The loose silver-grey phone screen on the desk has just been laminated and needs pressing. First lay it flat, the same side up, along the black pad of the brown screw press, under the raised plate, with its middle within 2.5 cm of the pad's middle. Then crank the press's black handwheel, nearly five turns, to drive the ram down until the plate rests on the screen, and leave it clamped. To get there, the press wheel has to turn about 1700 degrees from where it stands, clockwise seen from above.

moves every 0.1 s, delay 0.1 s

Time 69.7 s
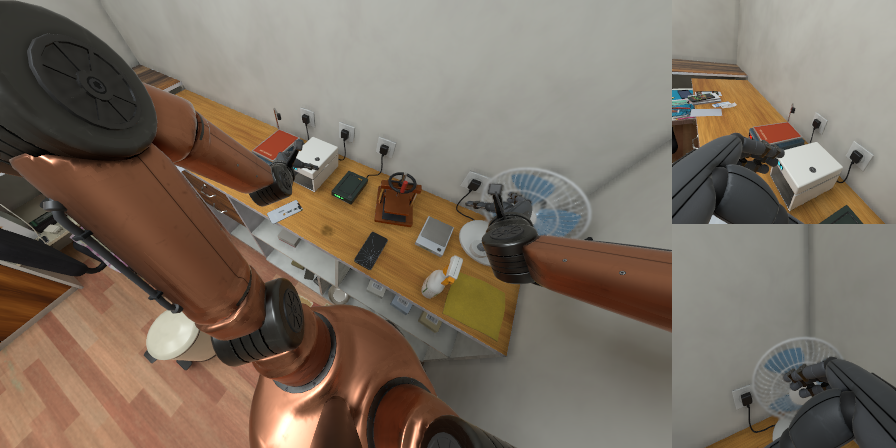C557 R587600332490558581599494516081t513490603i518589604m503590605r489590602e576525236 L476612375561553559574489434080t513510603i518411604m503411605r489410602e446524291

hold
L493512505499499501500
L481532512497498504500
L473546517495498505500
L471549518495498505500
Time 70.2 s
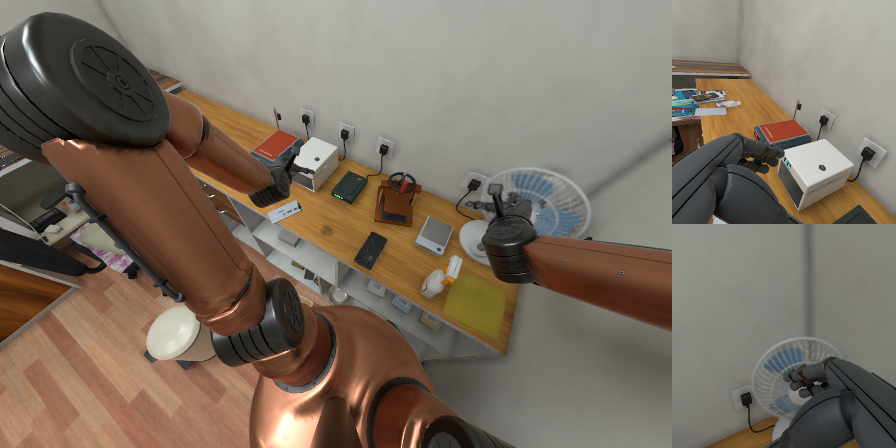C557 R587600332490558581599494516081t513490603i518589604m503590605r489590602e576525236 L470622379558557559576489436080t513510603i518411604m503411605r489410602e445527298

L471549516495498506500
L472549514495498506500
L472549512495498507500
L472550510495499507500
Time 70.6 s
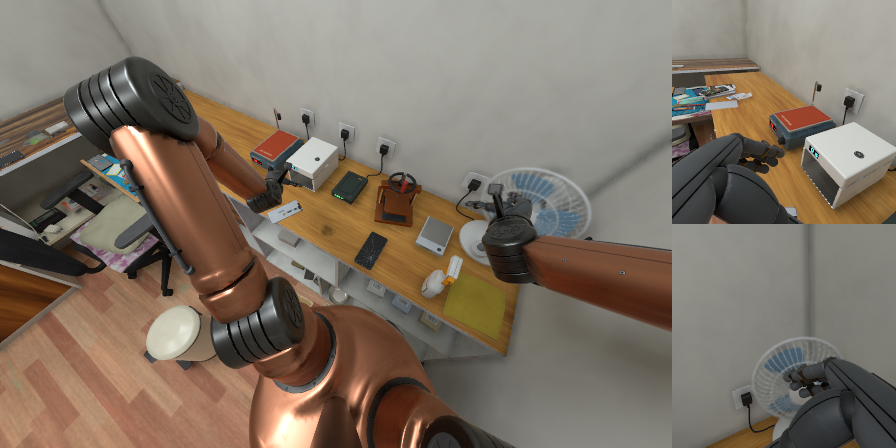C557 R587600332490558581599494516081t513490603i518589604m503590605r489590602e576525236 L458644385551566555578491438080t513510603i518411604m503411605r489410602e440540315

L472551507495500507500
L473551504494500508500
L474551500494500508500
L475552497494501508500
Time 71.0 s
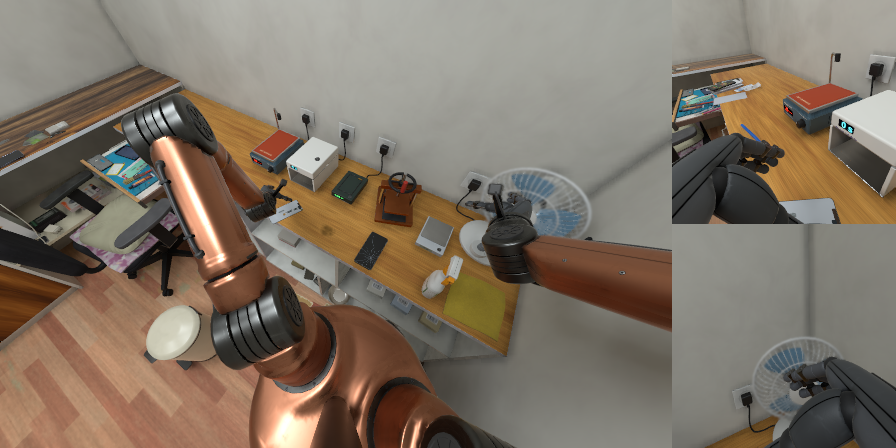C557 R587600332490558581599494516081t513490603i518589604m503590605r489590602e577525236 L446667387543575549579494439080t513510603i518411604m503411605r489410602e436556327

L481538496496501507500
L491516498
L499502499499500501500
L501499499
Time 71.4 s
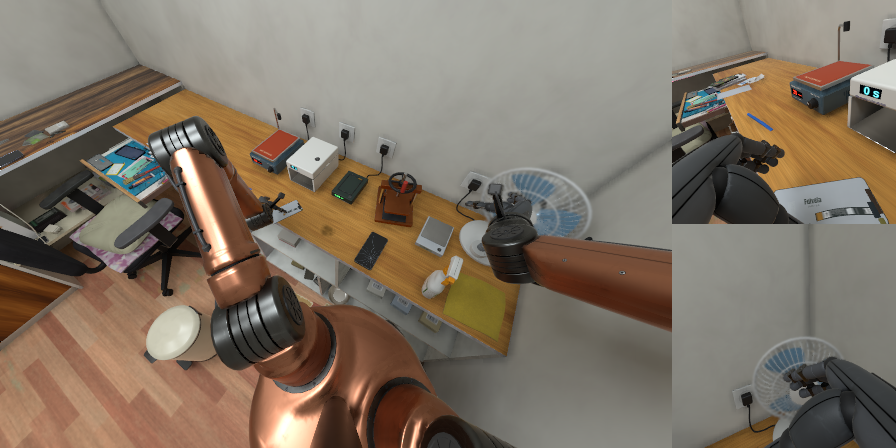C557 R587600332490558581599494516081t513490603i518589604m503590605r489590602e577525235 L439680386538581545579497438080t513510603i518411604m503411605r489410602e434568333

hold
L504508511
L511522526
L515531533
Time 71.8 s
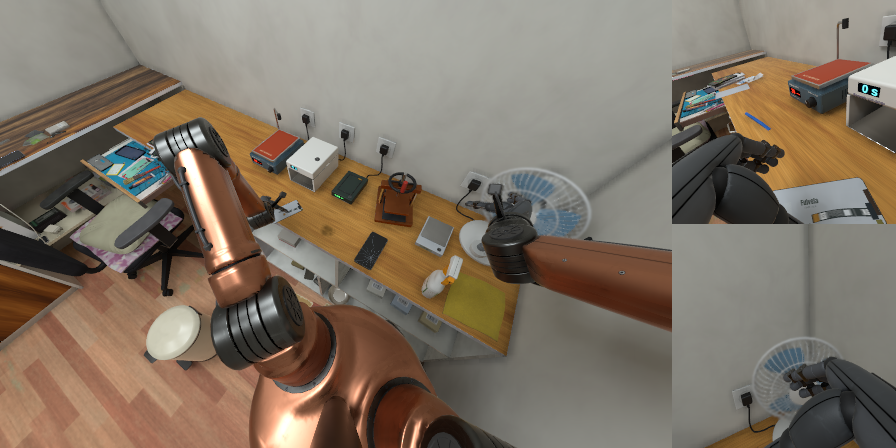C557 R587600332490558581599494516081t513490603i518589604m503590605r489590602e577525236 L441683389538581545579497438080t513510603i518411604m503411605r489410602e435570334

L514534531
L510532521
L505527510
L503517501
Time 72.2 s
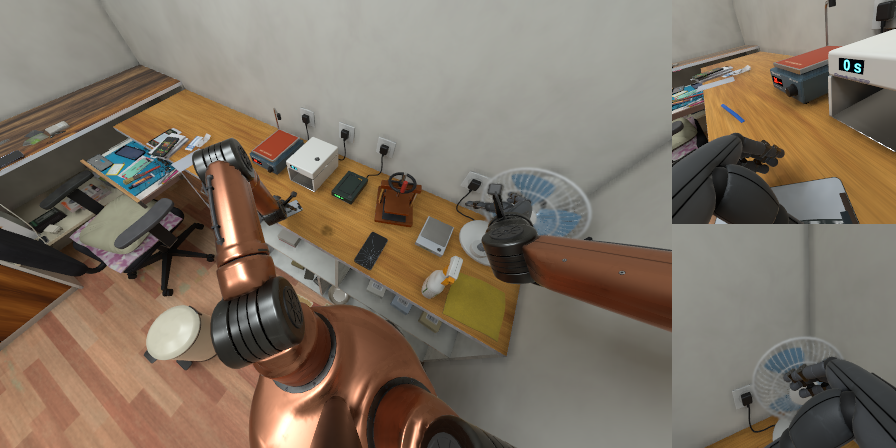C557 R587601332490558581599494516081t513490603i518589604m503590605r489590602e576525235 L446697400538581544579496438080t513510603i518411604m503411605r489410602e440585341

L504506494
L505500487
L504500479
L504500475
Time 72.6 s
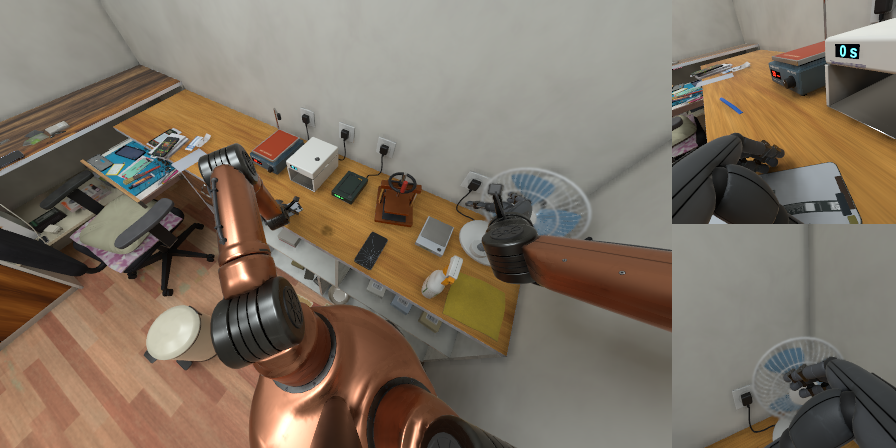C557 R587600332490558581599494516081t513490603i518589604m503590605r489590602e576525236 L447700397538581544579497439080t513510603i518411604m503411605r490410602e440589342

L505500475
L505500478
L505501482
L504500489
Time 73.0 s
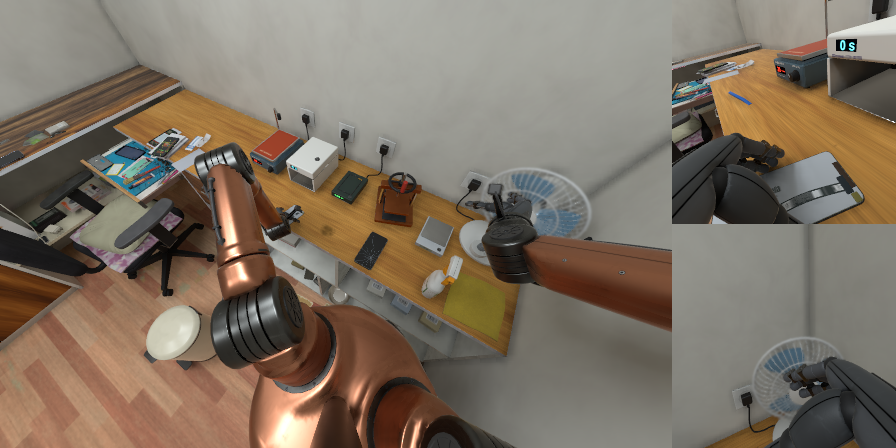C557 R587600332490558581599494516081t513490603i518589604m503590605r489590602e576525236 L449700387538581545579497439080t513510603i518411604m503411605r490410602e439588341

L502500495
hold
Lr499501501
Lt500499500i500501500m500501500
L498491500498498497500t500496501i500502501
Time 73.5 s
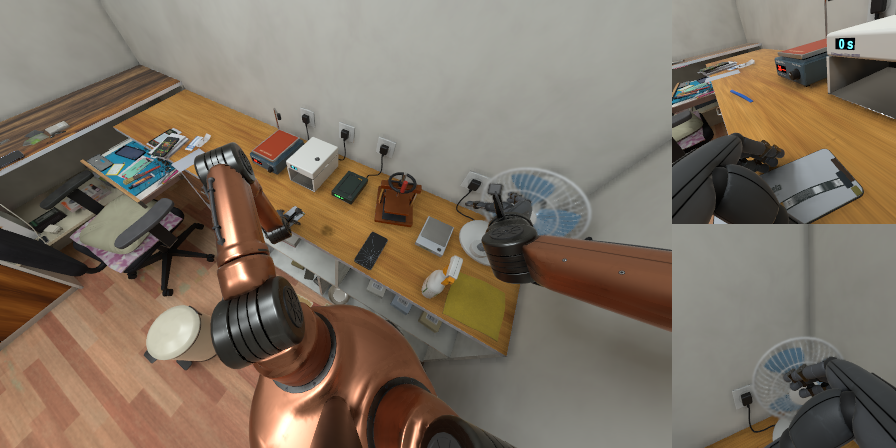C557 R587600332490558581599494516081t513490603i518589604m503590605r489590602e576525236 L450700385538581545579497439080t513510603i518411604m503411605r490409602e439588341

L494477499496495492500t500490503i500506502m500505500r500502500
L488475494493492486500t500490503i500507502m500506500
L484485487489489481500t500491502
L481493483487487478500t500494499i500508499m500510500r500511500
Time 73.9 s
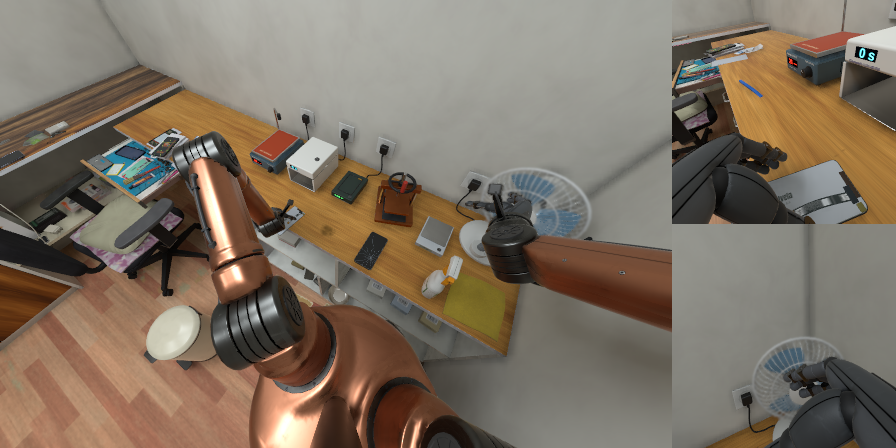C557 R587600332490558581599494516081t513490603i518589604m503590605r489590602e576525236 L446692382548577541583475449070t513500606i518419607m503416605r490411602e432577336

L480497482487486478500t500495498i500507499m500506500
L480498481487487478500i500507499m500512500r500511500
L480498480487487478500t500495499m500506500r500511500
L480499480487487478500t500498500m500505500
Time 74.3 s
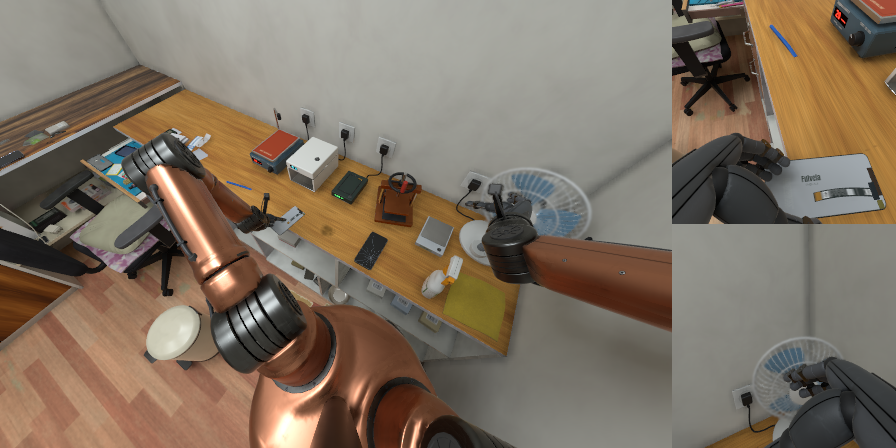C557 R587601332490558581599494516081t513490603i518589604m503590605r489590602e576525236 L439690375563567539578444471055t513495604i518427606m503427605r490424603e421573327

L482501482487487478500t500489500i500506500r500507500
L485508485487487478500t500496500i500504500m500505500r500504500
L489517488487487478500t500496500i500504500m500505500r500505500
L494527493487487478500t500497500i500505500m500505500r500504500
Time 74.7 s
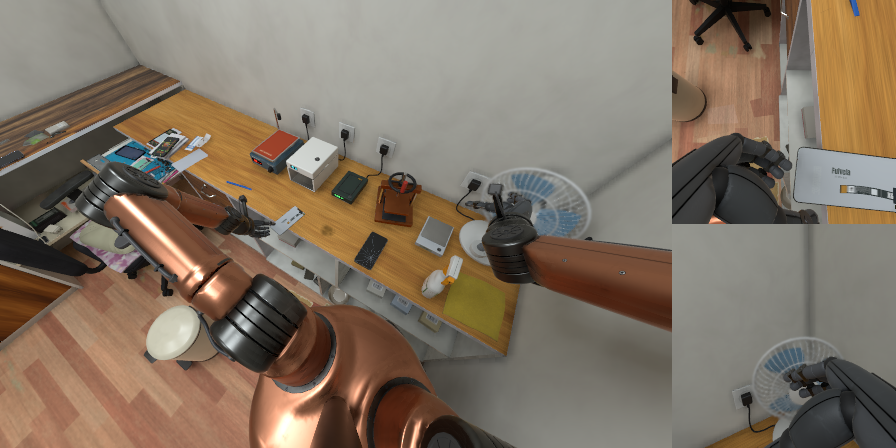C557 R587600332490558581599494516081t513490603i518589604m503590605r489590602e576525236 L433692368574552542558419498043t513487605i518432606m503431605r490432603e407578313

L498535497487487478500t500498500i500502500m500501500
L501528499491490484500t501485497i500509499m500504499
L501513500496495493500t500498500i500502500m500501500
Lt501489498i500508499m500505499
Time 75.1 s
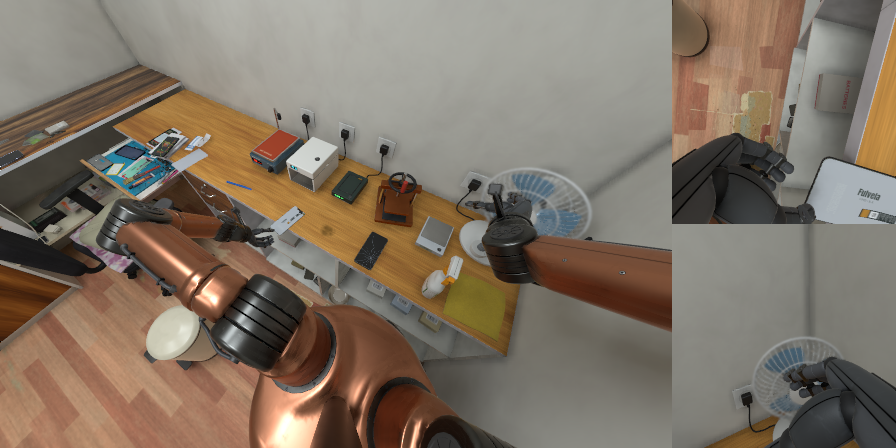C557 R587600332490558581599494516081t513490603i518589604m503590605r489590602e577525235 L432704367579537548532407519029t513479604i518438605m504436605r490436603e401596308

L500500499500500500500t499506501i500498500m500501500
L500500499
L500500500t499504501i500499501m500500501r500502500
L503499507t500498500i500503500m500504500r500506500
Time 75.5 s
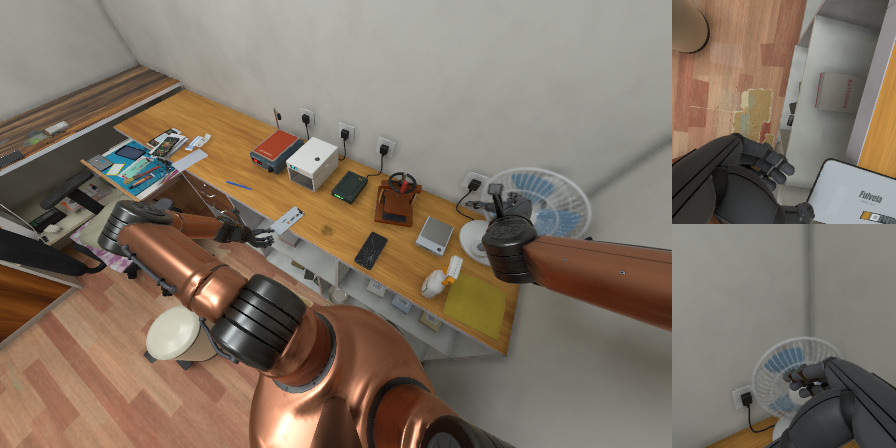C557 R587600332490558581599494516081t513490603i518589604m503590605r489590602e577525236 L432704367579537548532407519032t513482604i518438605m504437605r490436603e400597308

L507499517t500496500i500505500
L511499520t500495500i500506500m500505500r500506499
L512500517t500496500m500504500r500505500
L509499510t500501500i500501500m500499500r500503500
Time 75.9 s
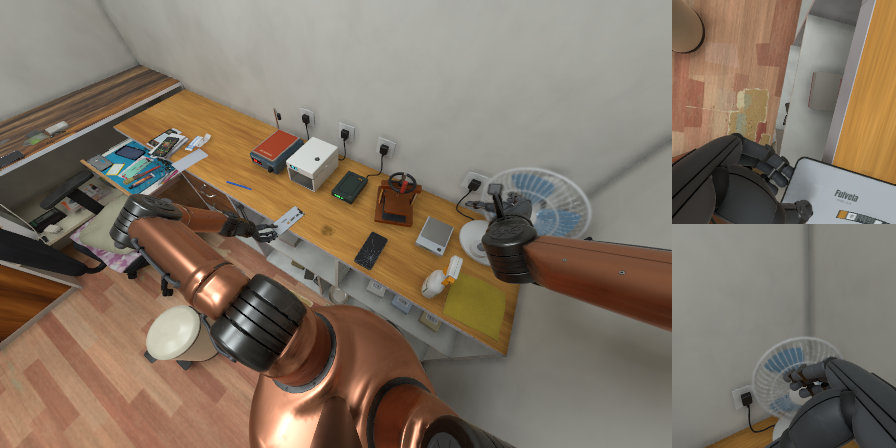C557 R587601332490558581599494516081t513490603i518589604m503590605r489590602e576525235 L435704373579537548532407520022t513478604i518444606m504442605r490443602e403597312

R500499499 L504499504t501491498i500506498m500502499
Lt500500499i500501500m500501500
Lt501492498i500506499m500503500r500503500
Lt499499501i500503501m500504501r500506500
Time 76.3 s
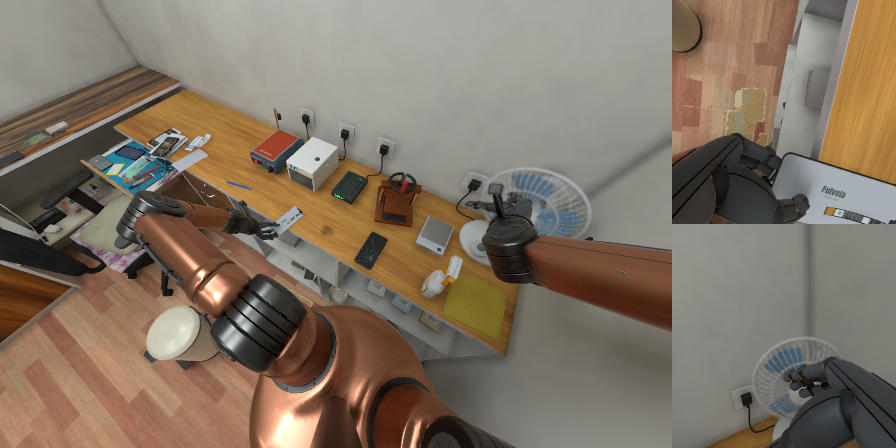C557 R587600332490558581599494516081t513490603i518589604m503590605r489590602e576525235 L437703376579537548532407519015t513474603i518448605m504444605r490445602e405597315

Lt499499501i500504500m500504500
Lt499500501i500504500m500505500r500506500
Lt500497501i500505500m500505500r500506500
Li500505500m500505500r500506500
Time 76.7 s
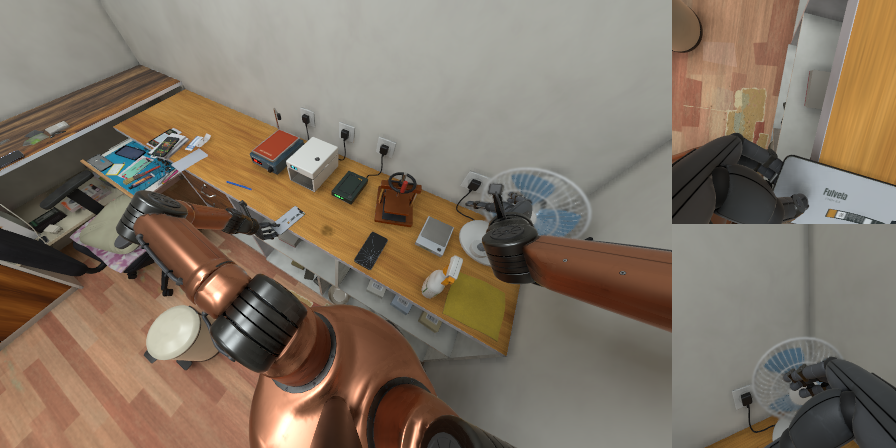C557 R587600332490558581599494516081t513490603i518589604m503590605r489590602e576525235 L437703375579537548532407519007t512472604i518453605m504450605r490453603e405597315

Lt500496500i500505500m500505500r500505499
Lt500494500m500505500
Lt500499500m500505500r500501499
Lt501489496i499507497m500502499r500502499
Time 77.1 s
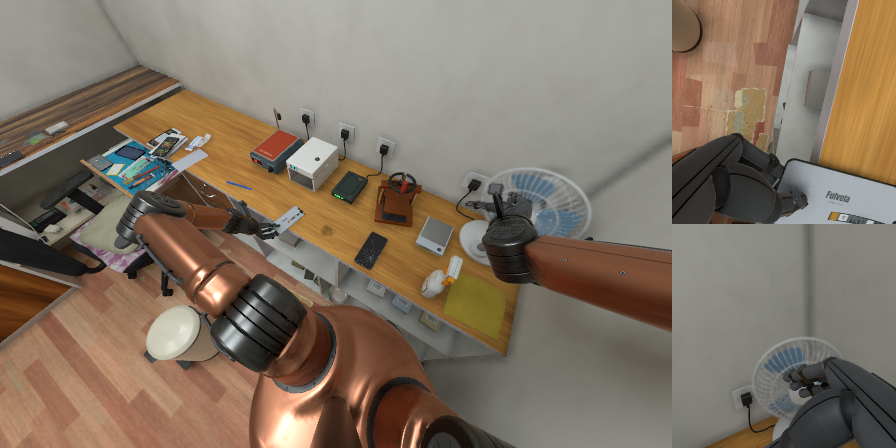C557 R587600332490558581599494516081t513490603i518589604m503590605r489590602e576525235 L437703375579537548532407519001t512470605i518456606m504455605r490456602e405597315

Lt503476489i499514494m500504497r500503499
Lt505466481i498519490m500507495r501504498
Lt505467481r501505498
Lt504467481i495519490m501508496r501506497
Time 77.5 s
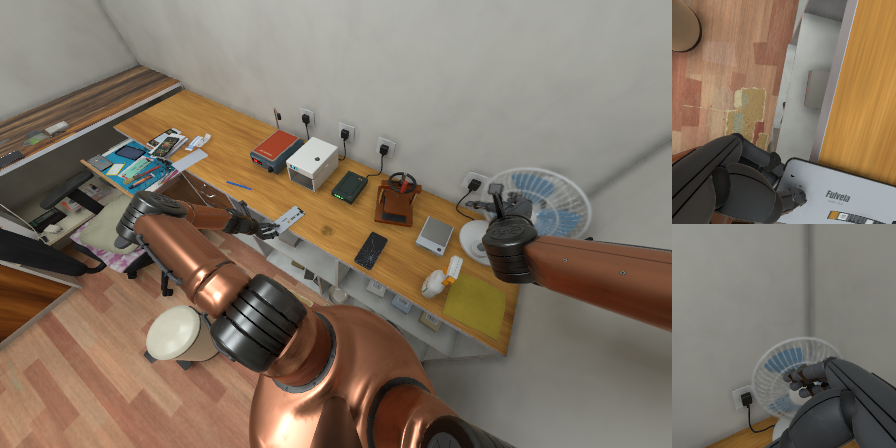C557 R587600332490558581599494516081t513490603i518589604m503590605r489590602e576525235 L437703376579537548532407519000t513467604i520458605m503457604r490456602e405597315

Li497520490
hold
hold
L502496500506501496500
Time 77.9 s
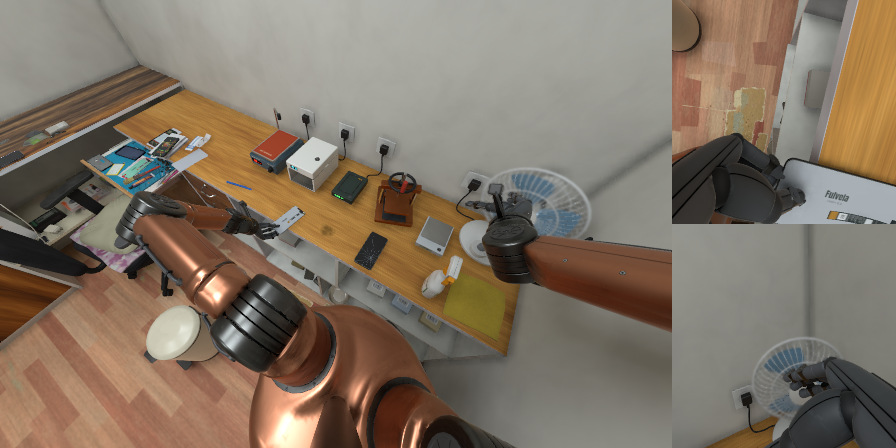C557 R587600332490558581599494516081t513490603i518589604m503590605r489590602e576525236 L437703376579537548532407519000t512467604i517458605m504457604r489457602e404598315

L504492501512502493500
L509489499513501492500
L519486497512499493500i498521489r501503499
L533482492509496495500
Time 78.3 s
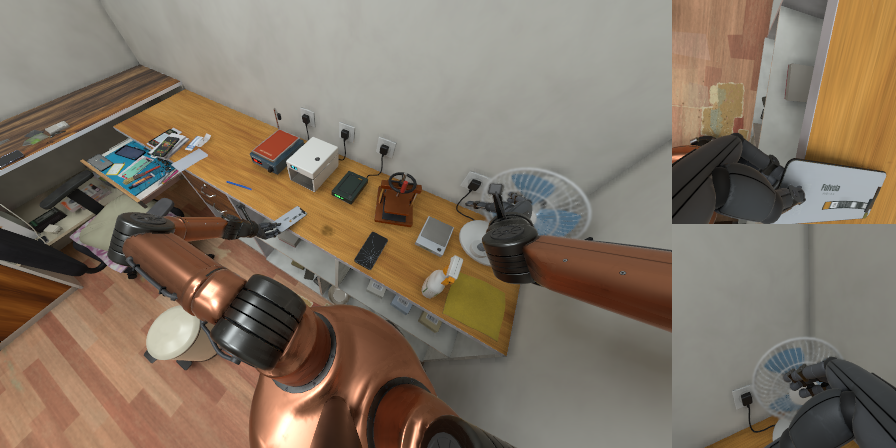C557 R587600332490558581599494516081t513490603i518589604m503590605r489590602e577525235 L441698376583519553522402502000t513466604i517457606m504458604r490459601e398604303

L544480488506495496500
L550482484504494497500
L552486482503494497500
L551490481502494498500
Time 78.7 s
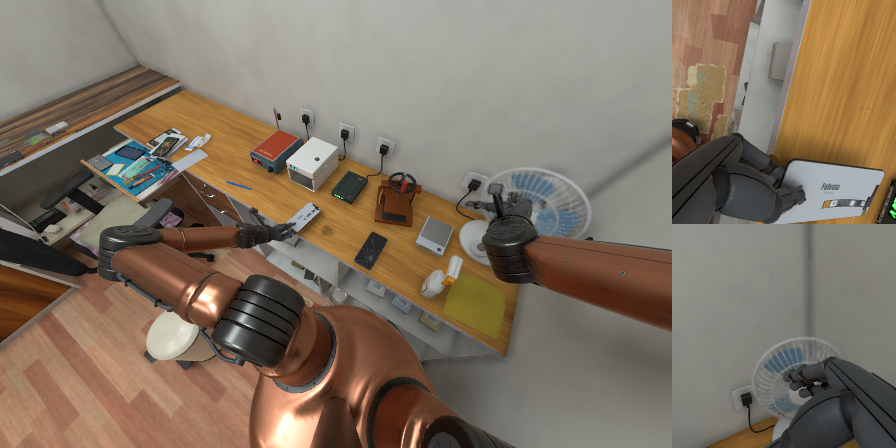C557 R587600332490558581599494516081t513490603i518589604m503590605r489590602e576525236 L461690370578512561517402497000t513466604i518457606m504458604r490459601e396605299

L548494479501494499500
L548496478501493499500i497522488m500506496r500502499e506524504
L549498476501493499500e510529508
L550500475500493500500e514537509
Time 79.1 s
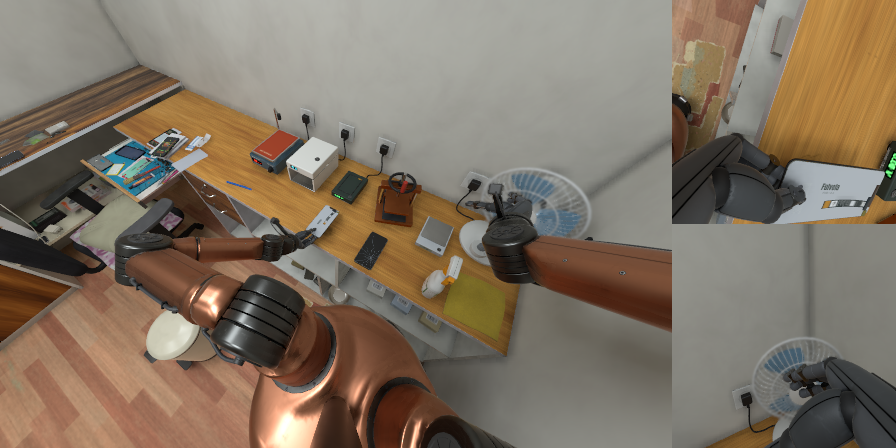C557 R587600332490558581599494516081t513490603i518589604m503590605r489590602e576525236 L480688362573510568516401497000t513467604i518457606m504458604r490459601e397612299

L549501476500494500500
L549500476500494500500
L549500476501493500500
L550500476501493500500
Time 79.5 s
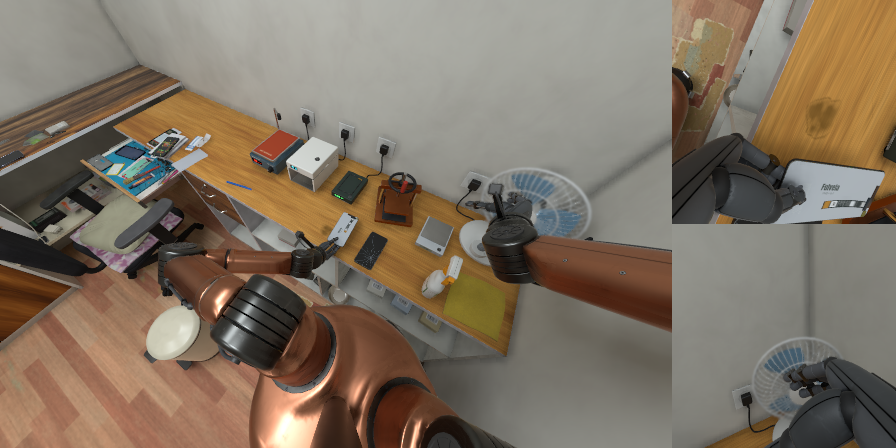C557 R587600332490558581599494516081t513490603i518589604m503590605r489590602e576525235 L501688352566510575517401499000t513467604i518458606m503458604r490459601e405630303

L550500478500493500500
L549501481500493500500e554535523
L548502485501494500500m501505498e560519536
L546502490501494500500e562508538
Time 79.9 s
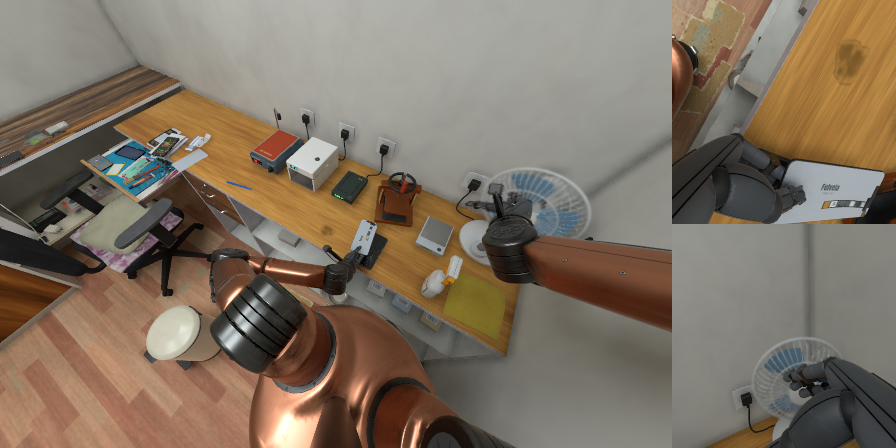C557 R587600332490558581599494516081t513490603i518589604m503590605r489590602e576525236 L522689343558510581517401500000t513467604i518458606m503458604r490459601e425649310

L545502492501494500500e564502535
L544502494501495500500e564497530
L545502495500495500500e565493525
L545502496500495499500e566489519
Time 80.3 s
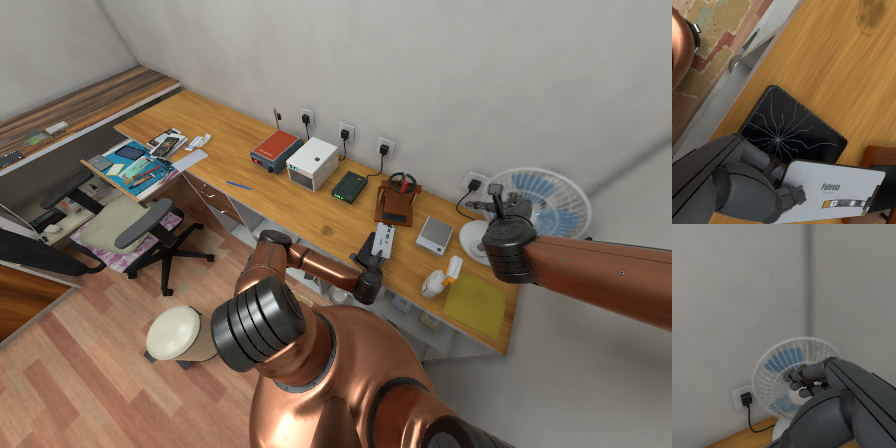C557 R587600332490558581599494516081t513490603i518589604m503590605r489590602e576525236 L544690340550509586517401501000t513466604i518458606m505458604r490459601e459650328

L542502496501495499500e561487513
L526501497e538491506
hold
L500499500
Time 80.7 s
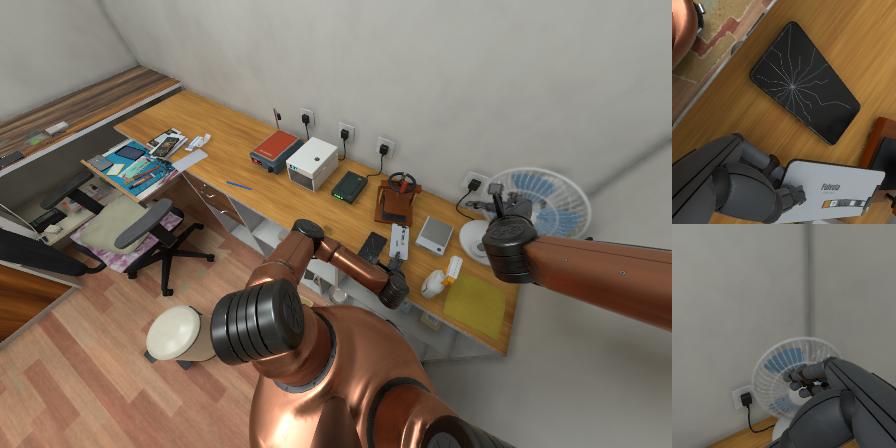C557 R587600332490558581599494516081t513490603i518589604m503590605r489590602e576525235 L555691338546508588516401501000t513466604i518458606m505458604r490459601e475647331

hold
hold
hold
L492500508495499499500e491490508
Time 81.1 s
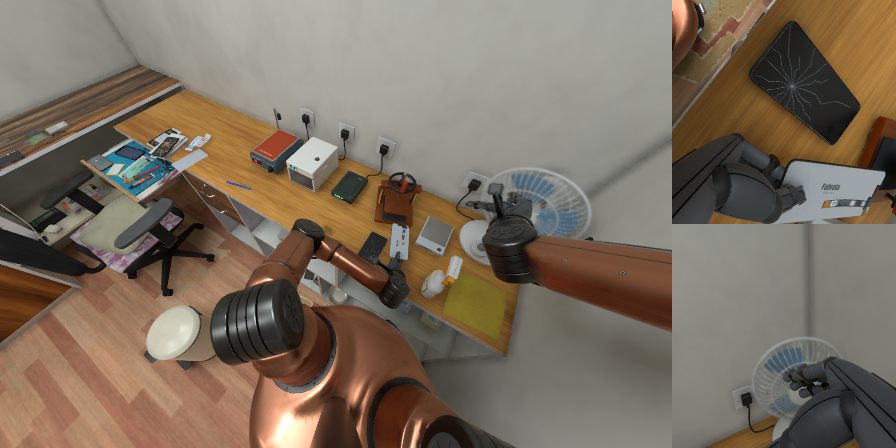C557 R587600332490558581599494516081t513490603i518589604m503590605r489590602e576525235 L556691339546509588516401501000t513466604i518458606m505458604r490459601e476646331

L486500519491498499500e484479516
L491500531492499499500t503468481i497523487m499505497r500501500e489470520
L500501538495500500500e496471517
L506500542
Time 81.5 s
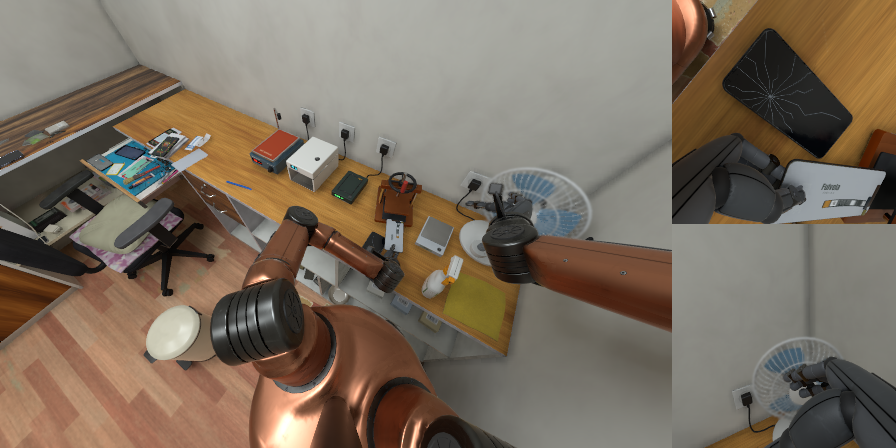C557 R587600332490558581599494516081t513490603i518589604m503590605r489590602e577525235 L552691348545516588515402511000t513467604i518458606m504458604r490458602e472638337

L508499542498500501500t503468482r500503499
L507499542497500501500
L507499539496500500500
L506499533495500501500
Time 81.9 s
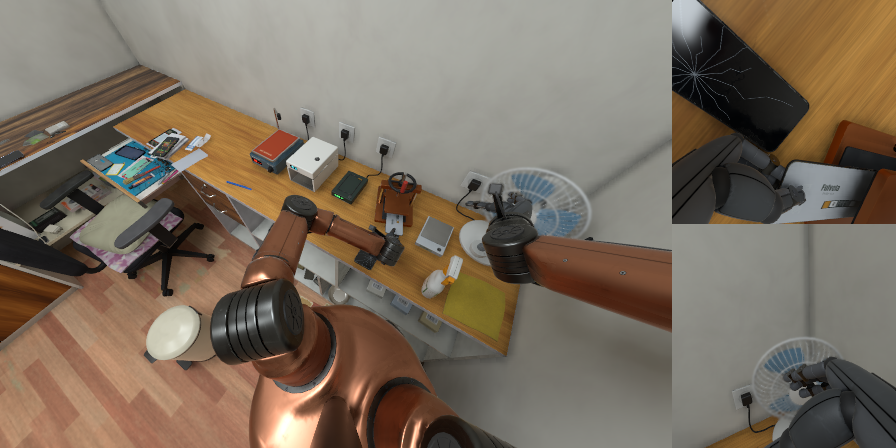C557 R587600332490558581599494516081t513490603i518589604m503590605r489590602e576525235 L555692366545521587516402515000t513467604i518458606m503458604r489458602e472631340

L505498526493500502500t502475487i498517491m501504498
L503498516490499505500t500491497i499506498m500501500r500501500
L501498507487498508500t500501500i500499500m500499500r500499500
L501498503486498509500t500503500i500496500m499497500r500496500
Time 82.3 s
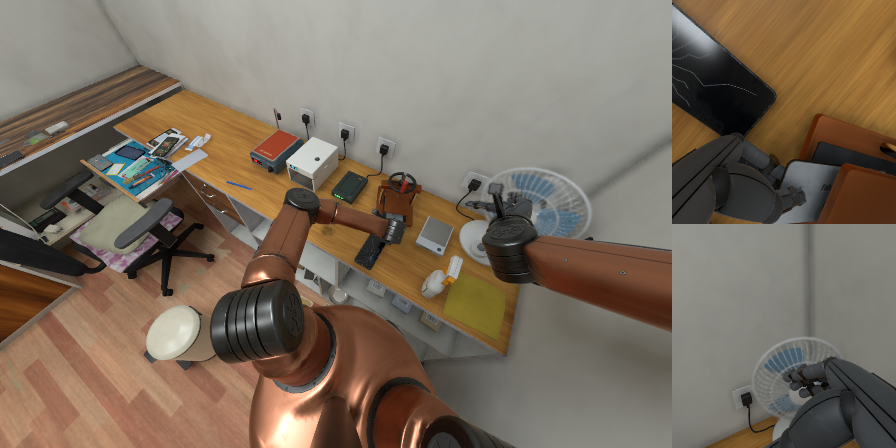C557 R587600332490558581599494516081t513490603i518589604m503590605r489590602e576525235 L557692376543534584521406528000t513468604i518456606m503457604r489458602e474626343

L501499503486498510500t500504500i500495500m500495500r500496500e515492501
L501500503486498509500t500510499i500484499m500488501r500490500
L501502501485498509500t500511499i500483498r501492499
L501503501485499509500t500506500i500488498r500492500
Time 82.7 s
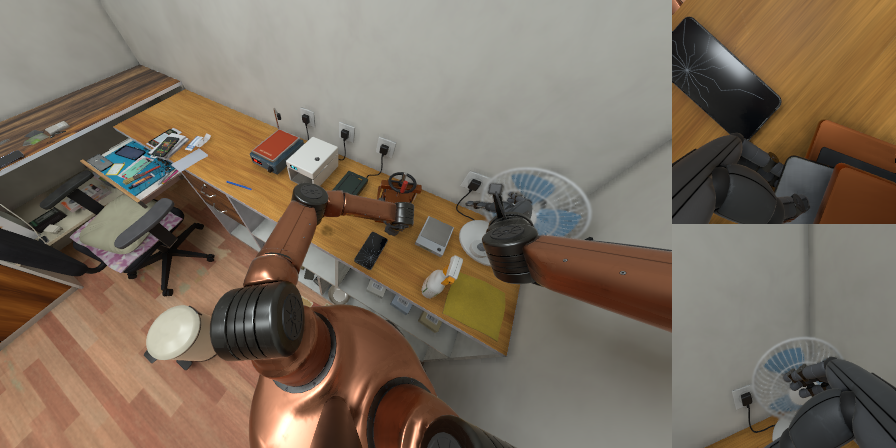C557 R587600332490558581599494516081t513490603i518589604m503590605r489590602e576525235 L557693377535557575532418548014t513476604i517449607m503449605r489451602e480622343

L501503501485499509500t500501500i500497499m500497500r500494500
L501503501485498508500t500498500
L501503500485498508500t500498500i500503500
L500503497487499507500
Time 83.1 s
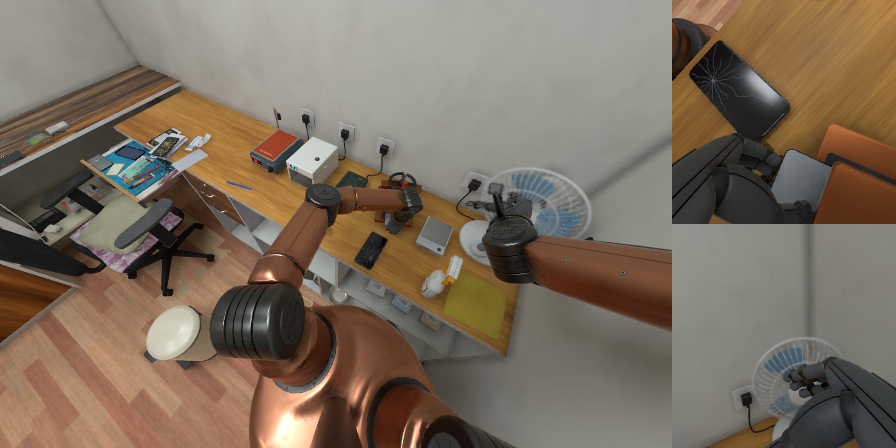C557 R587600332490558581599494516081t513490603i518589604m503590605r489590602e576525235 L557695376525577559540436566023t513479604i517442605m503444605r489444602e489621342

L499502493491499505500
L497502487495499503500
L496500484499500501500
L496499484504500498500
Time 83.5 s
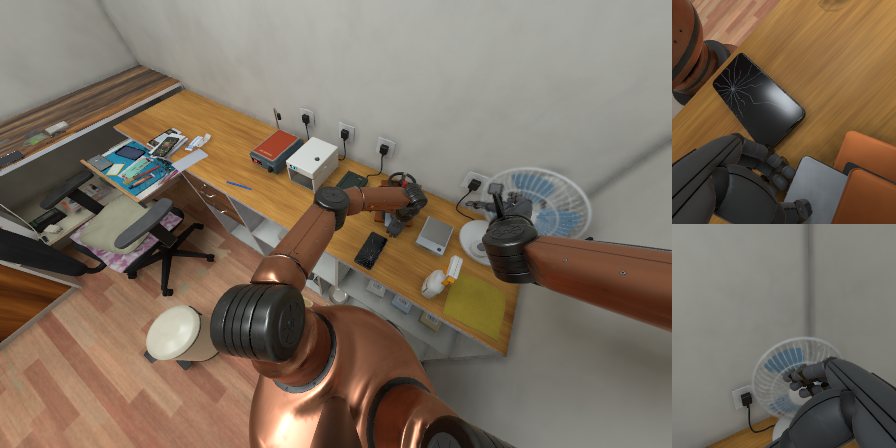C557 R587600332490558581599494516081t513490603i518589604m503590605r489590602e576525235 L556697372519585550543447573021t513478604i517444605m503444605r489443602e495621340

L497498485509501495500
L496497487513501493500e475502506
L496496489513501493500
L499497493508501495500
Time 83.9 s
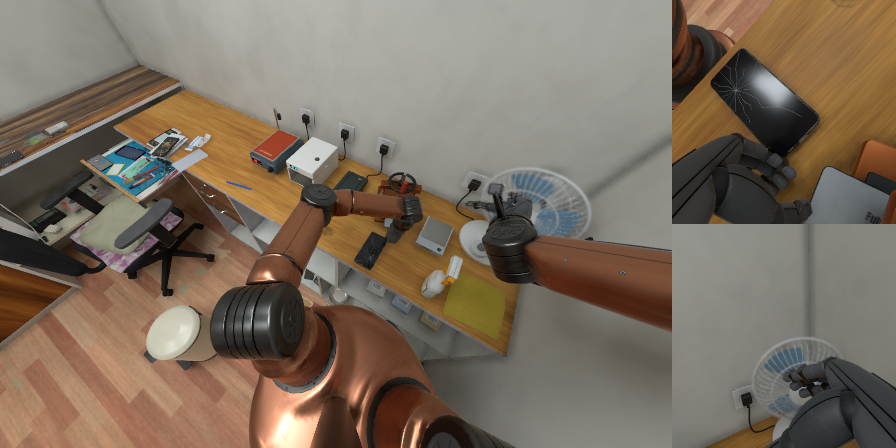C557 R587600332490558581599494516081t513490603i518589604m503590605r489590602e576525236 L555695366527573563538432562021t513478604i517444605m503444605r489443602e484622343

L500499497
hold
hold
L501503500501500496500t500496500i500503500m500504500r500504500
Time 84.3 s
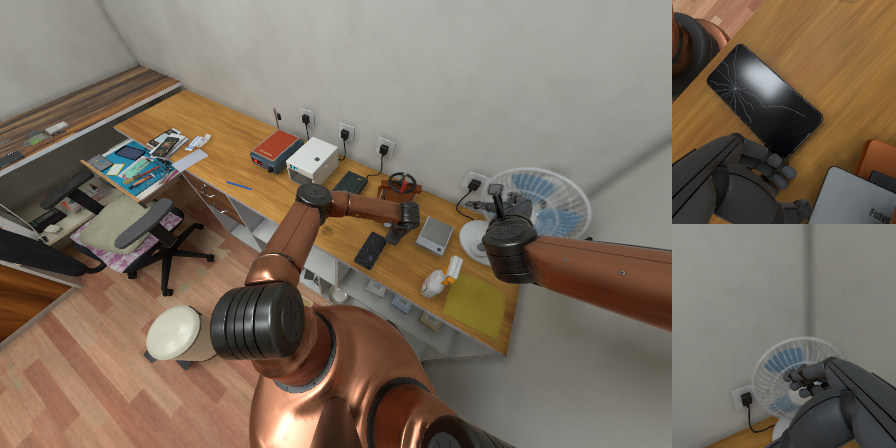C557 R587601332490558581599494516081t513490603i518589604m503590605r489590602e576525235 L555695365529571565538430560021t513478604i517444605m503444605r489443602e483622343

L503506500502500493500
L503506503502500494500t500496500m500504500r500504500
L504504508501501495500t500496500i500503500m500504500r500504500
L505502515m500504500r500504500
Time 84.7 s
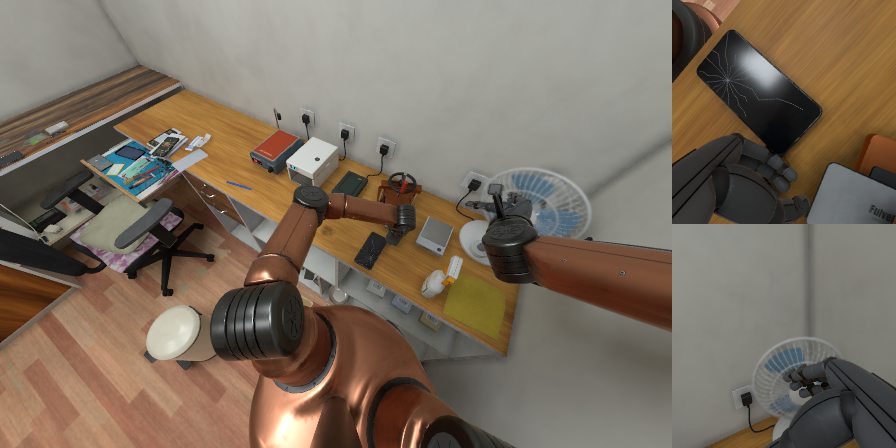C557 R587600332490558581599494516081t513490603i518589604m503590605r489590602e576525236 L557697366534566567532425558014t513474604i517447605m503448605r489448602e481623343

L505500520501500499500t500496500i500503500m500505500r500504500
L505499522t500496500i500503500m500505500r500504500
L505499521t500496500i500498500m500505500r500504500
L504498517t500496500m500505500r500505500
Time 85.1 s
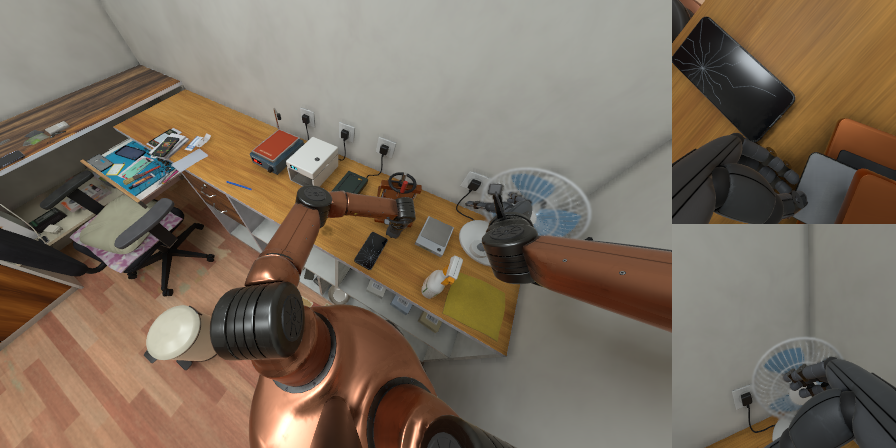C557 R587600332490558581599494516081t513490603i518589604m503590605r489590602e576525235 L559697375535565567531424558004t513469604i517450605m503454605r489453602e483623342

L503498513t500496500r500505500
L502499507t500496500r500503500
L500499503t500498499i500502500r500501500
L498495493t500495498i500505499m500501499r500499500
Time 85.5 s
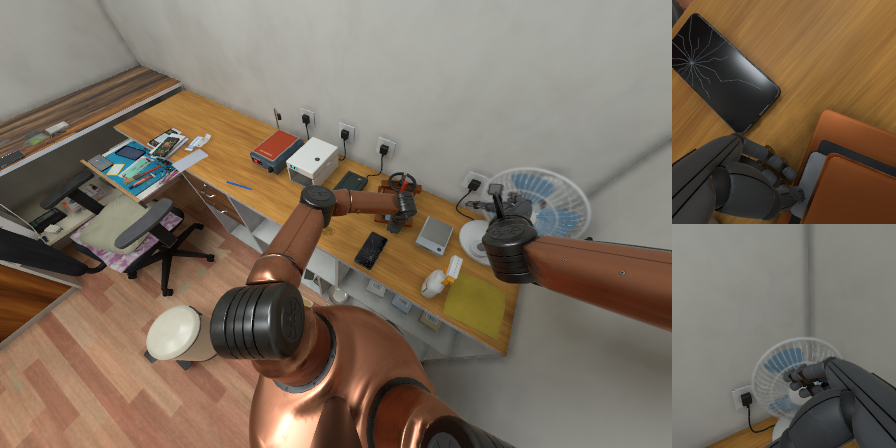C557 R587600332490558581599494516081t513490603i518589604m503590605r489590602e576525236 L560697379535566566531425558001t513465604i517445605m503458605r489458602e486623343

L496490482
L495483474500500500500t500495498i500504499m501502499r500501500e486495504
L494478472t500495498i500503499r500501500
L494474472t499501502i500502501m500500501
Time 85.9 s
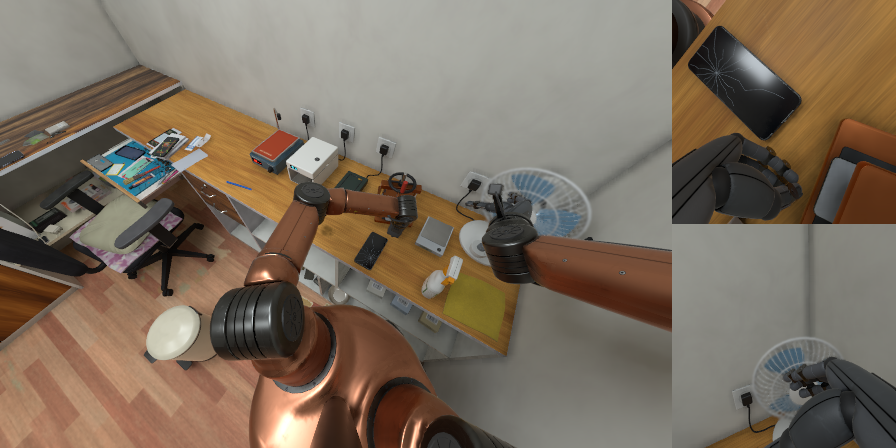C557 R587600332490558581599494516081t513490603i518589604m503590605r489590602e576525236 L558691371535565567531424558000t513461603i517450604m503458605r489457602e482621343

L495475474t499502502
L497484484i500502501
Li500505500
Li500505500
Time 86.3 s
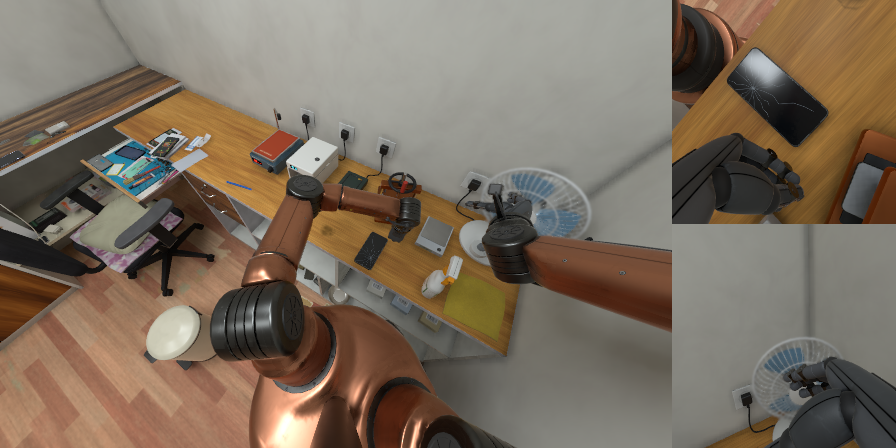C557 R587600332490558581599494516081t513490603i518589604m503590605r489590602e576525236 L556683362535565567531424558000t513463605i517452605m503458606r489458602e478616345

Li500506500
Lt500496499i500502499m500502499
Lt500496499i500502499m500501499
Lt500498499
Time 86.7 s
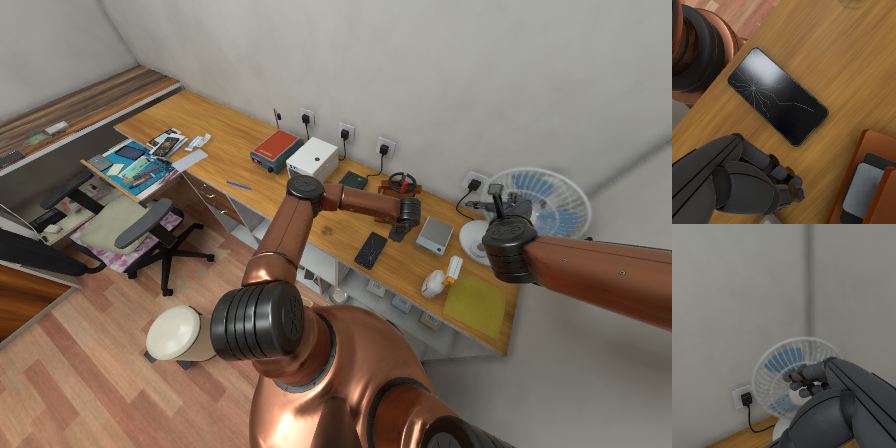C557 R587600332490558581599494516081t513490603i518589604m503590605r489590602e576525236 L557683362535565567531424558000t513464605i517455606m503458605r489458602e478616345

Lt500499499i500500499
Lt500498499
Lt500497499i500500499
Lt500496499i500500499
hold
Li500499499
hold
hold
hold
hold
Lt500497499i501498500
Li501498500
Li500498500
Li500499500
Li500499499
Li500499499
Lt500496499i500499499
hold
hold
Lt500497499i500498500
Li500498500
Li500498500
Li500499499
Li500499499
Li500499499
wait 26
Li501499499
Li501499499
Li500499499
hold
hold
hold
hold
hold
hold
hold
hold
hold
hold
hold
hold
Li500498500
Li500498500
Li500498500
Li501499500
hold
hold
Li500498500
Li500498500
Li500499500
hold
hold
hold
hold
hold
hold
hold
Li500499500
Li500499499
Li500499499
hold
hold
hold
hold
hold
hold
Li500499500
hold
hold
hold
hold
hold
hold
hold
hold
hold
hold
hold
Li500498500
Li500498500
Li500498500
Li500499500
hold
hold
hold
hold
hold
L501513511
L503526522
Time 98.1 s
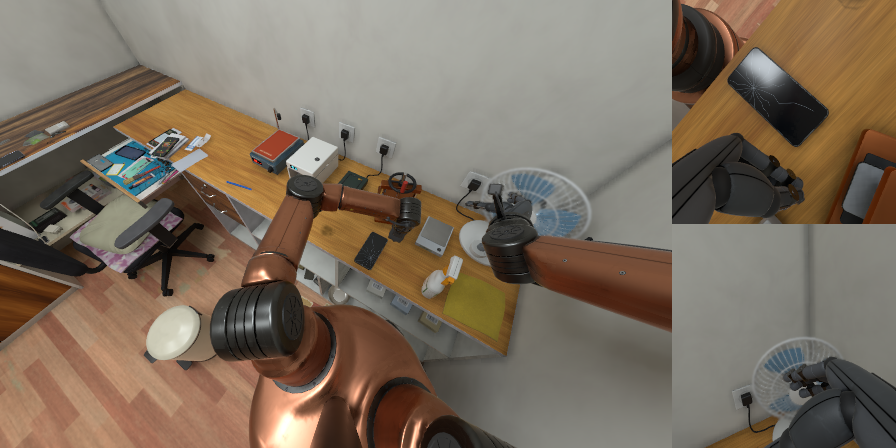C557 R587600332490558581599494516081t513490603i518589604m503590605r489590602e576525236 L557683362535565567531424558000t512465605i518457606m503459605r489458602e478616345

L503530525
L503526524
L503516522e509511495
L504507519
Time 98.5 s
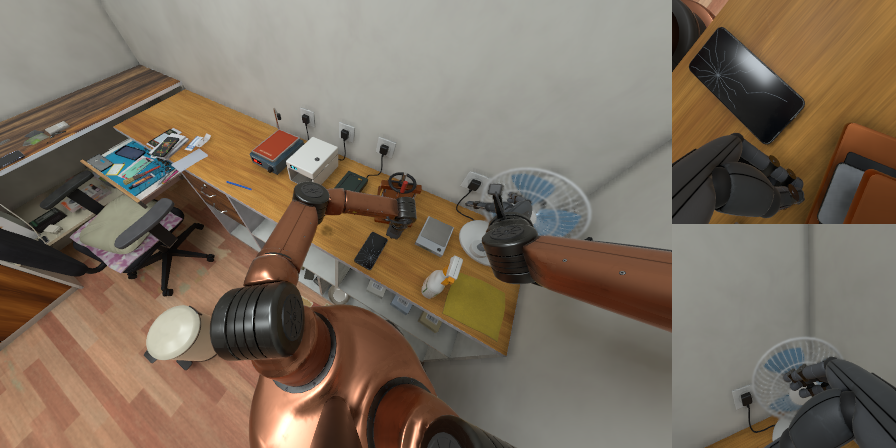C557 R587600332490558581599494516081t513490603i518589604m503590605r489590602e576525235 L558696373535566567531425558000t512465605i518457606m503459605r489458602e483623343

L503501516
L502499512i500499500
hold
L500499499
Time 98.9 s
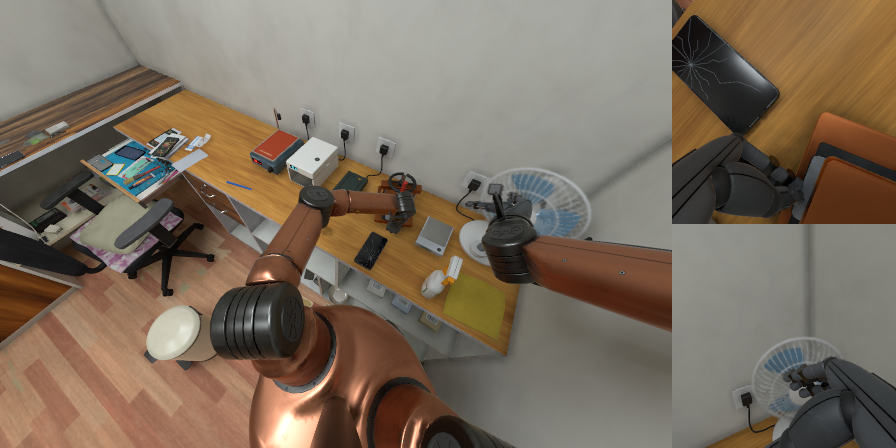C557 R587601332490558581599494516081t513490603i518589604m503590605r489590602e576525236 L559697379535566567531425558000t512465605i518457606m503459605r489458602e485623342

L498495489
L495489479
L494482473
L494477472
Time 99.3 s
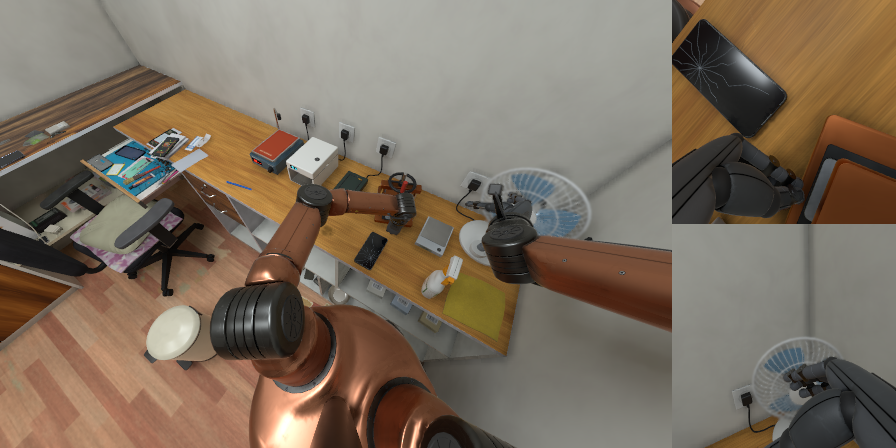C557 R587601332490558581599494516081t513490603i518589604m503590605r489590602e576525236 L558694374535565567531424558000t512465605i518457606m503459605r489458602e481620344

L495474473
L495475475e491490504
L497485485e495495502
L499495495e499500500
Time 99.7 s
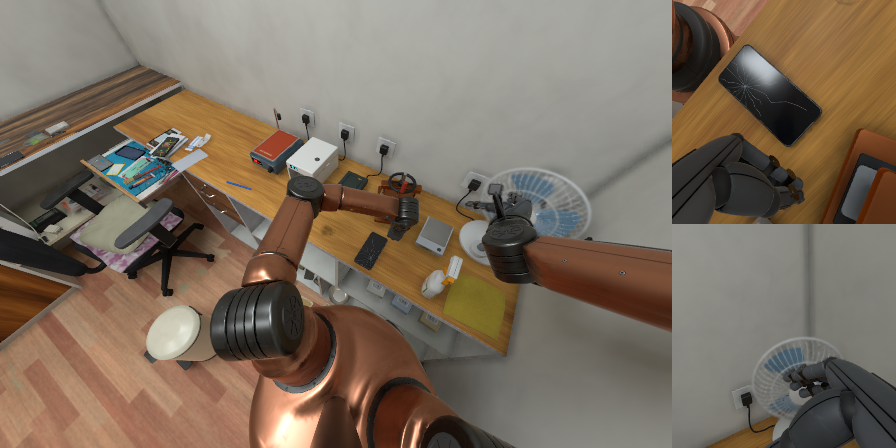C557 R587600332490558581599494516081t513490603i518589604m503590605r489590602e576525235 L556684364535565567530424558000t512465605i518457606m503459605r489458602e477616345

hold
hold
hold
Li500499500
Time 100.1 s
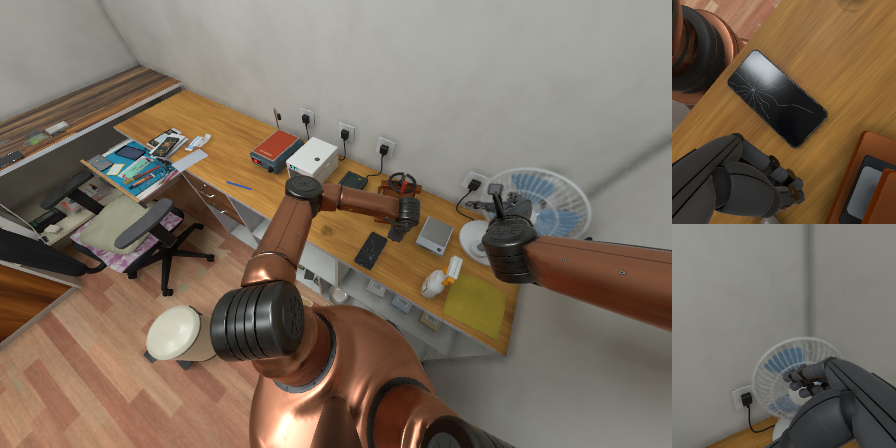C557 R587601332490558581599494516081t513490603i518589604m503590605r489590602e576525236 L556682363535565567531424558000t512465605i518457606m503459605r489458602e477616345

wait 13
Li500498500
Li500498500
Li500498500
Li501499500
hold
hold
Li500498500
Li500498500
Li500498500
Li500499500
hold
hold
hold
hold
hold
Lt501498499i500497500
Lt513492498i501482503m500497502r500498501
Lt531482490i504456500m498471506r498484505
Lt538470478i505435485m499438499r496456502
Lt527464468i503442475m501425481r496437489
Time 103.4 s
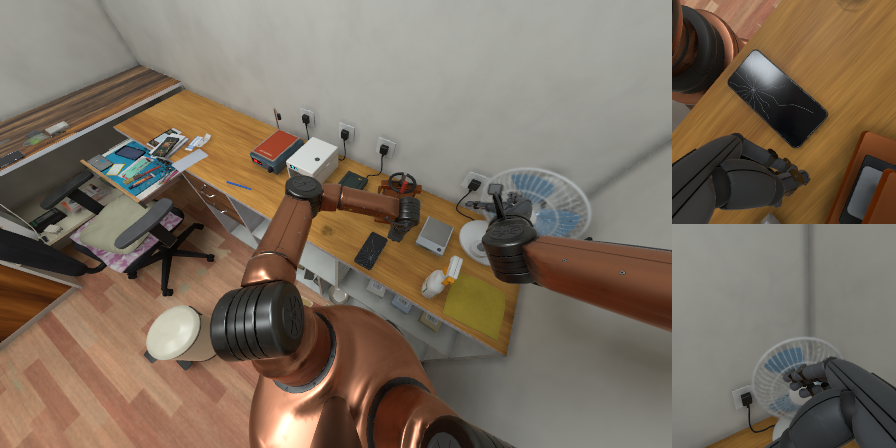C557 R587601332490558581599494516081t513490603i518589604m503590605r489590602e576525236 L556683363535565567531424558007t535454600i520428608m502441611r488447606e477616345

Lt506464466i501463474m502444475r498441476
Lt495477478i500485486r500469482
Lt496491491i500498498m501495495r501489491
Lt497500502i501503503m500512509r501500499
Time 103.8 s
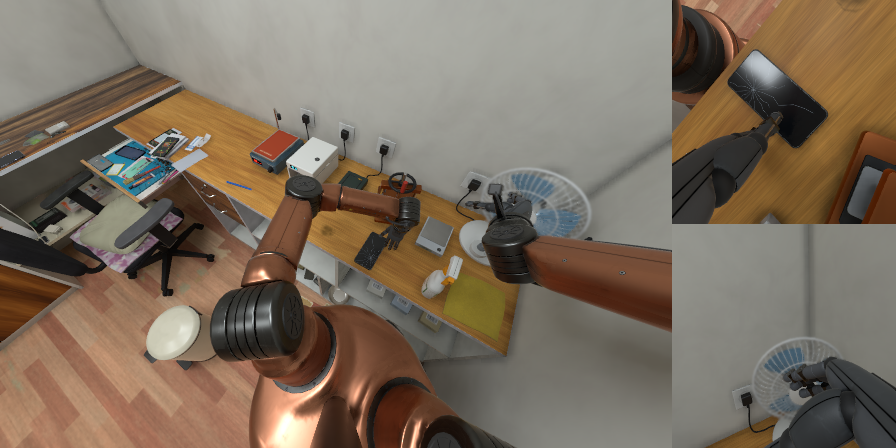C557 R587601332490558581599494516081t513490603i518589604m503590605r489590602e576525236 L556683363535565567531424558025t551415564i522381584m503373588r485384588e477616345

Lt495508510i501512510m500552518r502529514
Lt488513514i502519514m501584493r504572503
Lt481515511m501574457r506579467
Lt483511506i501510506m502538450r505551452
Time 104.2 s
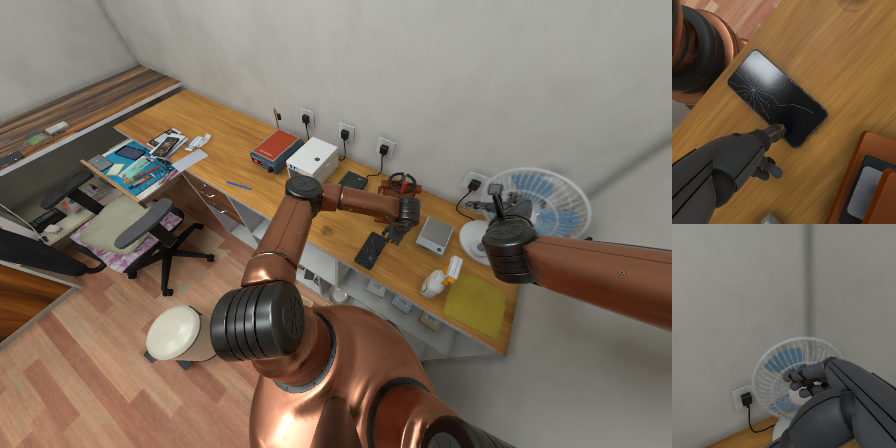C557 R587601332490558581599494516081t513490603i518589604m503590605r489590602e576525236 L556683363535565567531424558000t542425576i524396596m503447597r488438599e477616345

Lt490506502i500509504r502514464
Lt496503500
Lt499503501m500500497r500500495
L500496500500503501500r500499495
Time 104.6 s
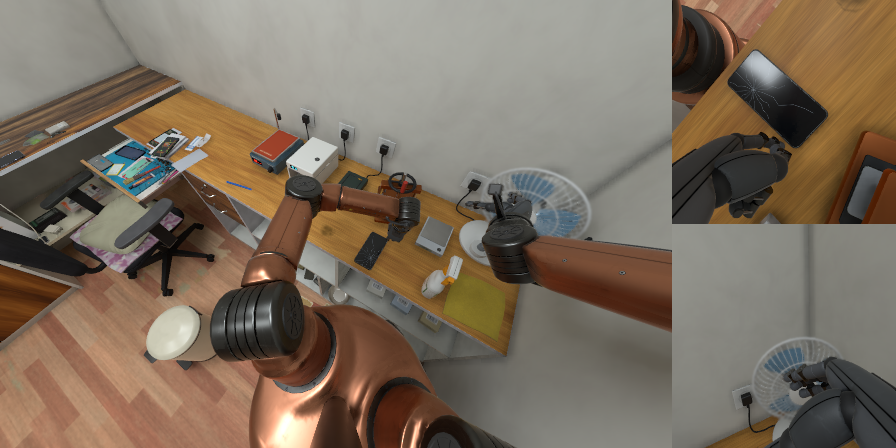C557 R587601332490558581599494516081t513490603i518589604m503590605r489590602e576525236 L556683363535565567531424558000t528433579i524407602m505466555r492469553e477616345

L501487500501514504500t500502501
L503479500502524507500
L503476501502527509500
L503476501502527509500e501479503
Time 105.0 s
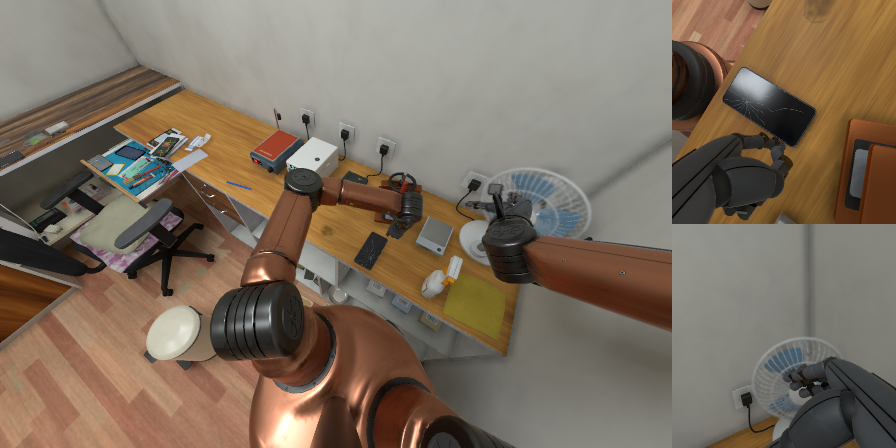C557 R587600332490558581599494516081t513490603i518589604m503590605r489590602e576525236 L557676362546567558549426547000t528435580i524408602m505466554r492468549e477611346

L503476501502528508500e501482502
L503476501502528508500
L503475502503528508500
L504477501503527508500
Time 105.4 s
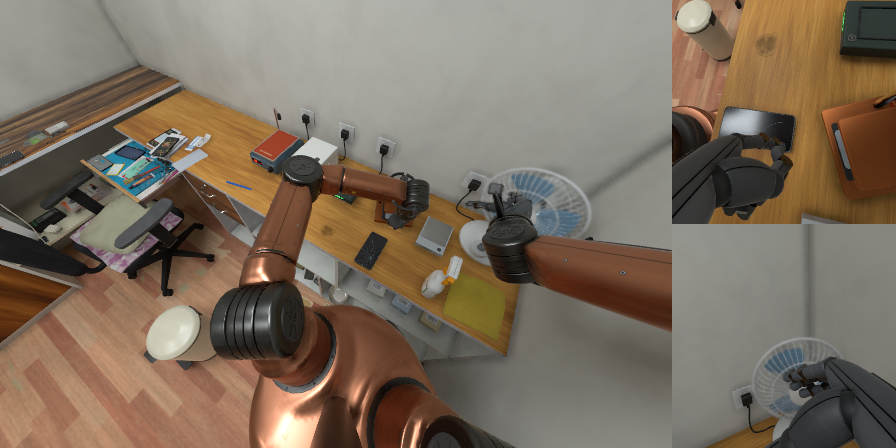C557 R587600332490558581599494516081t513490603i518589604m503590605r489590602e576525235 L559666362558572538571433519000t528435580i524408602m505466554r492468549e478602347

L504476501502527509500
L504476502502527509500e504483499
L505475502502528508500e502486499
L505476501502528508500
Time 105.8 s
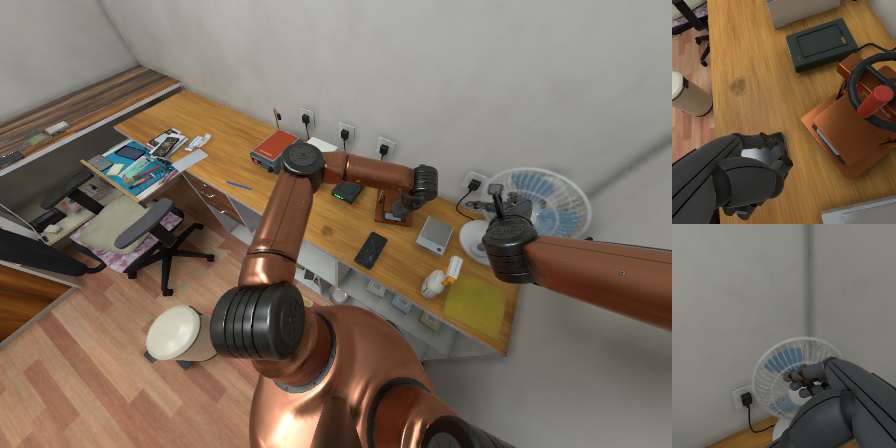C557 R587601332490558581599494516081t513490603i518589604m503590605r489590602e576525236 L561655362560579512580443481000t528435580i524408602m505466554r492468549e480592347

L505476502503528508500
L505479503503528509500
L505481504502528509500
L505482505502528508500
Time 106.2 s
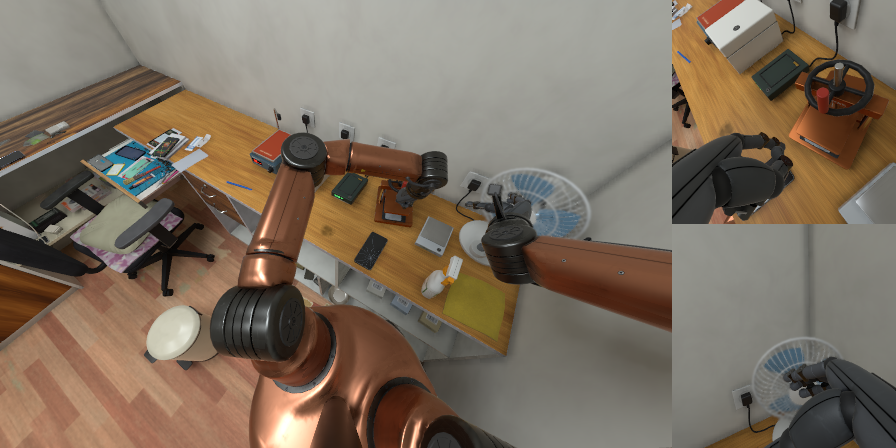C557 R587601332490558581599494516081t513490603i518589604m503590605r489590602e576525236 L563647363552585494573453450000t528435580i524408602m505466554r492468549e481586346

L505484507503527508500e505494498
L506485510503527508500
L507488515502528508500
L508491521502528508500
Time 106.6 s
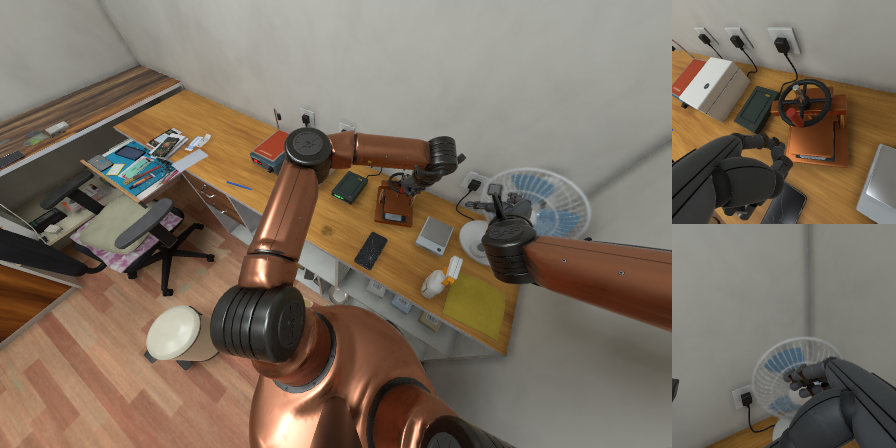C557 R587601332490558581599494516081t513490603i518589604m503590605r489590602e577525236 L564641366535591478551462423000t528435580i524408602m505466554r492468549e484583345

L508497525503528509500
L507502526503527508500
L506507524502524507500
L504514518502518505500
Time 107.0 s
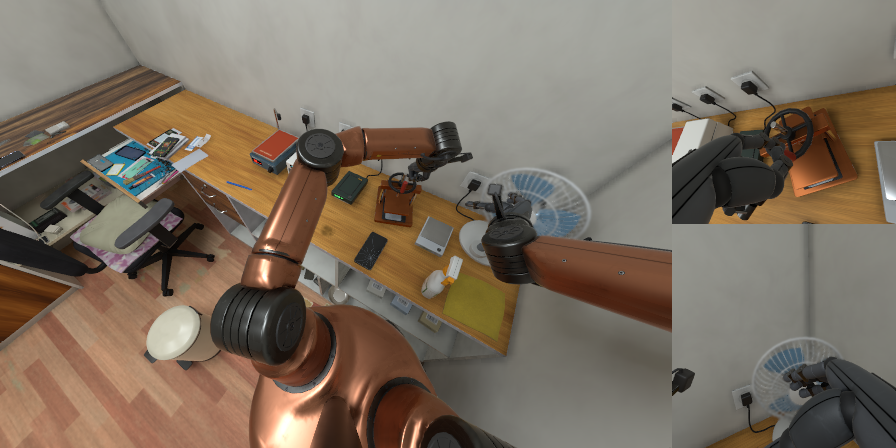C557 R587601332490558581599494516081t513490603i518589604m503590605r489590602e576525236 L567640377514595470520468407000t528435580i524408602m505466554r492468549e490583344

L501522510502510503500
L496526502
L488518497e486509505
L483509495
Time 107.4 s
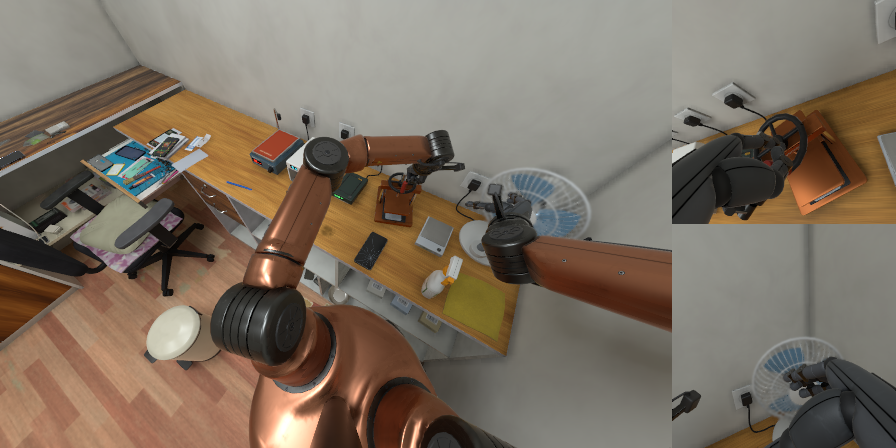C557 R587601332490558581599494516081t513490603i518589604m503590605r489590602e576525236 L566650380506595471508470405000t528435580i524408602m505466554r492468549e492587344

L481503497
L484500499
L490499501
L497499500499500500500
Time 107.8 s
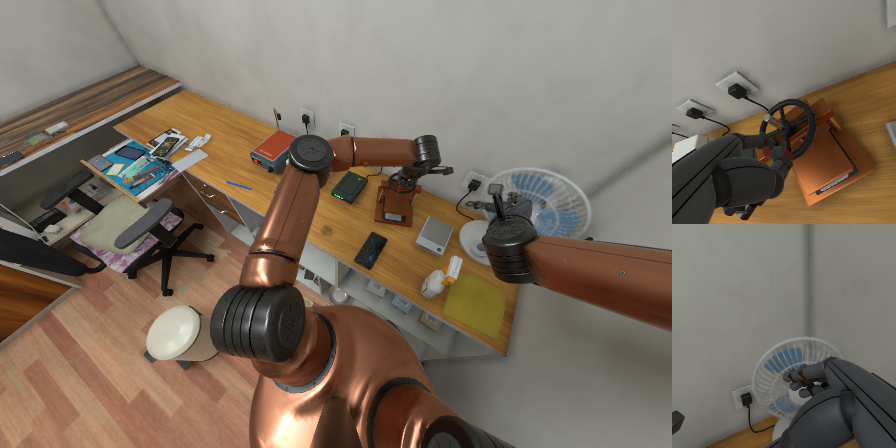C557 R587600332490558581599494516081t513490603i518589604m503590605r489590602e576525235 L559651379506595471508471405000t528435580i525407602m505466554r492468549e485587346

Li499501500
Li498501500
L497500501
L488502504497500502500
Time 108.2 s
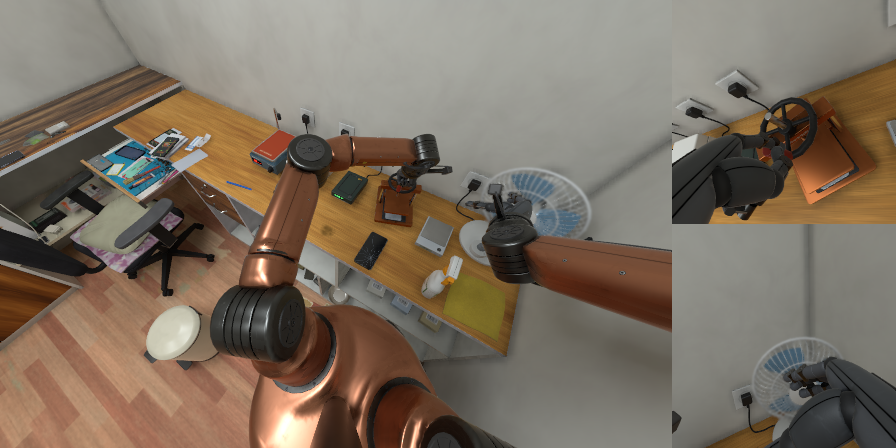C557 R587600332490558581599494516081t513490603i518589604m503590605r489590602e576525236 L559651379506595470508470405000t528435580i524408602m505466554r492468549e484587346

L479503510496500503500
L476503518i499500501
L478501525501499500500
L487501529503500498500i499499500
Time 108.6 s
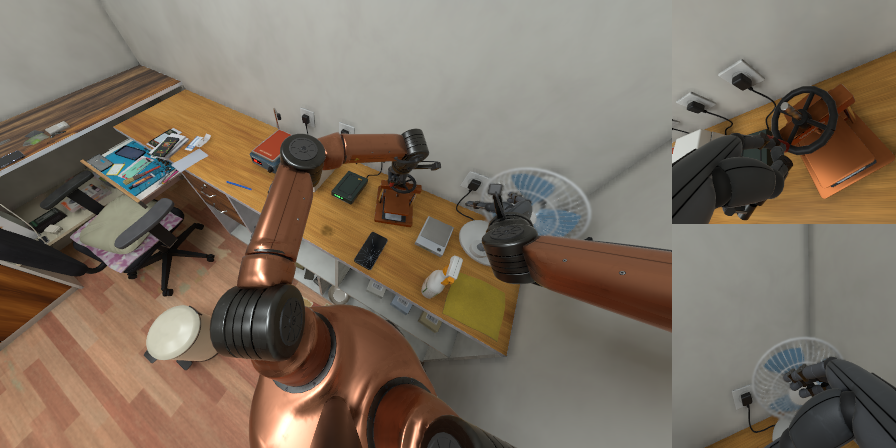C557 R587600332490558581599494516081t513490603i518589604m503590605r489590602e576525236 L551652384504594467509467406000t528435580i524409602m505466554r492468549e480587346

L495501530504500497500
L503501527504500497500
L507500520504500498500
L506500510i501498499
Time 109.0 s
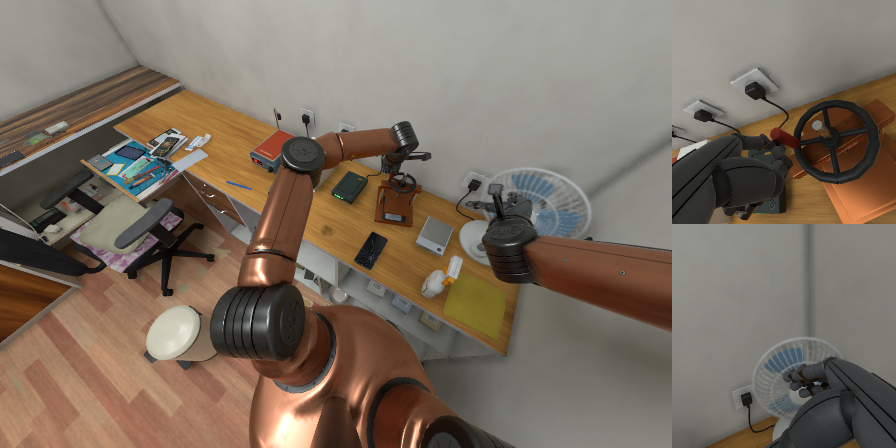C557 R587600332490558581599494516081t513490603i518589604m503590605r489590602e576525235 L549653397508596472508471405000t528435580i523409603m505466554r492468549e480589347

Li501498499
hold
Li502498499
hold
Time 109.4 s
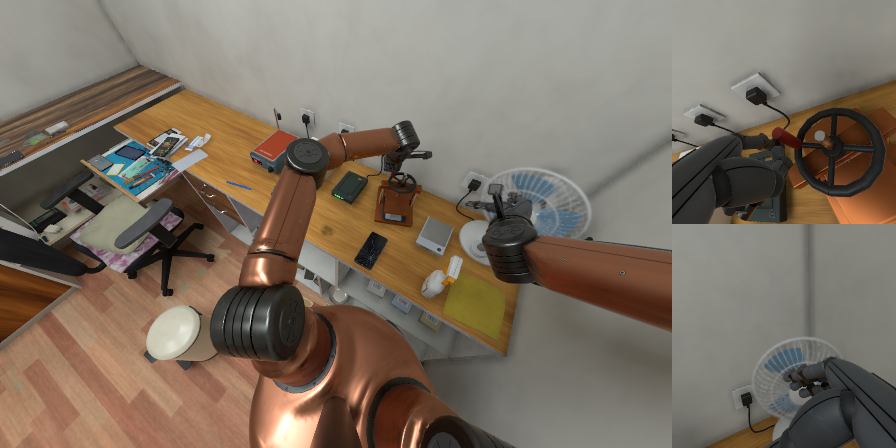C557 R587600332490558581599494516081t513490603i518589604m503590605r489590602e576525236 L550653398508596473508472404000t528435580i523408602m505466554r492468549e482590346

hold
hold
L501498499
hold
hold
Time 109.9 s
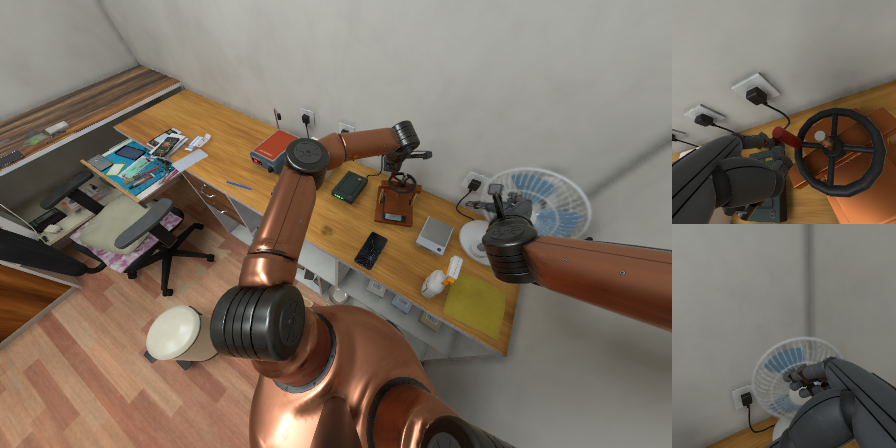C557 R587600332490558581599494516081t513490603i518589604m503590605r489590602e576525236 L550653398508596473508473404000t528435580i524407602m505466554r492468549e482590346

hold
L511500510503500498500
L524501519505500496500i501500500
L533501515505501496500i502499500
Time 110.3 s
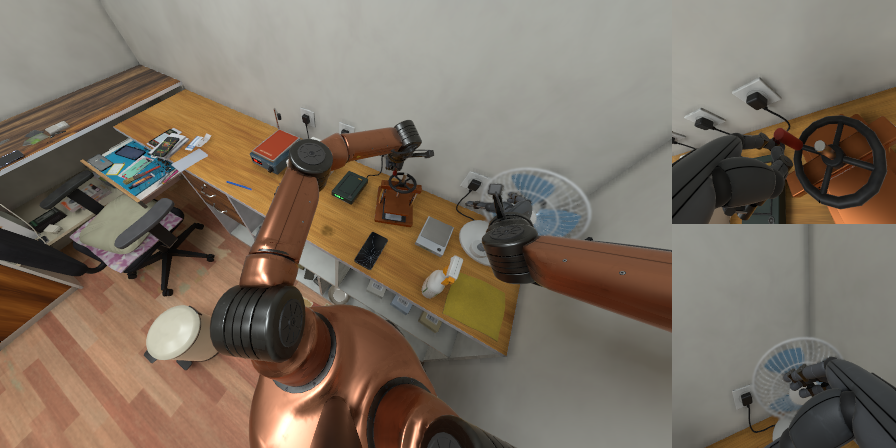C557 R587600332490558581599494516081t513490603i518589604m503590605r489590602e577525236 L554653401510596476508475404000t528435580i524408602m505466554r492468549e484590346

L536501505505501497500
L536500493i502500500
L532500483501500499500i502500500
L526500474499500500500e514502494
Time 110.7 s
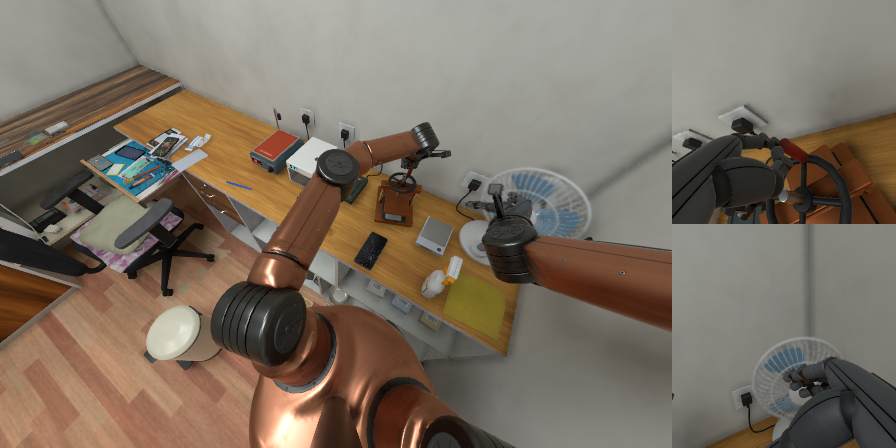C557 R587600332490558581599494516081t513490603i518589604m503590605r489590602e576525235 L568654402513597480506479402000t528435580i525406601m505466554r492468549e499594342

L517499468498500502500i501501500e505499498
L506499465496500503500i500503501
L495498464495500504500i499502501
L483498468494500504500i499503501
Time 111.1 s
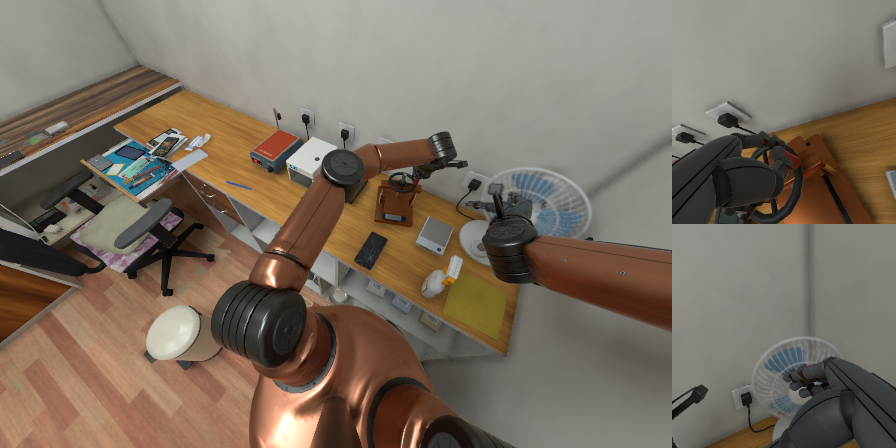C557 R587600332490558581599494516081t513490603i518589604m503590605r489590602e576525235 L574653388510597476507476403000t528435580i526406601m505466554r492468549e501593341

L475498474493500504500i498503501
L468499485493500504500i498503501
L464499494495500504500i498502501
L463499505
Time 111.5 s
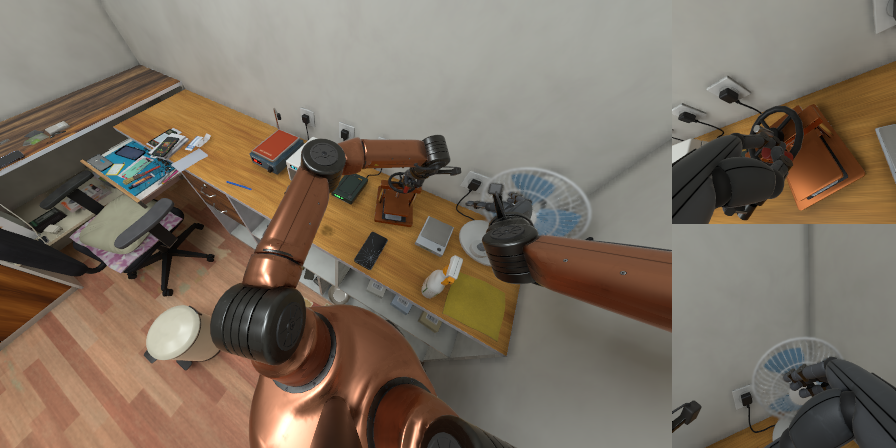C557 R587600332490558581599494516081t513490603i518589604m503590605r489590602e576525235 L563652379505595468508468406000t528435580i525408602m505466554r492468549e491589344

L466499515498500501500e472499505
L472500525500500500500i498500500e480505504
L480500532502499498500
L492501535504499497500
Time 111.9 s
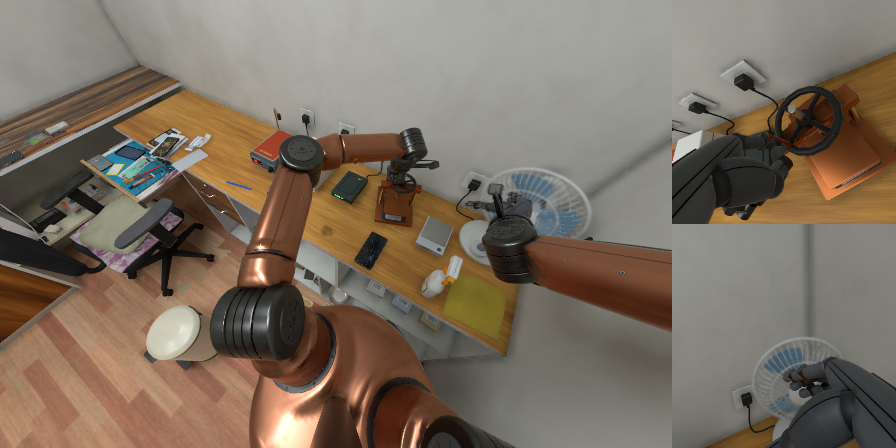C557 R587600332490558581599494516081t513490603i518589604m503590605r489590602e576525236 L550652386504595468508467406000t528435580i524410603m505466554r492468549e480588347

L503501535505500496500i499498499
L515501531506501496500i500497499
L524501526507500496500i501497499
L532501516506500496500i502497499
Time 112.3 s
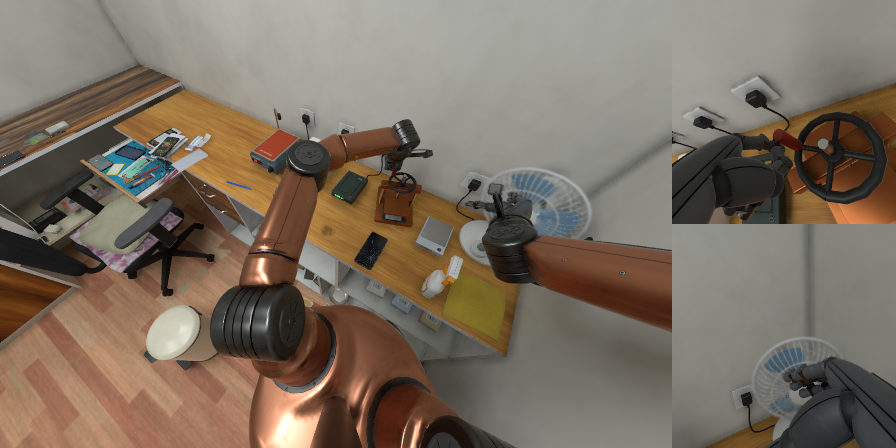C557 R587600332490558581599494516081t513490603i518589604m503590605r489590602e577525235 L554653402510596476507475403000t528435580i522409602m505466554r492468549e486592346

L536500507505500497500i502497499
L537500496504500497500
L535500485i502499499
L528499475500500500500i502500500
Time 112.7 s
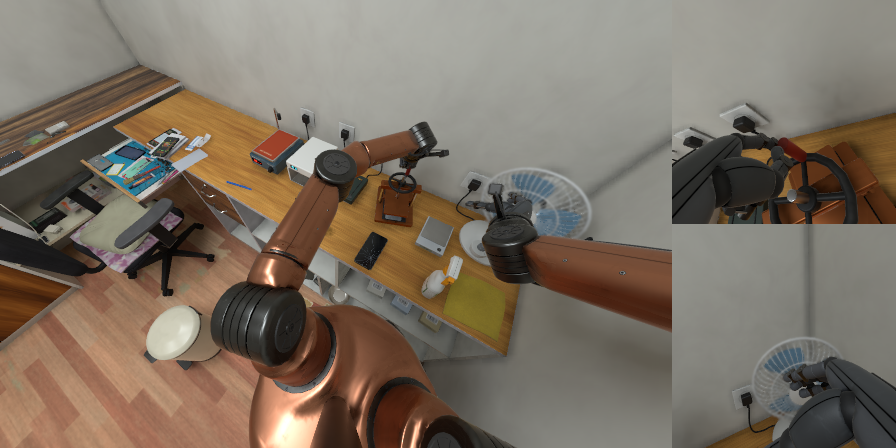C557 R587600332490558581599494516081t513490603i518589604m503590605r489590602e576525235 L567654402514597480507479402000t528435580i523405601m505466554r492468549e497595343

L520499469498501502500i502502500
L509499465496501503500
L499498464495500503500i501503501
L486498468494499504500i500502501e480494507
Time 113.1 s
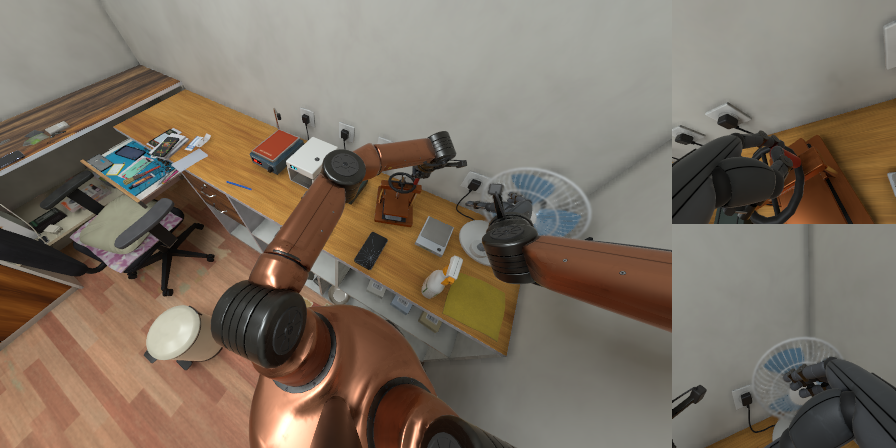C557 R587600332490558581599494516081t513490603i518589604m503590605r489590602e576525235 L574653389510597477507476403000t528435580i525406601m505466554r492468549e502593341

L477498472493500505500
L470498481494500504500
L465498491495500503500i499502501
L463499503496500503500i498502501
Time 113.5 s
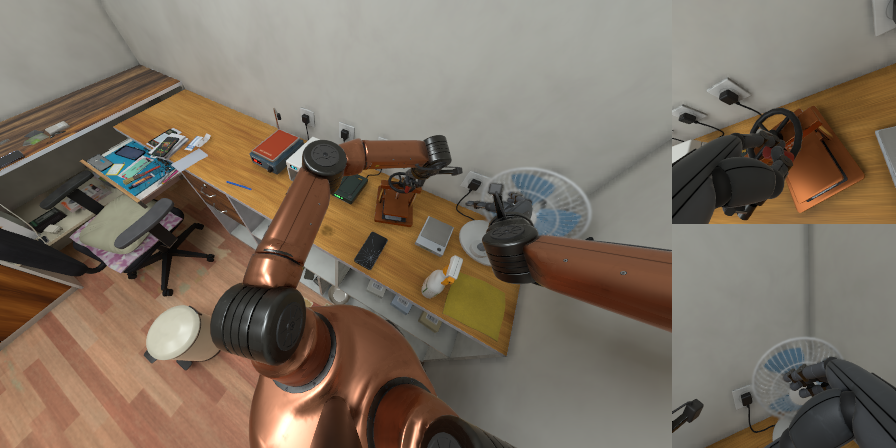C557 R587600332490558581599494516081t513490603i518589604m503590605r489590602e576525235 L564652379505595469508469405000t528435580i526406601m505466554r492468549e492590344

L465500513i497503502
L471500522
L478500529502500499500
L488500535504500497500e495507502
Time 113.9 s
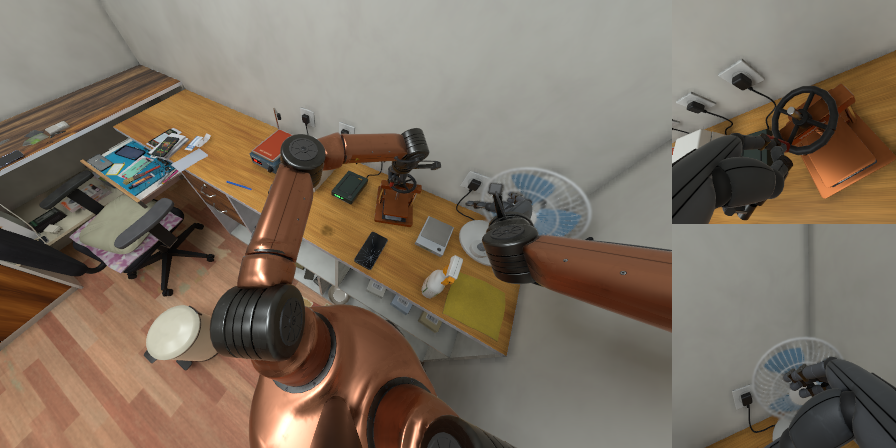C557 R587600332490558581599494516081t513490603i518589604m503590605r489590602e576525235 L551652385504594467508467406000t528435580i524410603m505466554r492468549e480588346

L498501536505499496500i499500500e505510501
L511502533506500496500i499500500e518510499
L522501528507500496500i500498499e525512496
L531501519506500496500e532511493
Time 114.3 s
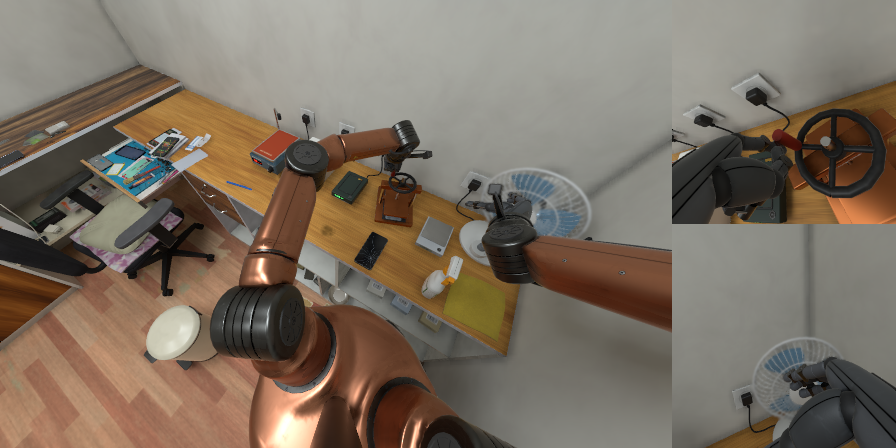C557 R587600332490558581599494516081t513490603i518589604m503590605r489590602e577525236 L552653400509596474507473404000t528435580i522411604m505466554r492468549e482591346

L535501510505500496500i502496498
L537500499504500497500i502498499
L535499489503500498500i502497499
L529499478501501500500i502498499
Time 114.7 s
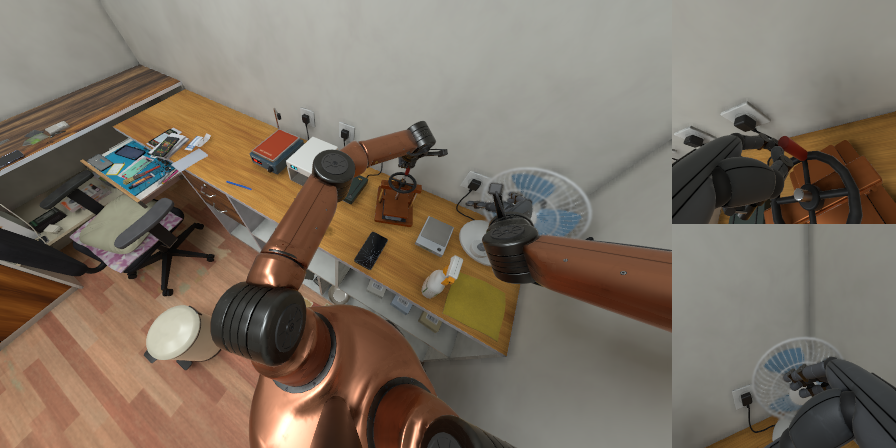C557 R587600332490558581599494516081t513490603i518589604m503590605r489590602e576525235 L566654403513597480507479402000t528435580i523408602m505466554r492468549e497595343

L521499472499500501500
L511500480i502501500
hold
L499500500i500502501
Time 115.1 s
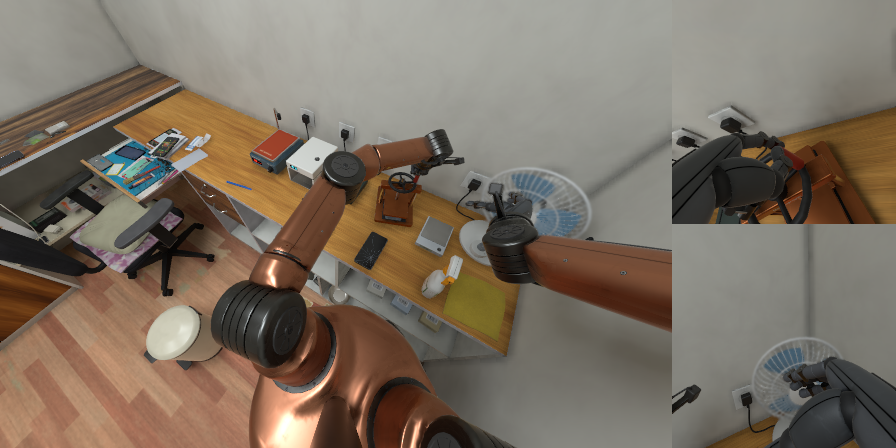C557 R587600332490558581599494516081t513490603i518589604m503590605r489590602e576525235 L574653395513597480507479403000t528435580i525406601m505466554r492468549e502594341

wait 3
Li499500500
hold
L499499499
hold
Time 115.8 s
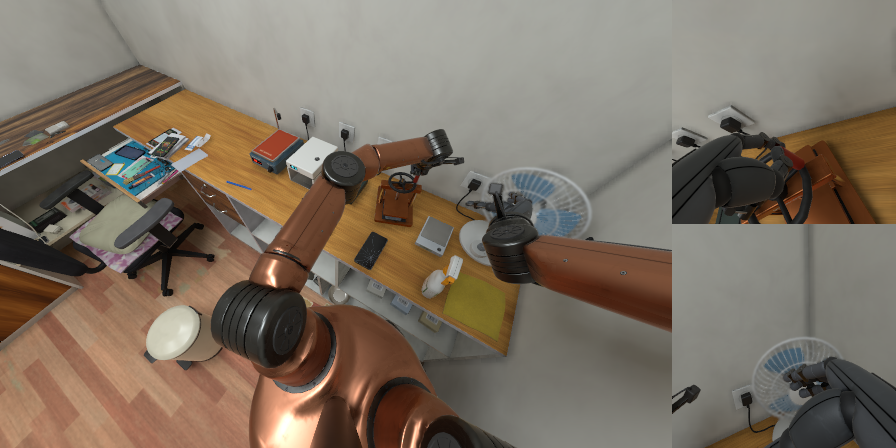C557 R587600332490558581599494516081t513490603i518589604m503590605r489590602e576525235 L574653395513597479507479403000t528435580i524407602m505466554r492468549e502594341

hold
L500500500
L500500492499500501500i500501501
L501499477497500502500
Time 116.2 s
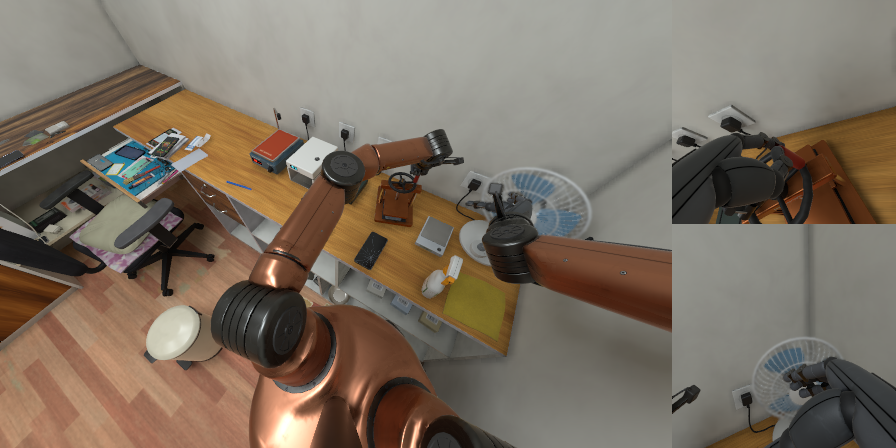C557 R587600332490558581599494516081t513490603i518589604m503590605r489590602e576525235 L574653394513597479507478403000t528435580i524407601m505466554r492468549e502594341

L496498468495500504500i500503501
L486498468493500505500i500502501
L476498475493500504500i500502501
L469498483494500504500i499503501e471496509
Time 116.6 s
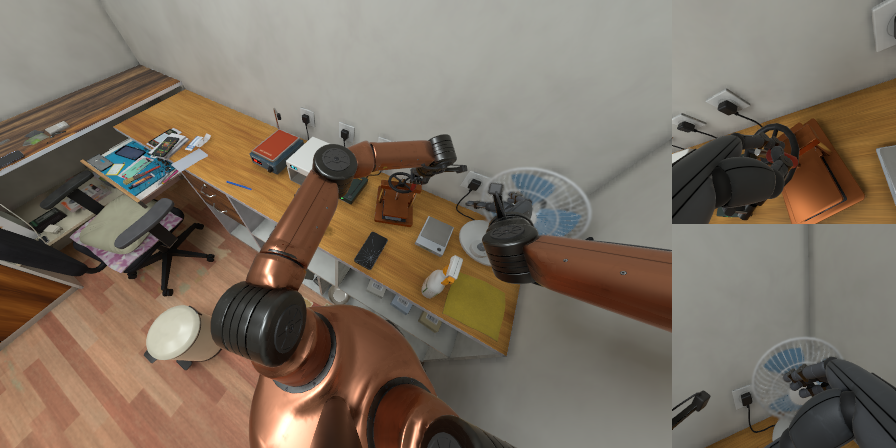C557 R587600332490558581599494516081t513490603i518589604m503590605r489590602e576525235 L570652382507596472508471405000t528435580i525406601m505466554r492468549e497591343

L465499493495500503500i499504501
L464499504496500502500
L466499515
L471499524501500500500
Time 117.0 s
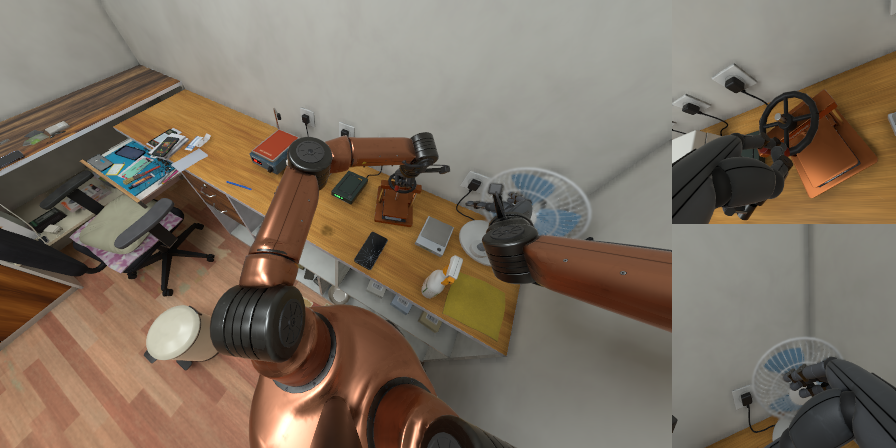C557 R587600332490558581599494516081t513490603i518589604m503590605r489590602e576525235 L555652380504594466509466406000t528435580i525409602m505466554r492468549e484589346

L481500531503500499500i498500500
L490501536504500498500i498499500
L502501536505500496500i499498499
L514501532506500495500i500497499
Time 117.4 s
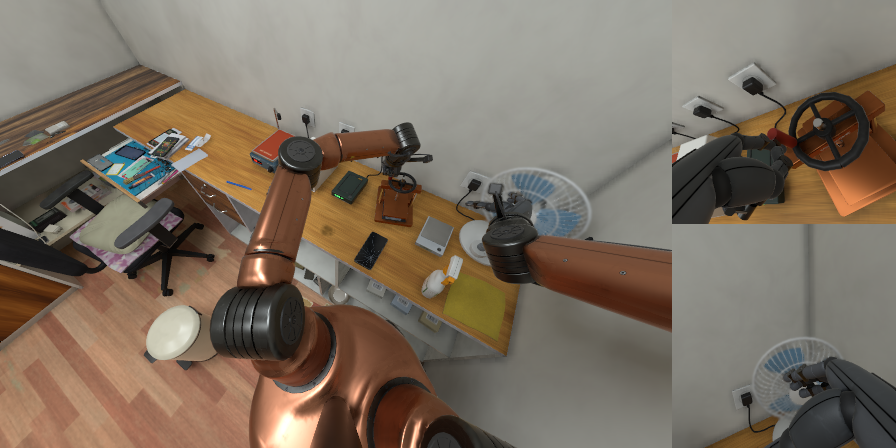C557 R587600332490558581599494516081t513490603i518589604m503590605r489590602e576525235 L548652394506595470508470405000t528435580i523411603m505466554r492468549e479589347

L524501525507500496500
L531501518506500496500i501497499
L535501508505500497500i502498499
L537500497504500497500i502498499
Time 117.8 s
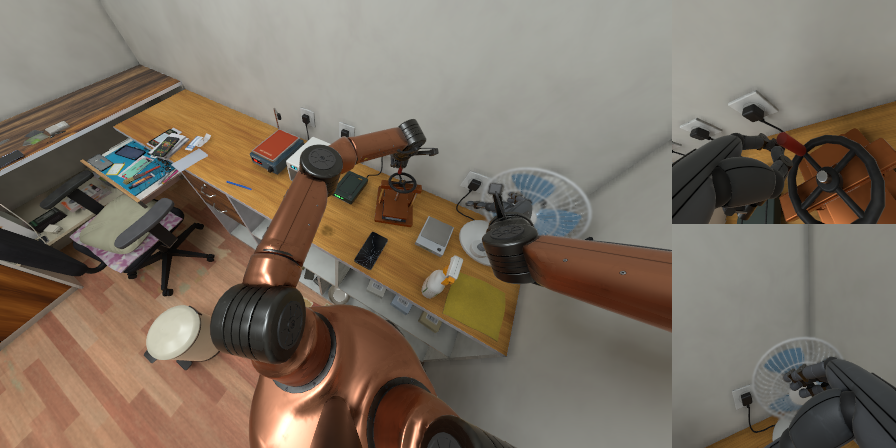C557 R587600332490558581599494516081t513490603i518589604m503590605r489590602e576525235 L559653404512597478507477403000t528435580i522408602m505466554r492468549e490593345

L535499486i502499500
L530499476500500500500i502500500
L521499469498500502500
L511499464497500503500i502502501e497497500
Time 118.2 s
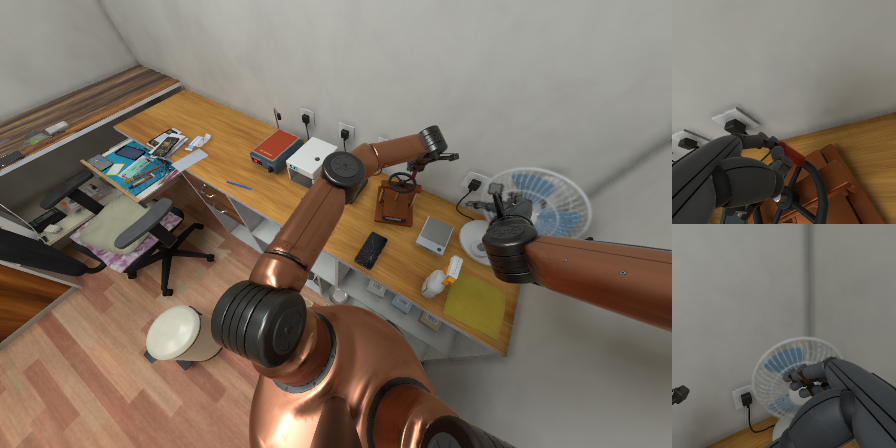C557 R587600332490558581599494516081t513490603i518589604m503590605r489590602e576525235 L573653397513597480507479403000t528435580i524405601m505466554r492468549e502594341

L498498465495500503500i501503501
L487498467494500504500
L477498472493500504500i499503501
L470499480493500504500i499503501
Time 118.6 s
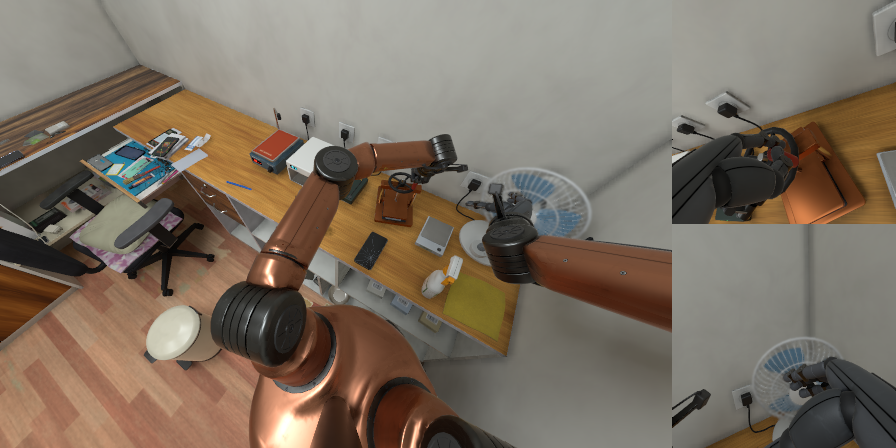C557 R587600332490558581599494516081t513490603i518589604m503590605r489590602e576525235 L571652382508596473508473404000t528435580i526406601m505466554r492468549e498592342

L465499490494500504500i498503501
L463499501496500503500
L465499512i498502501
L470500522i498502501e478503504
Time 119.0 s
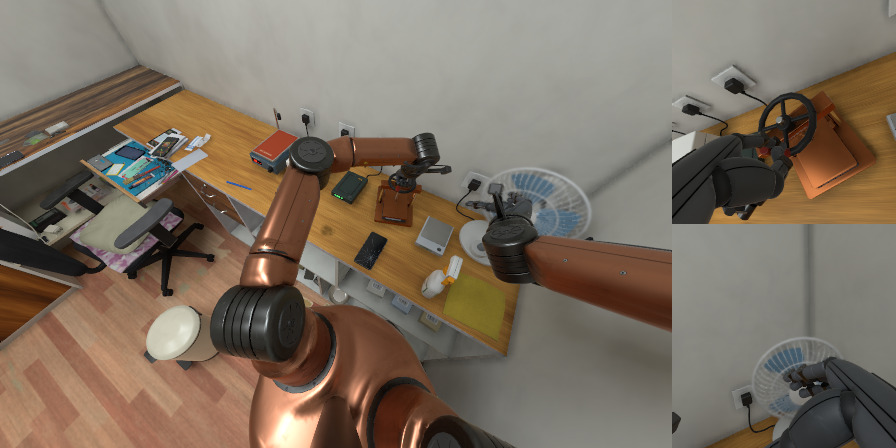C557 R587600332490558581599494516081t513490603i518589604m503590605r489590602e576525235 L556652380504594467509467406000t528435580i525409602m505466554r492468549e485589346

L478500529502500499500i498500501
L488501534504500498500
L499501535505500497500i499498500
L510501534506500496500i500497499
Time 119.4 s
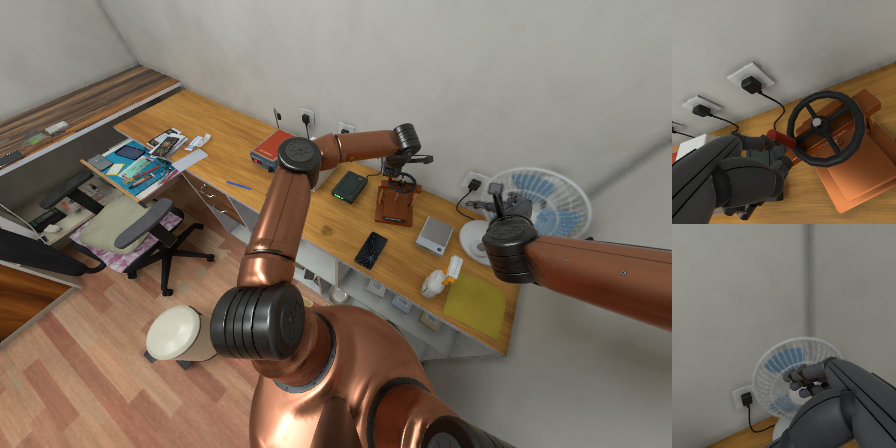C557 R587600332490558581599494516081t513490603i518589604m503590605r489590602e576525235 L548652393506595470508469405000t528435580i523411604m505466554r492468549e478590347

L521501528507500495500i500496498
L530501521507500496500i501495498
L535500510505500497500i501498499
L537500500504500497500i502499499
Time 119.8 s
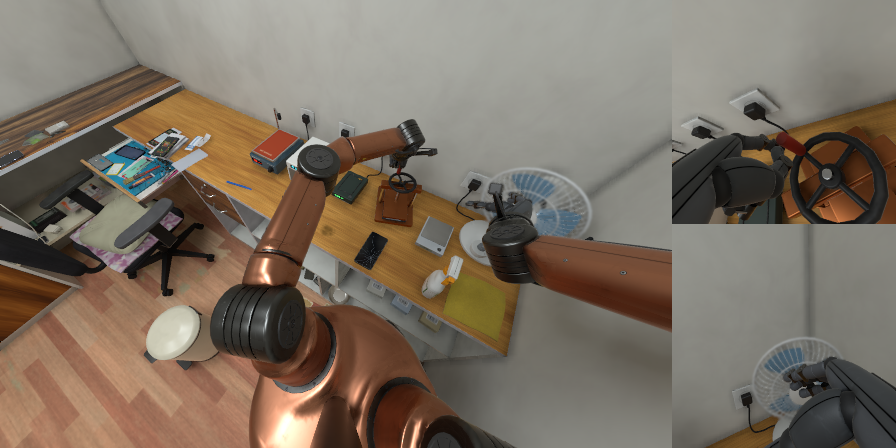C557 R587600332490558581599494516081t513490603i518589604m503590605r489590602e576525235 L558653404511597478507477403000t528435580i522407602m505466554r492468549e489593345

L534500490i502499499
L527500483i502500500
L520499480i502501500
L512499480499500500500
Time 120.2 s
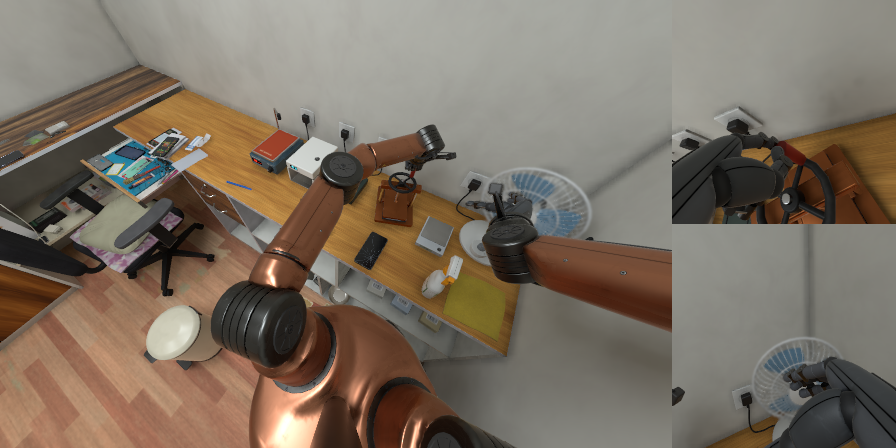C557 R587600332490558581599494516081t513490603i518589604m503590605r489590602e576525235 L571654399513597481507480402000t528435580i524405601m505466554r492468549e501595341

L506499483498500501500i501503501
L503499487
L501499489499501501500
L500499492
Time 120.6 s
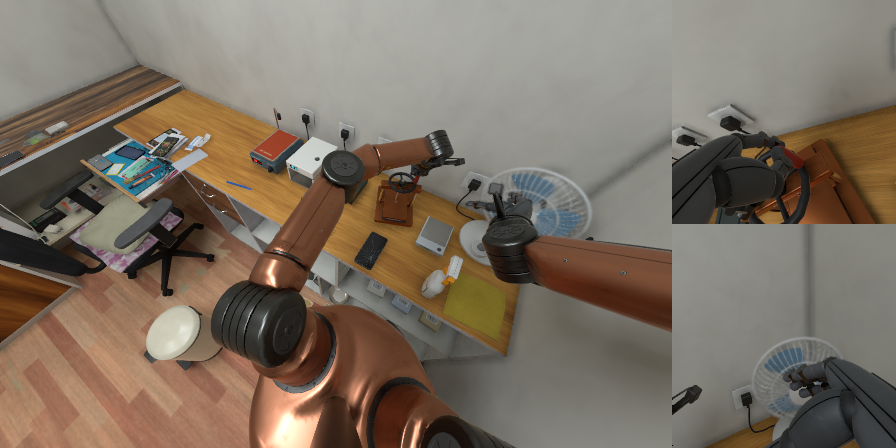C557 R587600332490558581599494516081t513490603i518589604m503590605r489590602e576525235 L574653393512597479507478403000t528435580i525406601m505466554r492468549e502594341

L500500494499500501500i499503501
Li499504502
Li499504502
hold
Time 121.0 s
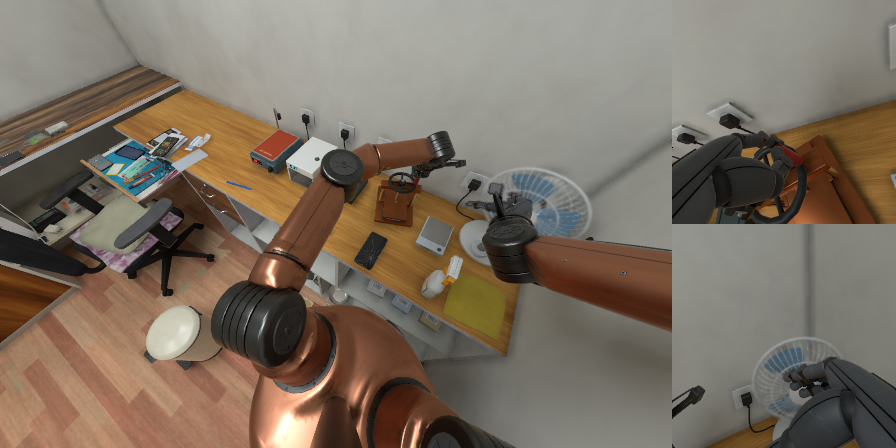C557 R587600332490558581599494516081t513490603i518589604m503590605r489590602e576525235 L574653391511597478507477403000t528435580i526404600m505466554r492468549e501593341

Li498506503
L499499504i498507503
L498498512
L497488514i498506502
L497472509i499500500
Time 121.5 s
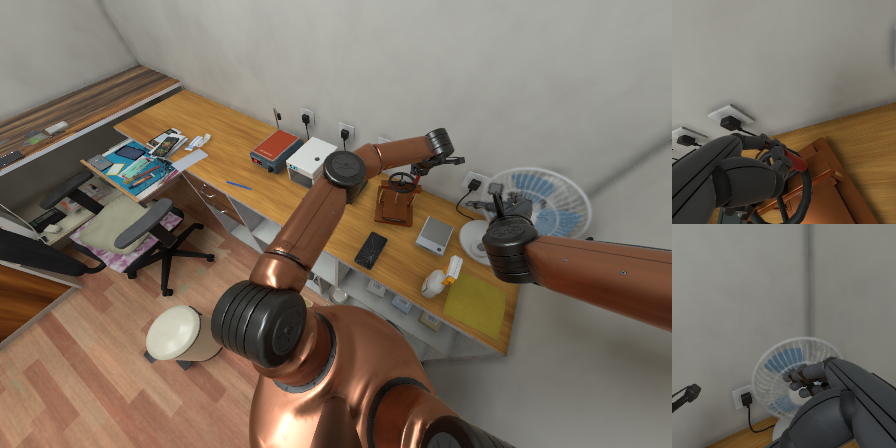C557 R587600332490558581599494516081t513490603i518589604m503590605r489590602e576525235 L573653394511597478507477403000t528435580i524410603m505466554r492468549e502594341

L492464500i501497499
L484467491e475483509
L472474484i501498499e459483513
L462482478
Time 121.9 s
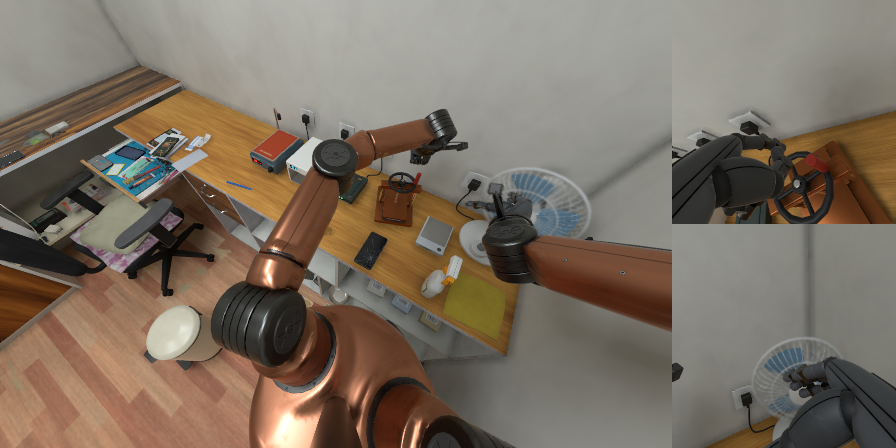C557 R587600332490558581599494516081t513490603i518589604m503590605r489590602e576525236 L566638392511597478507478403000t528435580i524408602m505466554r492468549e493585343

L456486474499500500500
L454487472
L454487472
L454487473e450483495
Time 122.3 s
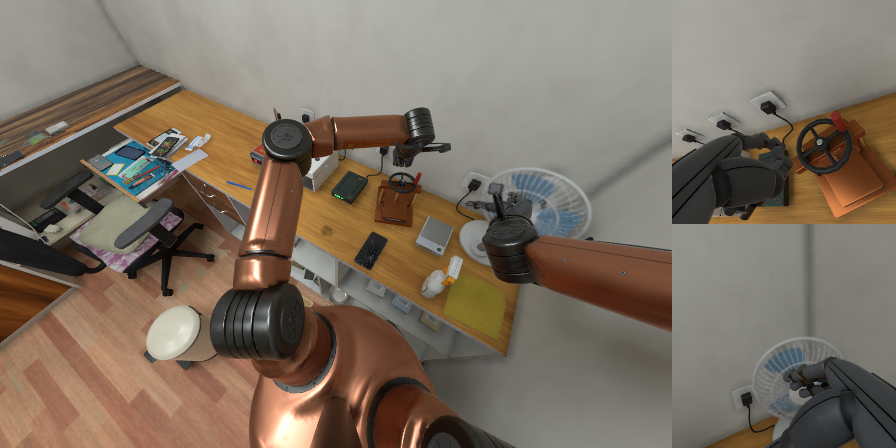C557 R587600332490558581599494516081t513490603i518589604m503590605r489590602e576525235 L550632382512597479507478403000t528435580i524408602m505466554r492468549e474578345

L465490479
L483495490
hold
L501500500499500501500
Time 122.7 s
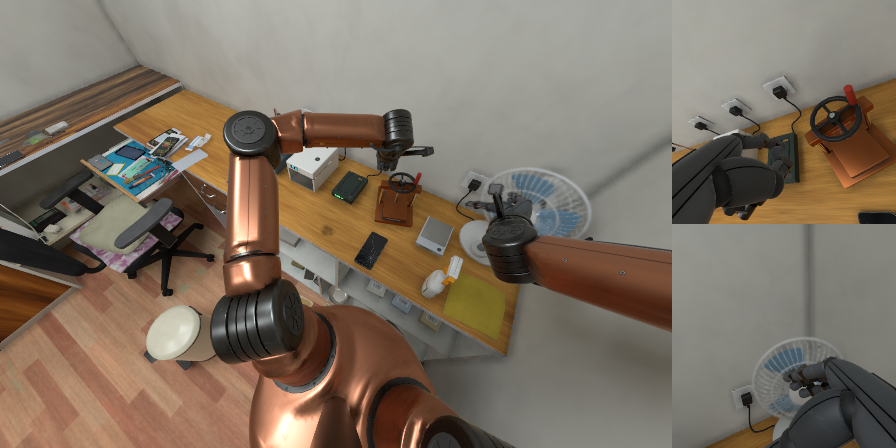C557 R587600332490558581599494516081t513490603i518589604m503590605r489590602e577525236 L539628376512597479507478403000t528435580i524408602m505466554r492468549e459573343

hold
hold
hold
hold
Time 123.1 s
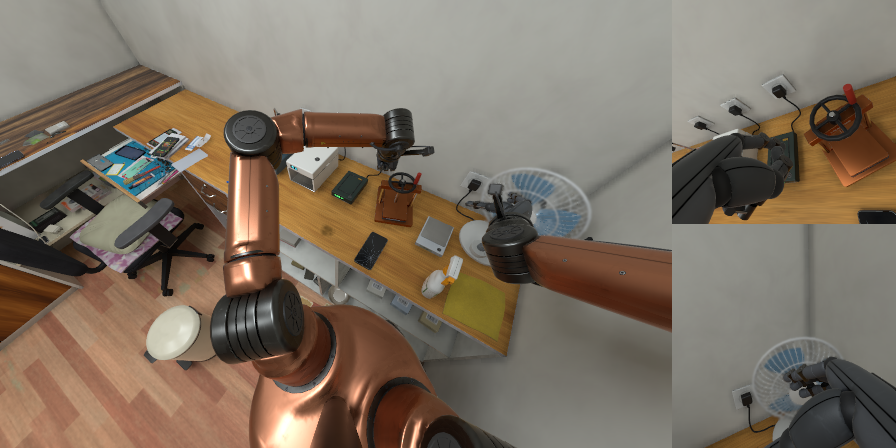C557 R587600332490558581599494516081t513490603i518589604m503590605r489590602e576525236 L539628376511597478507477403000t528435580i524408602m505466554r492468549e459573343

hold
hold
hold
hold
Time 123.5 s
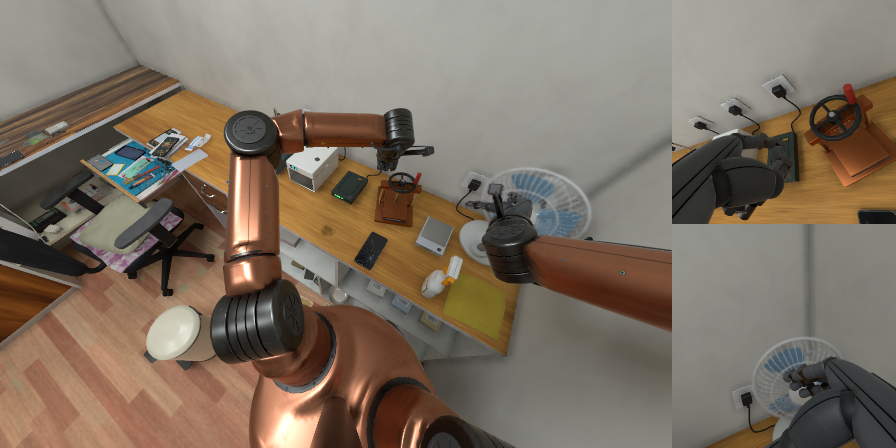C557 R587600332490558581599494516081t513490603i518589604m503590605r489590602e576525236 L539628376511597478507477403000t528435580i524408602m505466554r492468549e459573343

hold
hold
hold
hold
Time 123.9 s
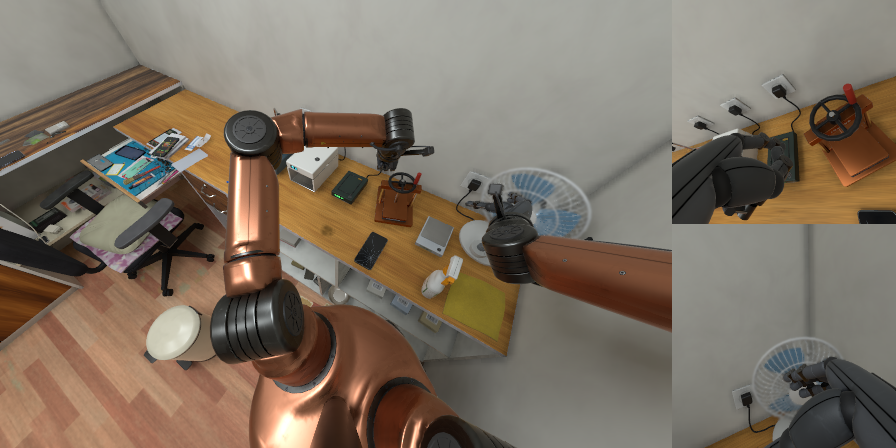C557 R587600332490558581599494516081t513490603i518589604m503590605r489590602e576525236 L539628376511597478507477403000t528435580i524408602m505466554r492468549e459573343

done
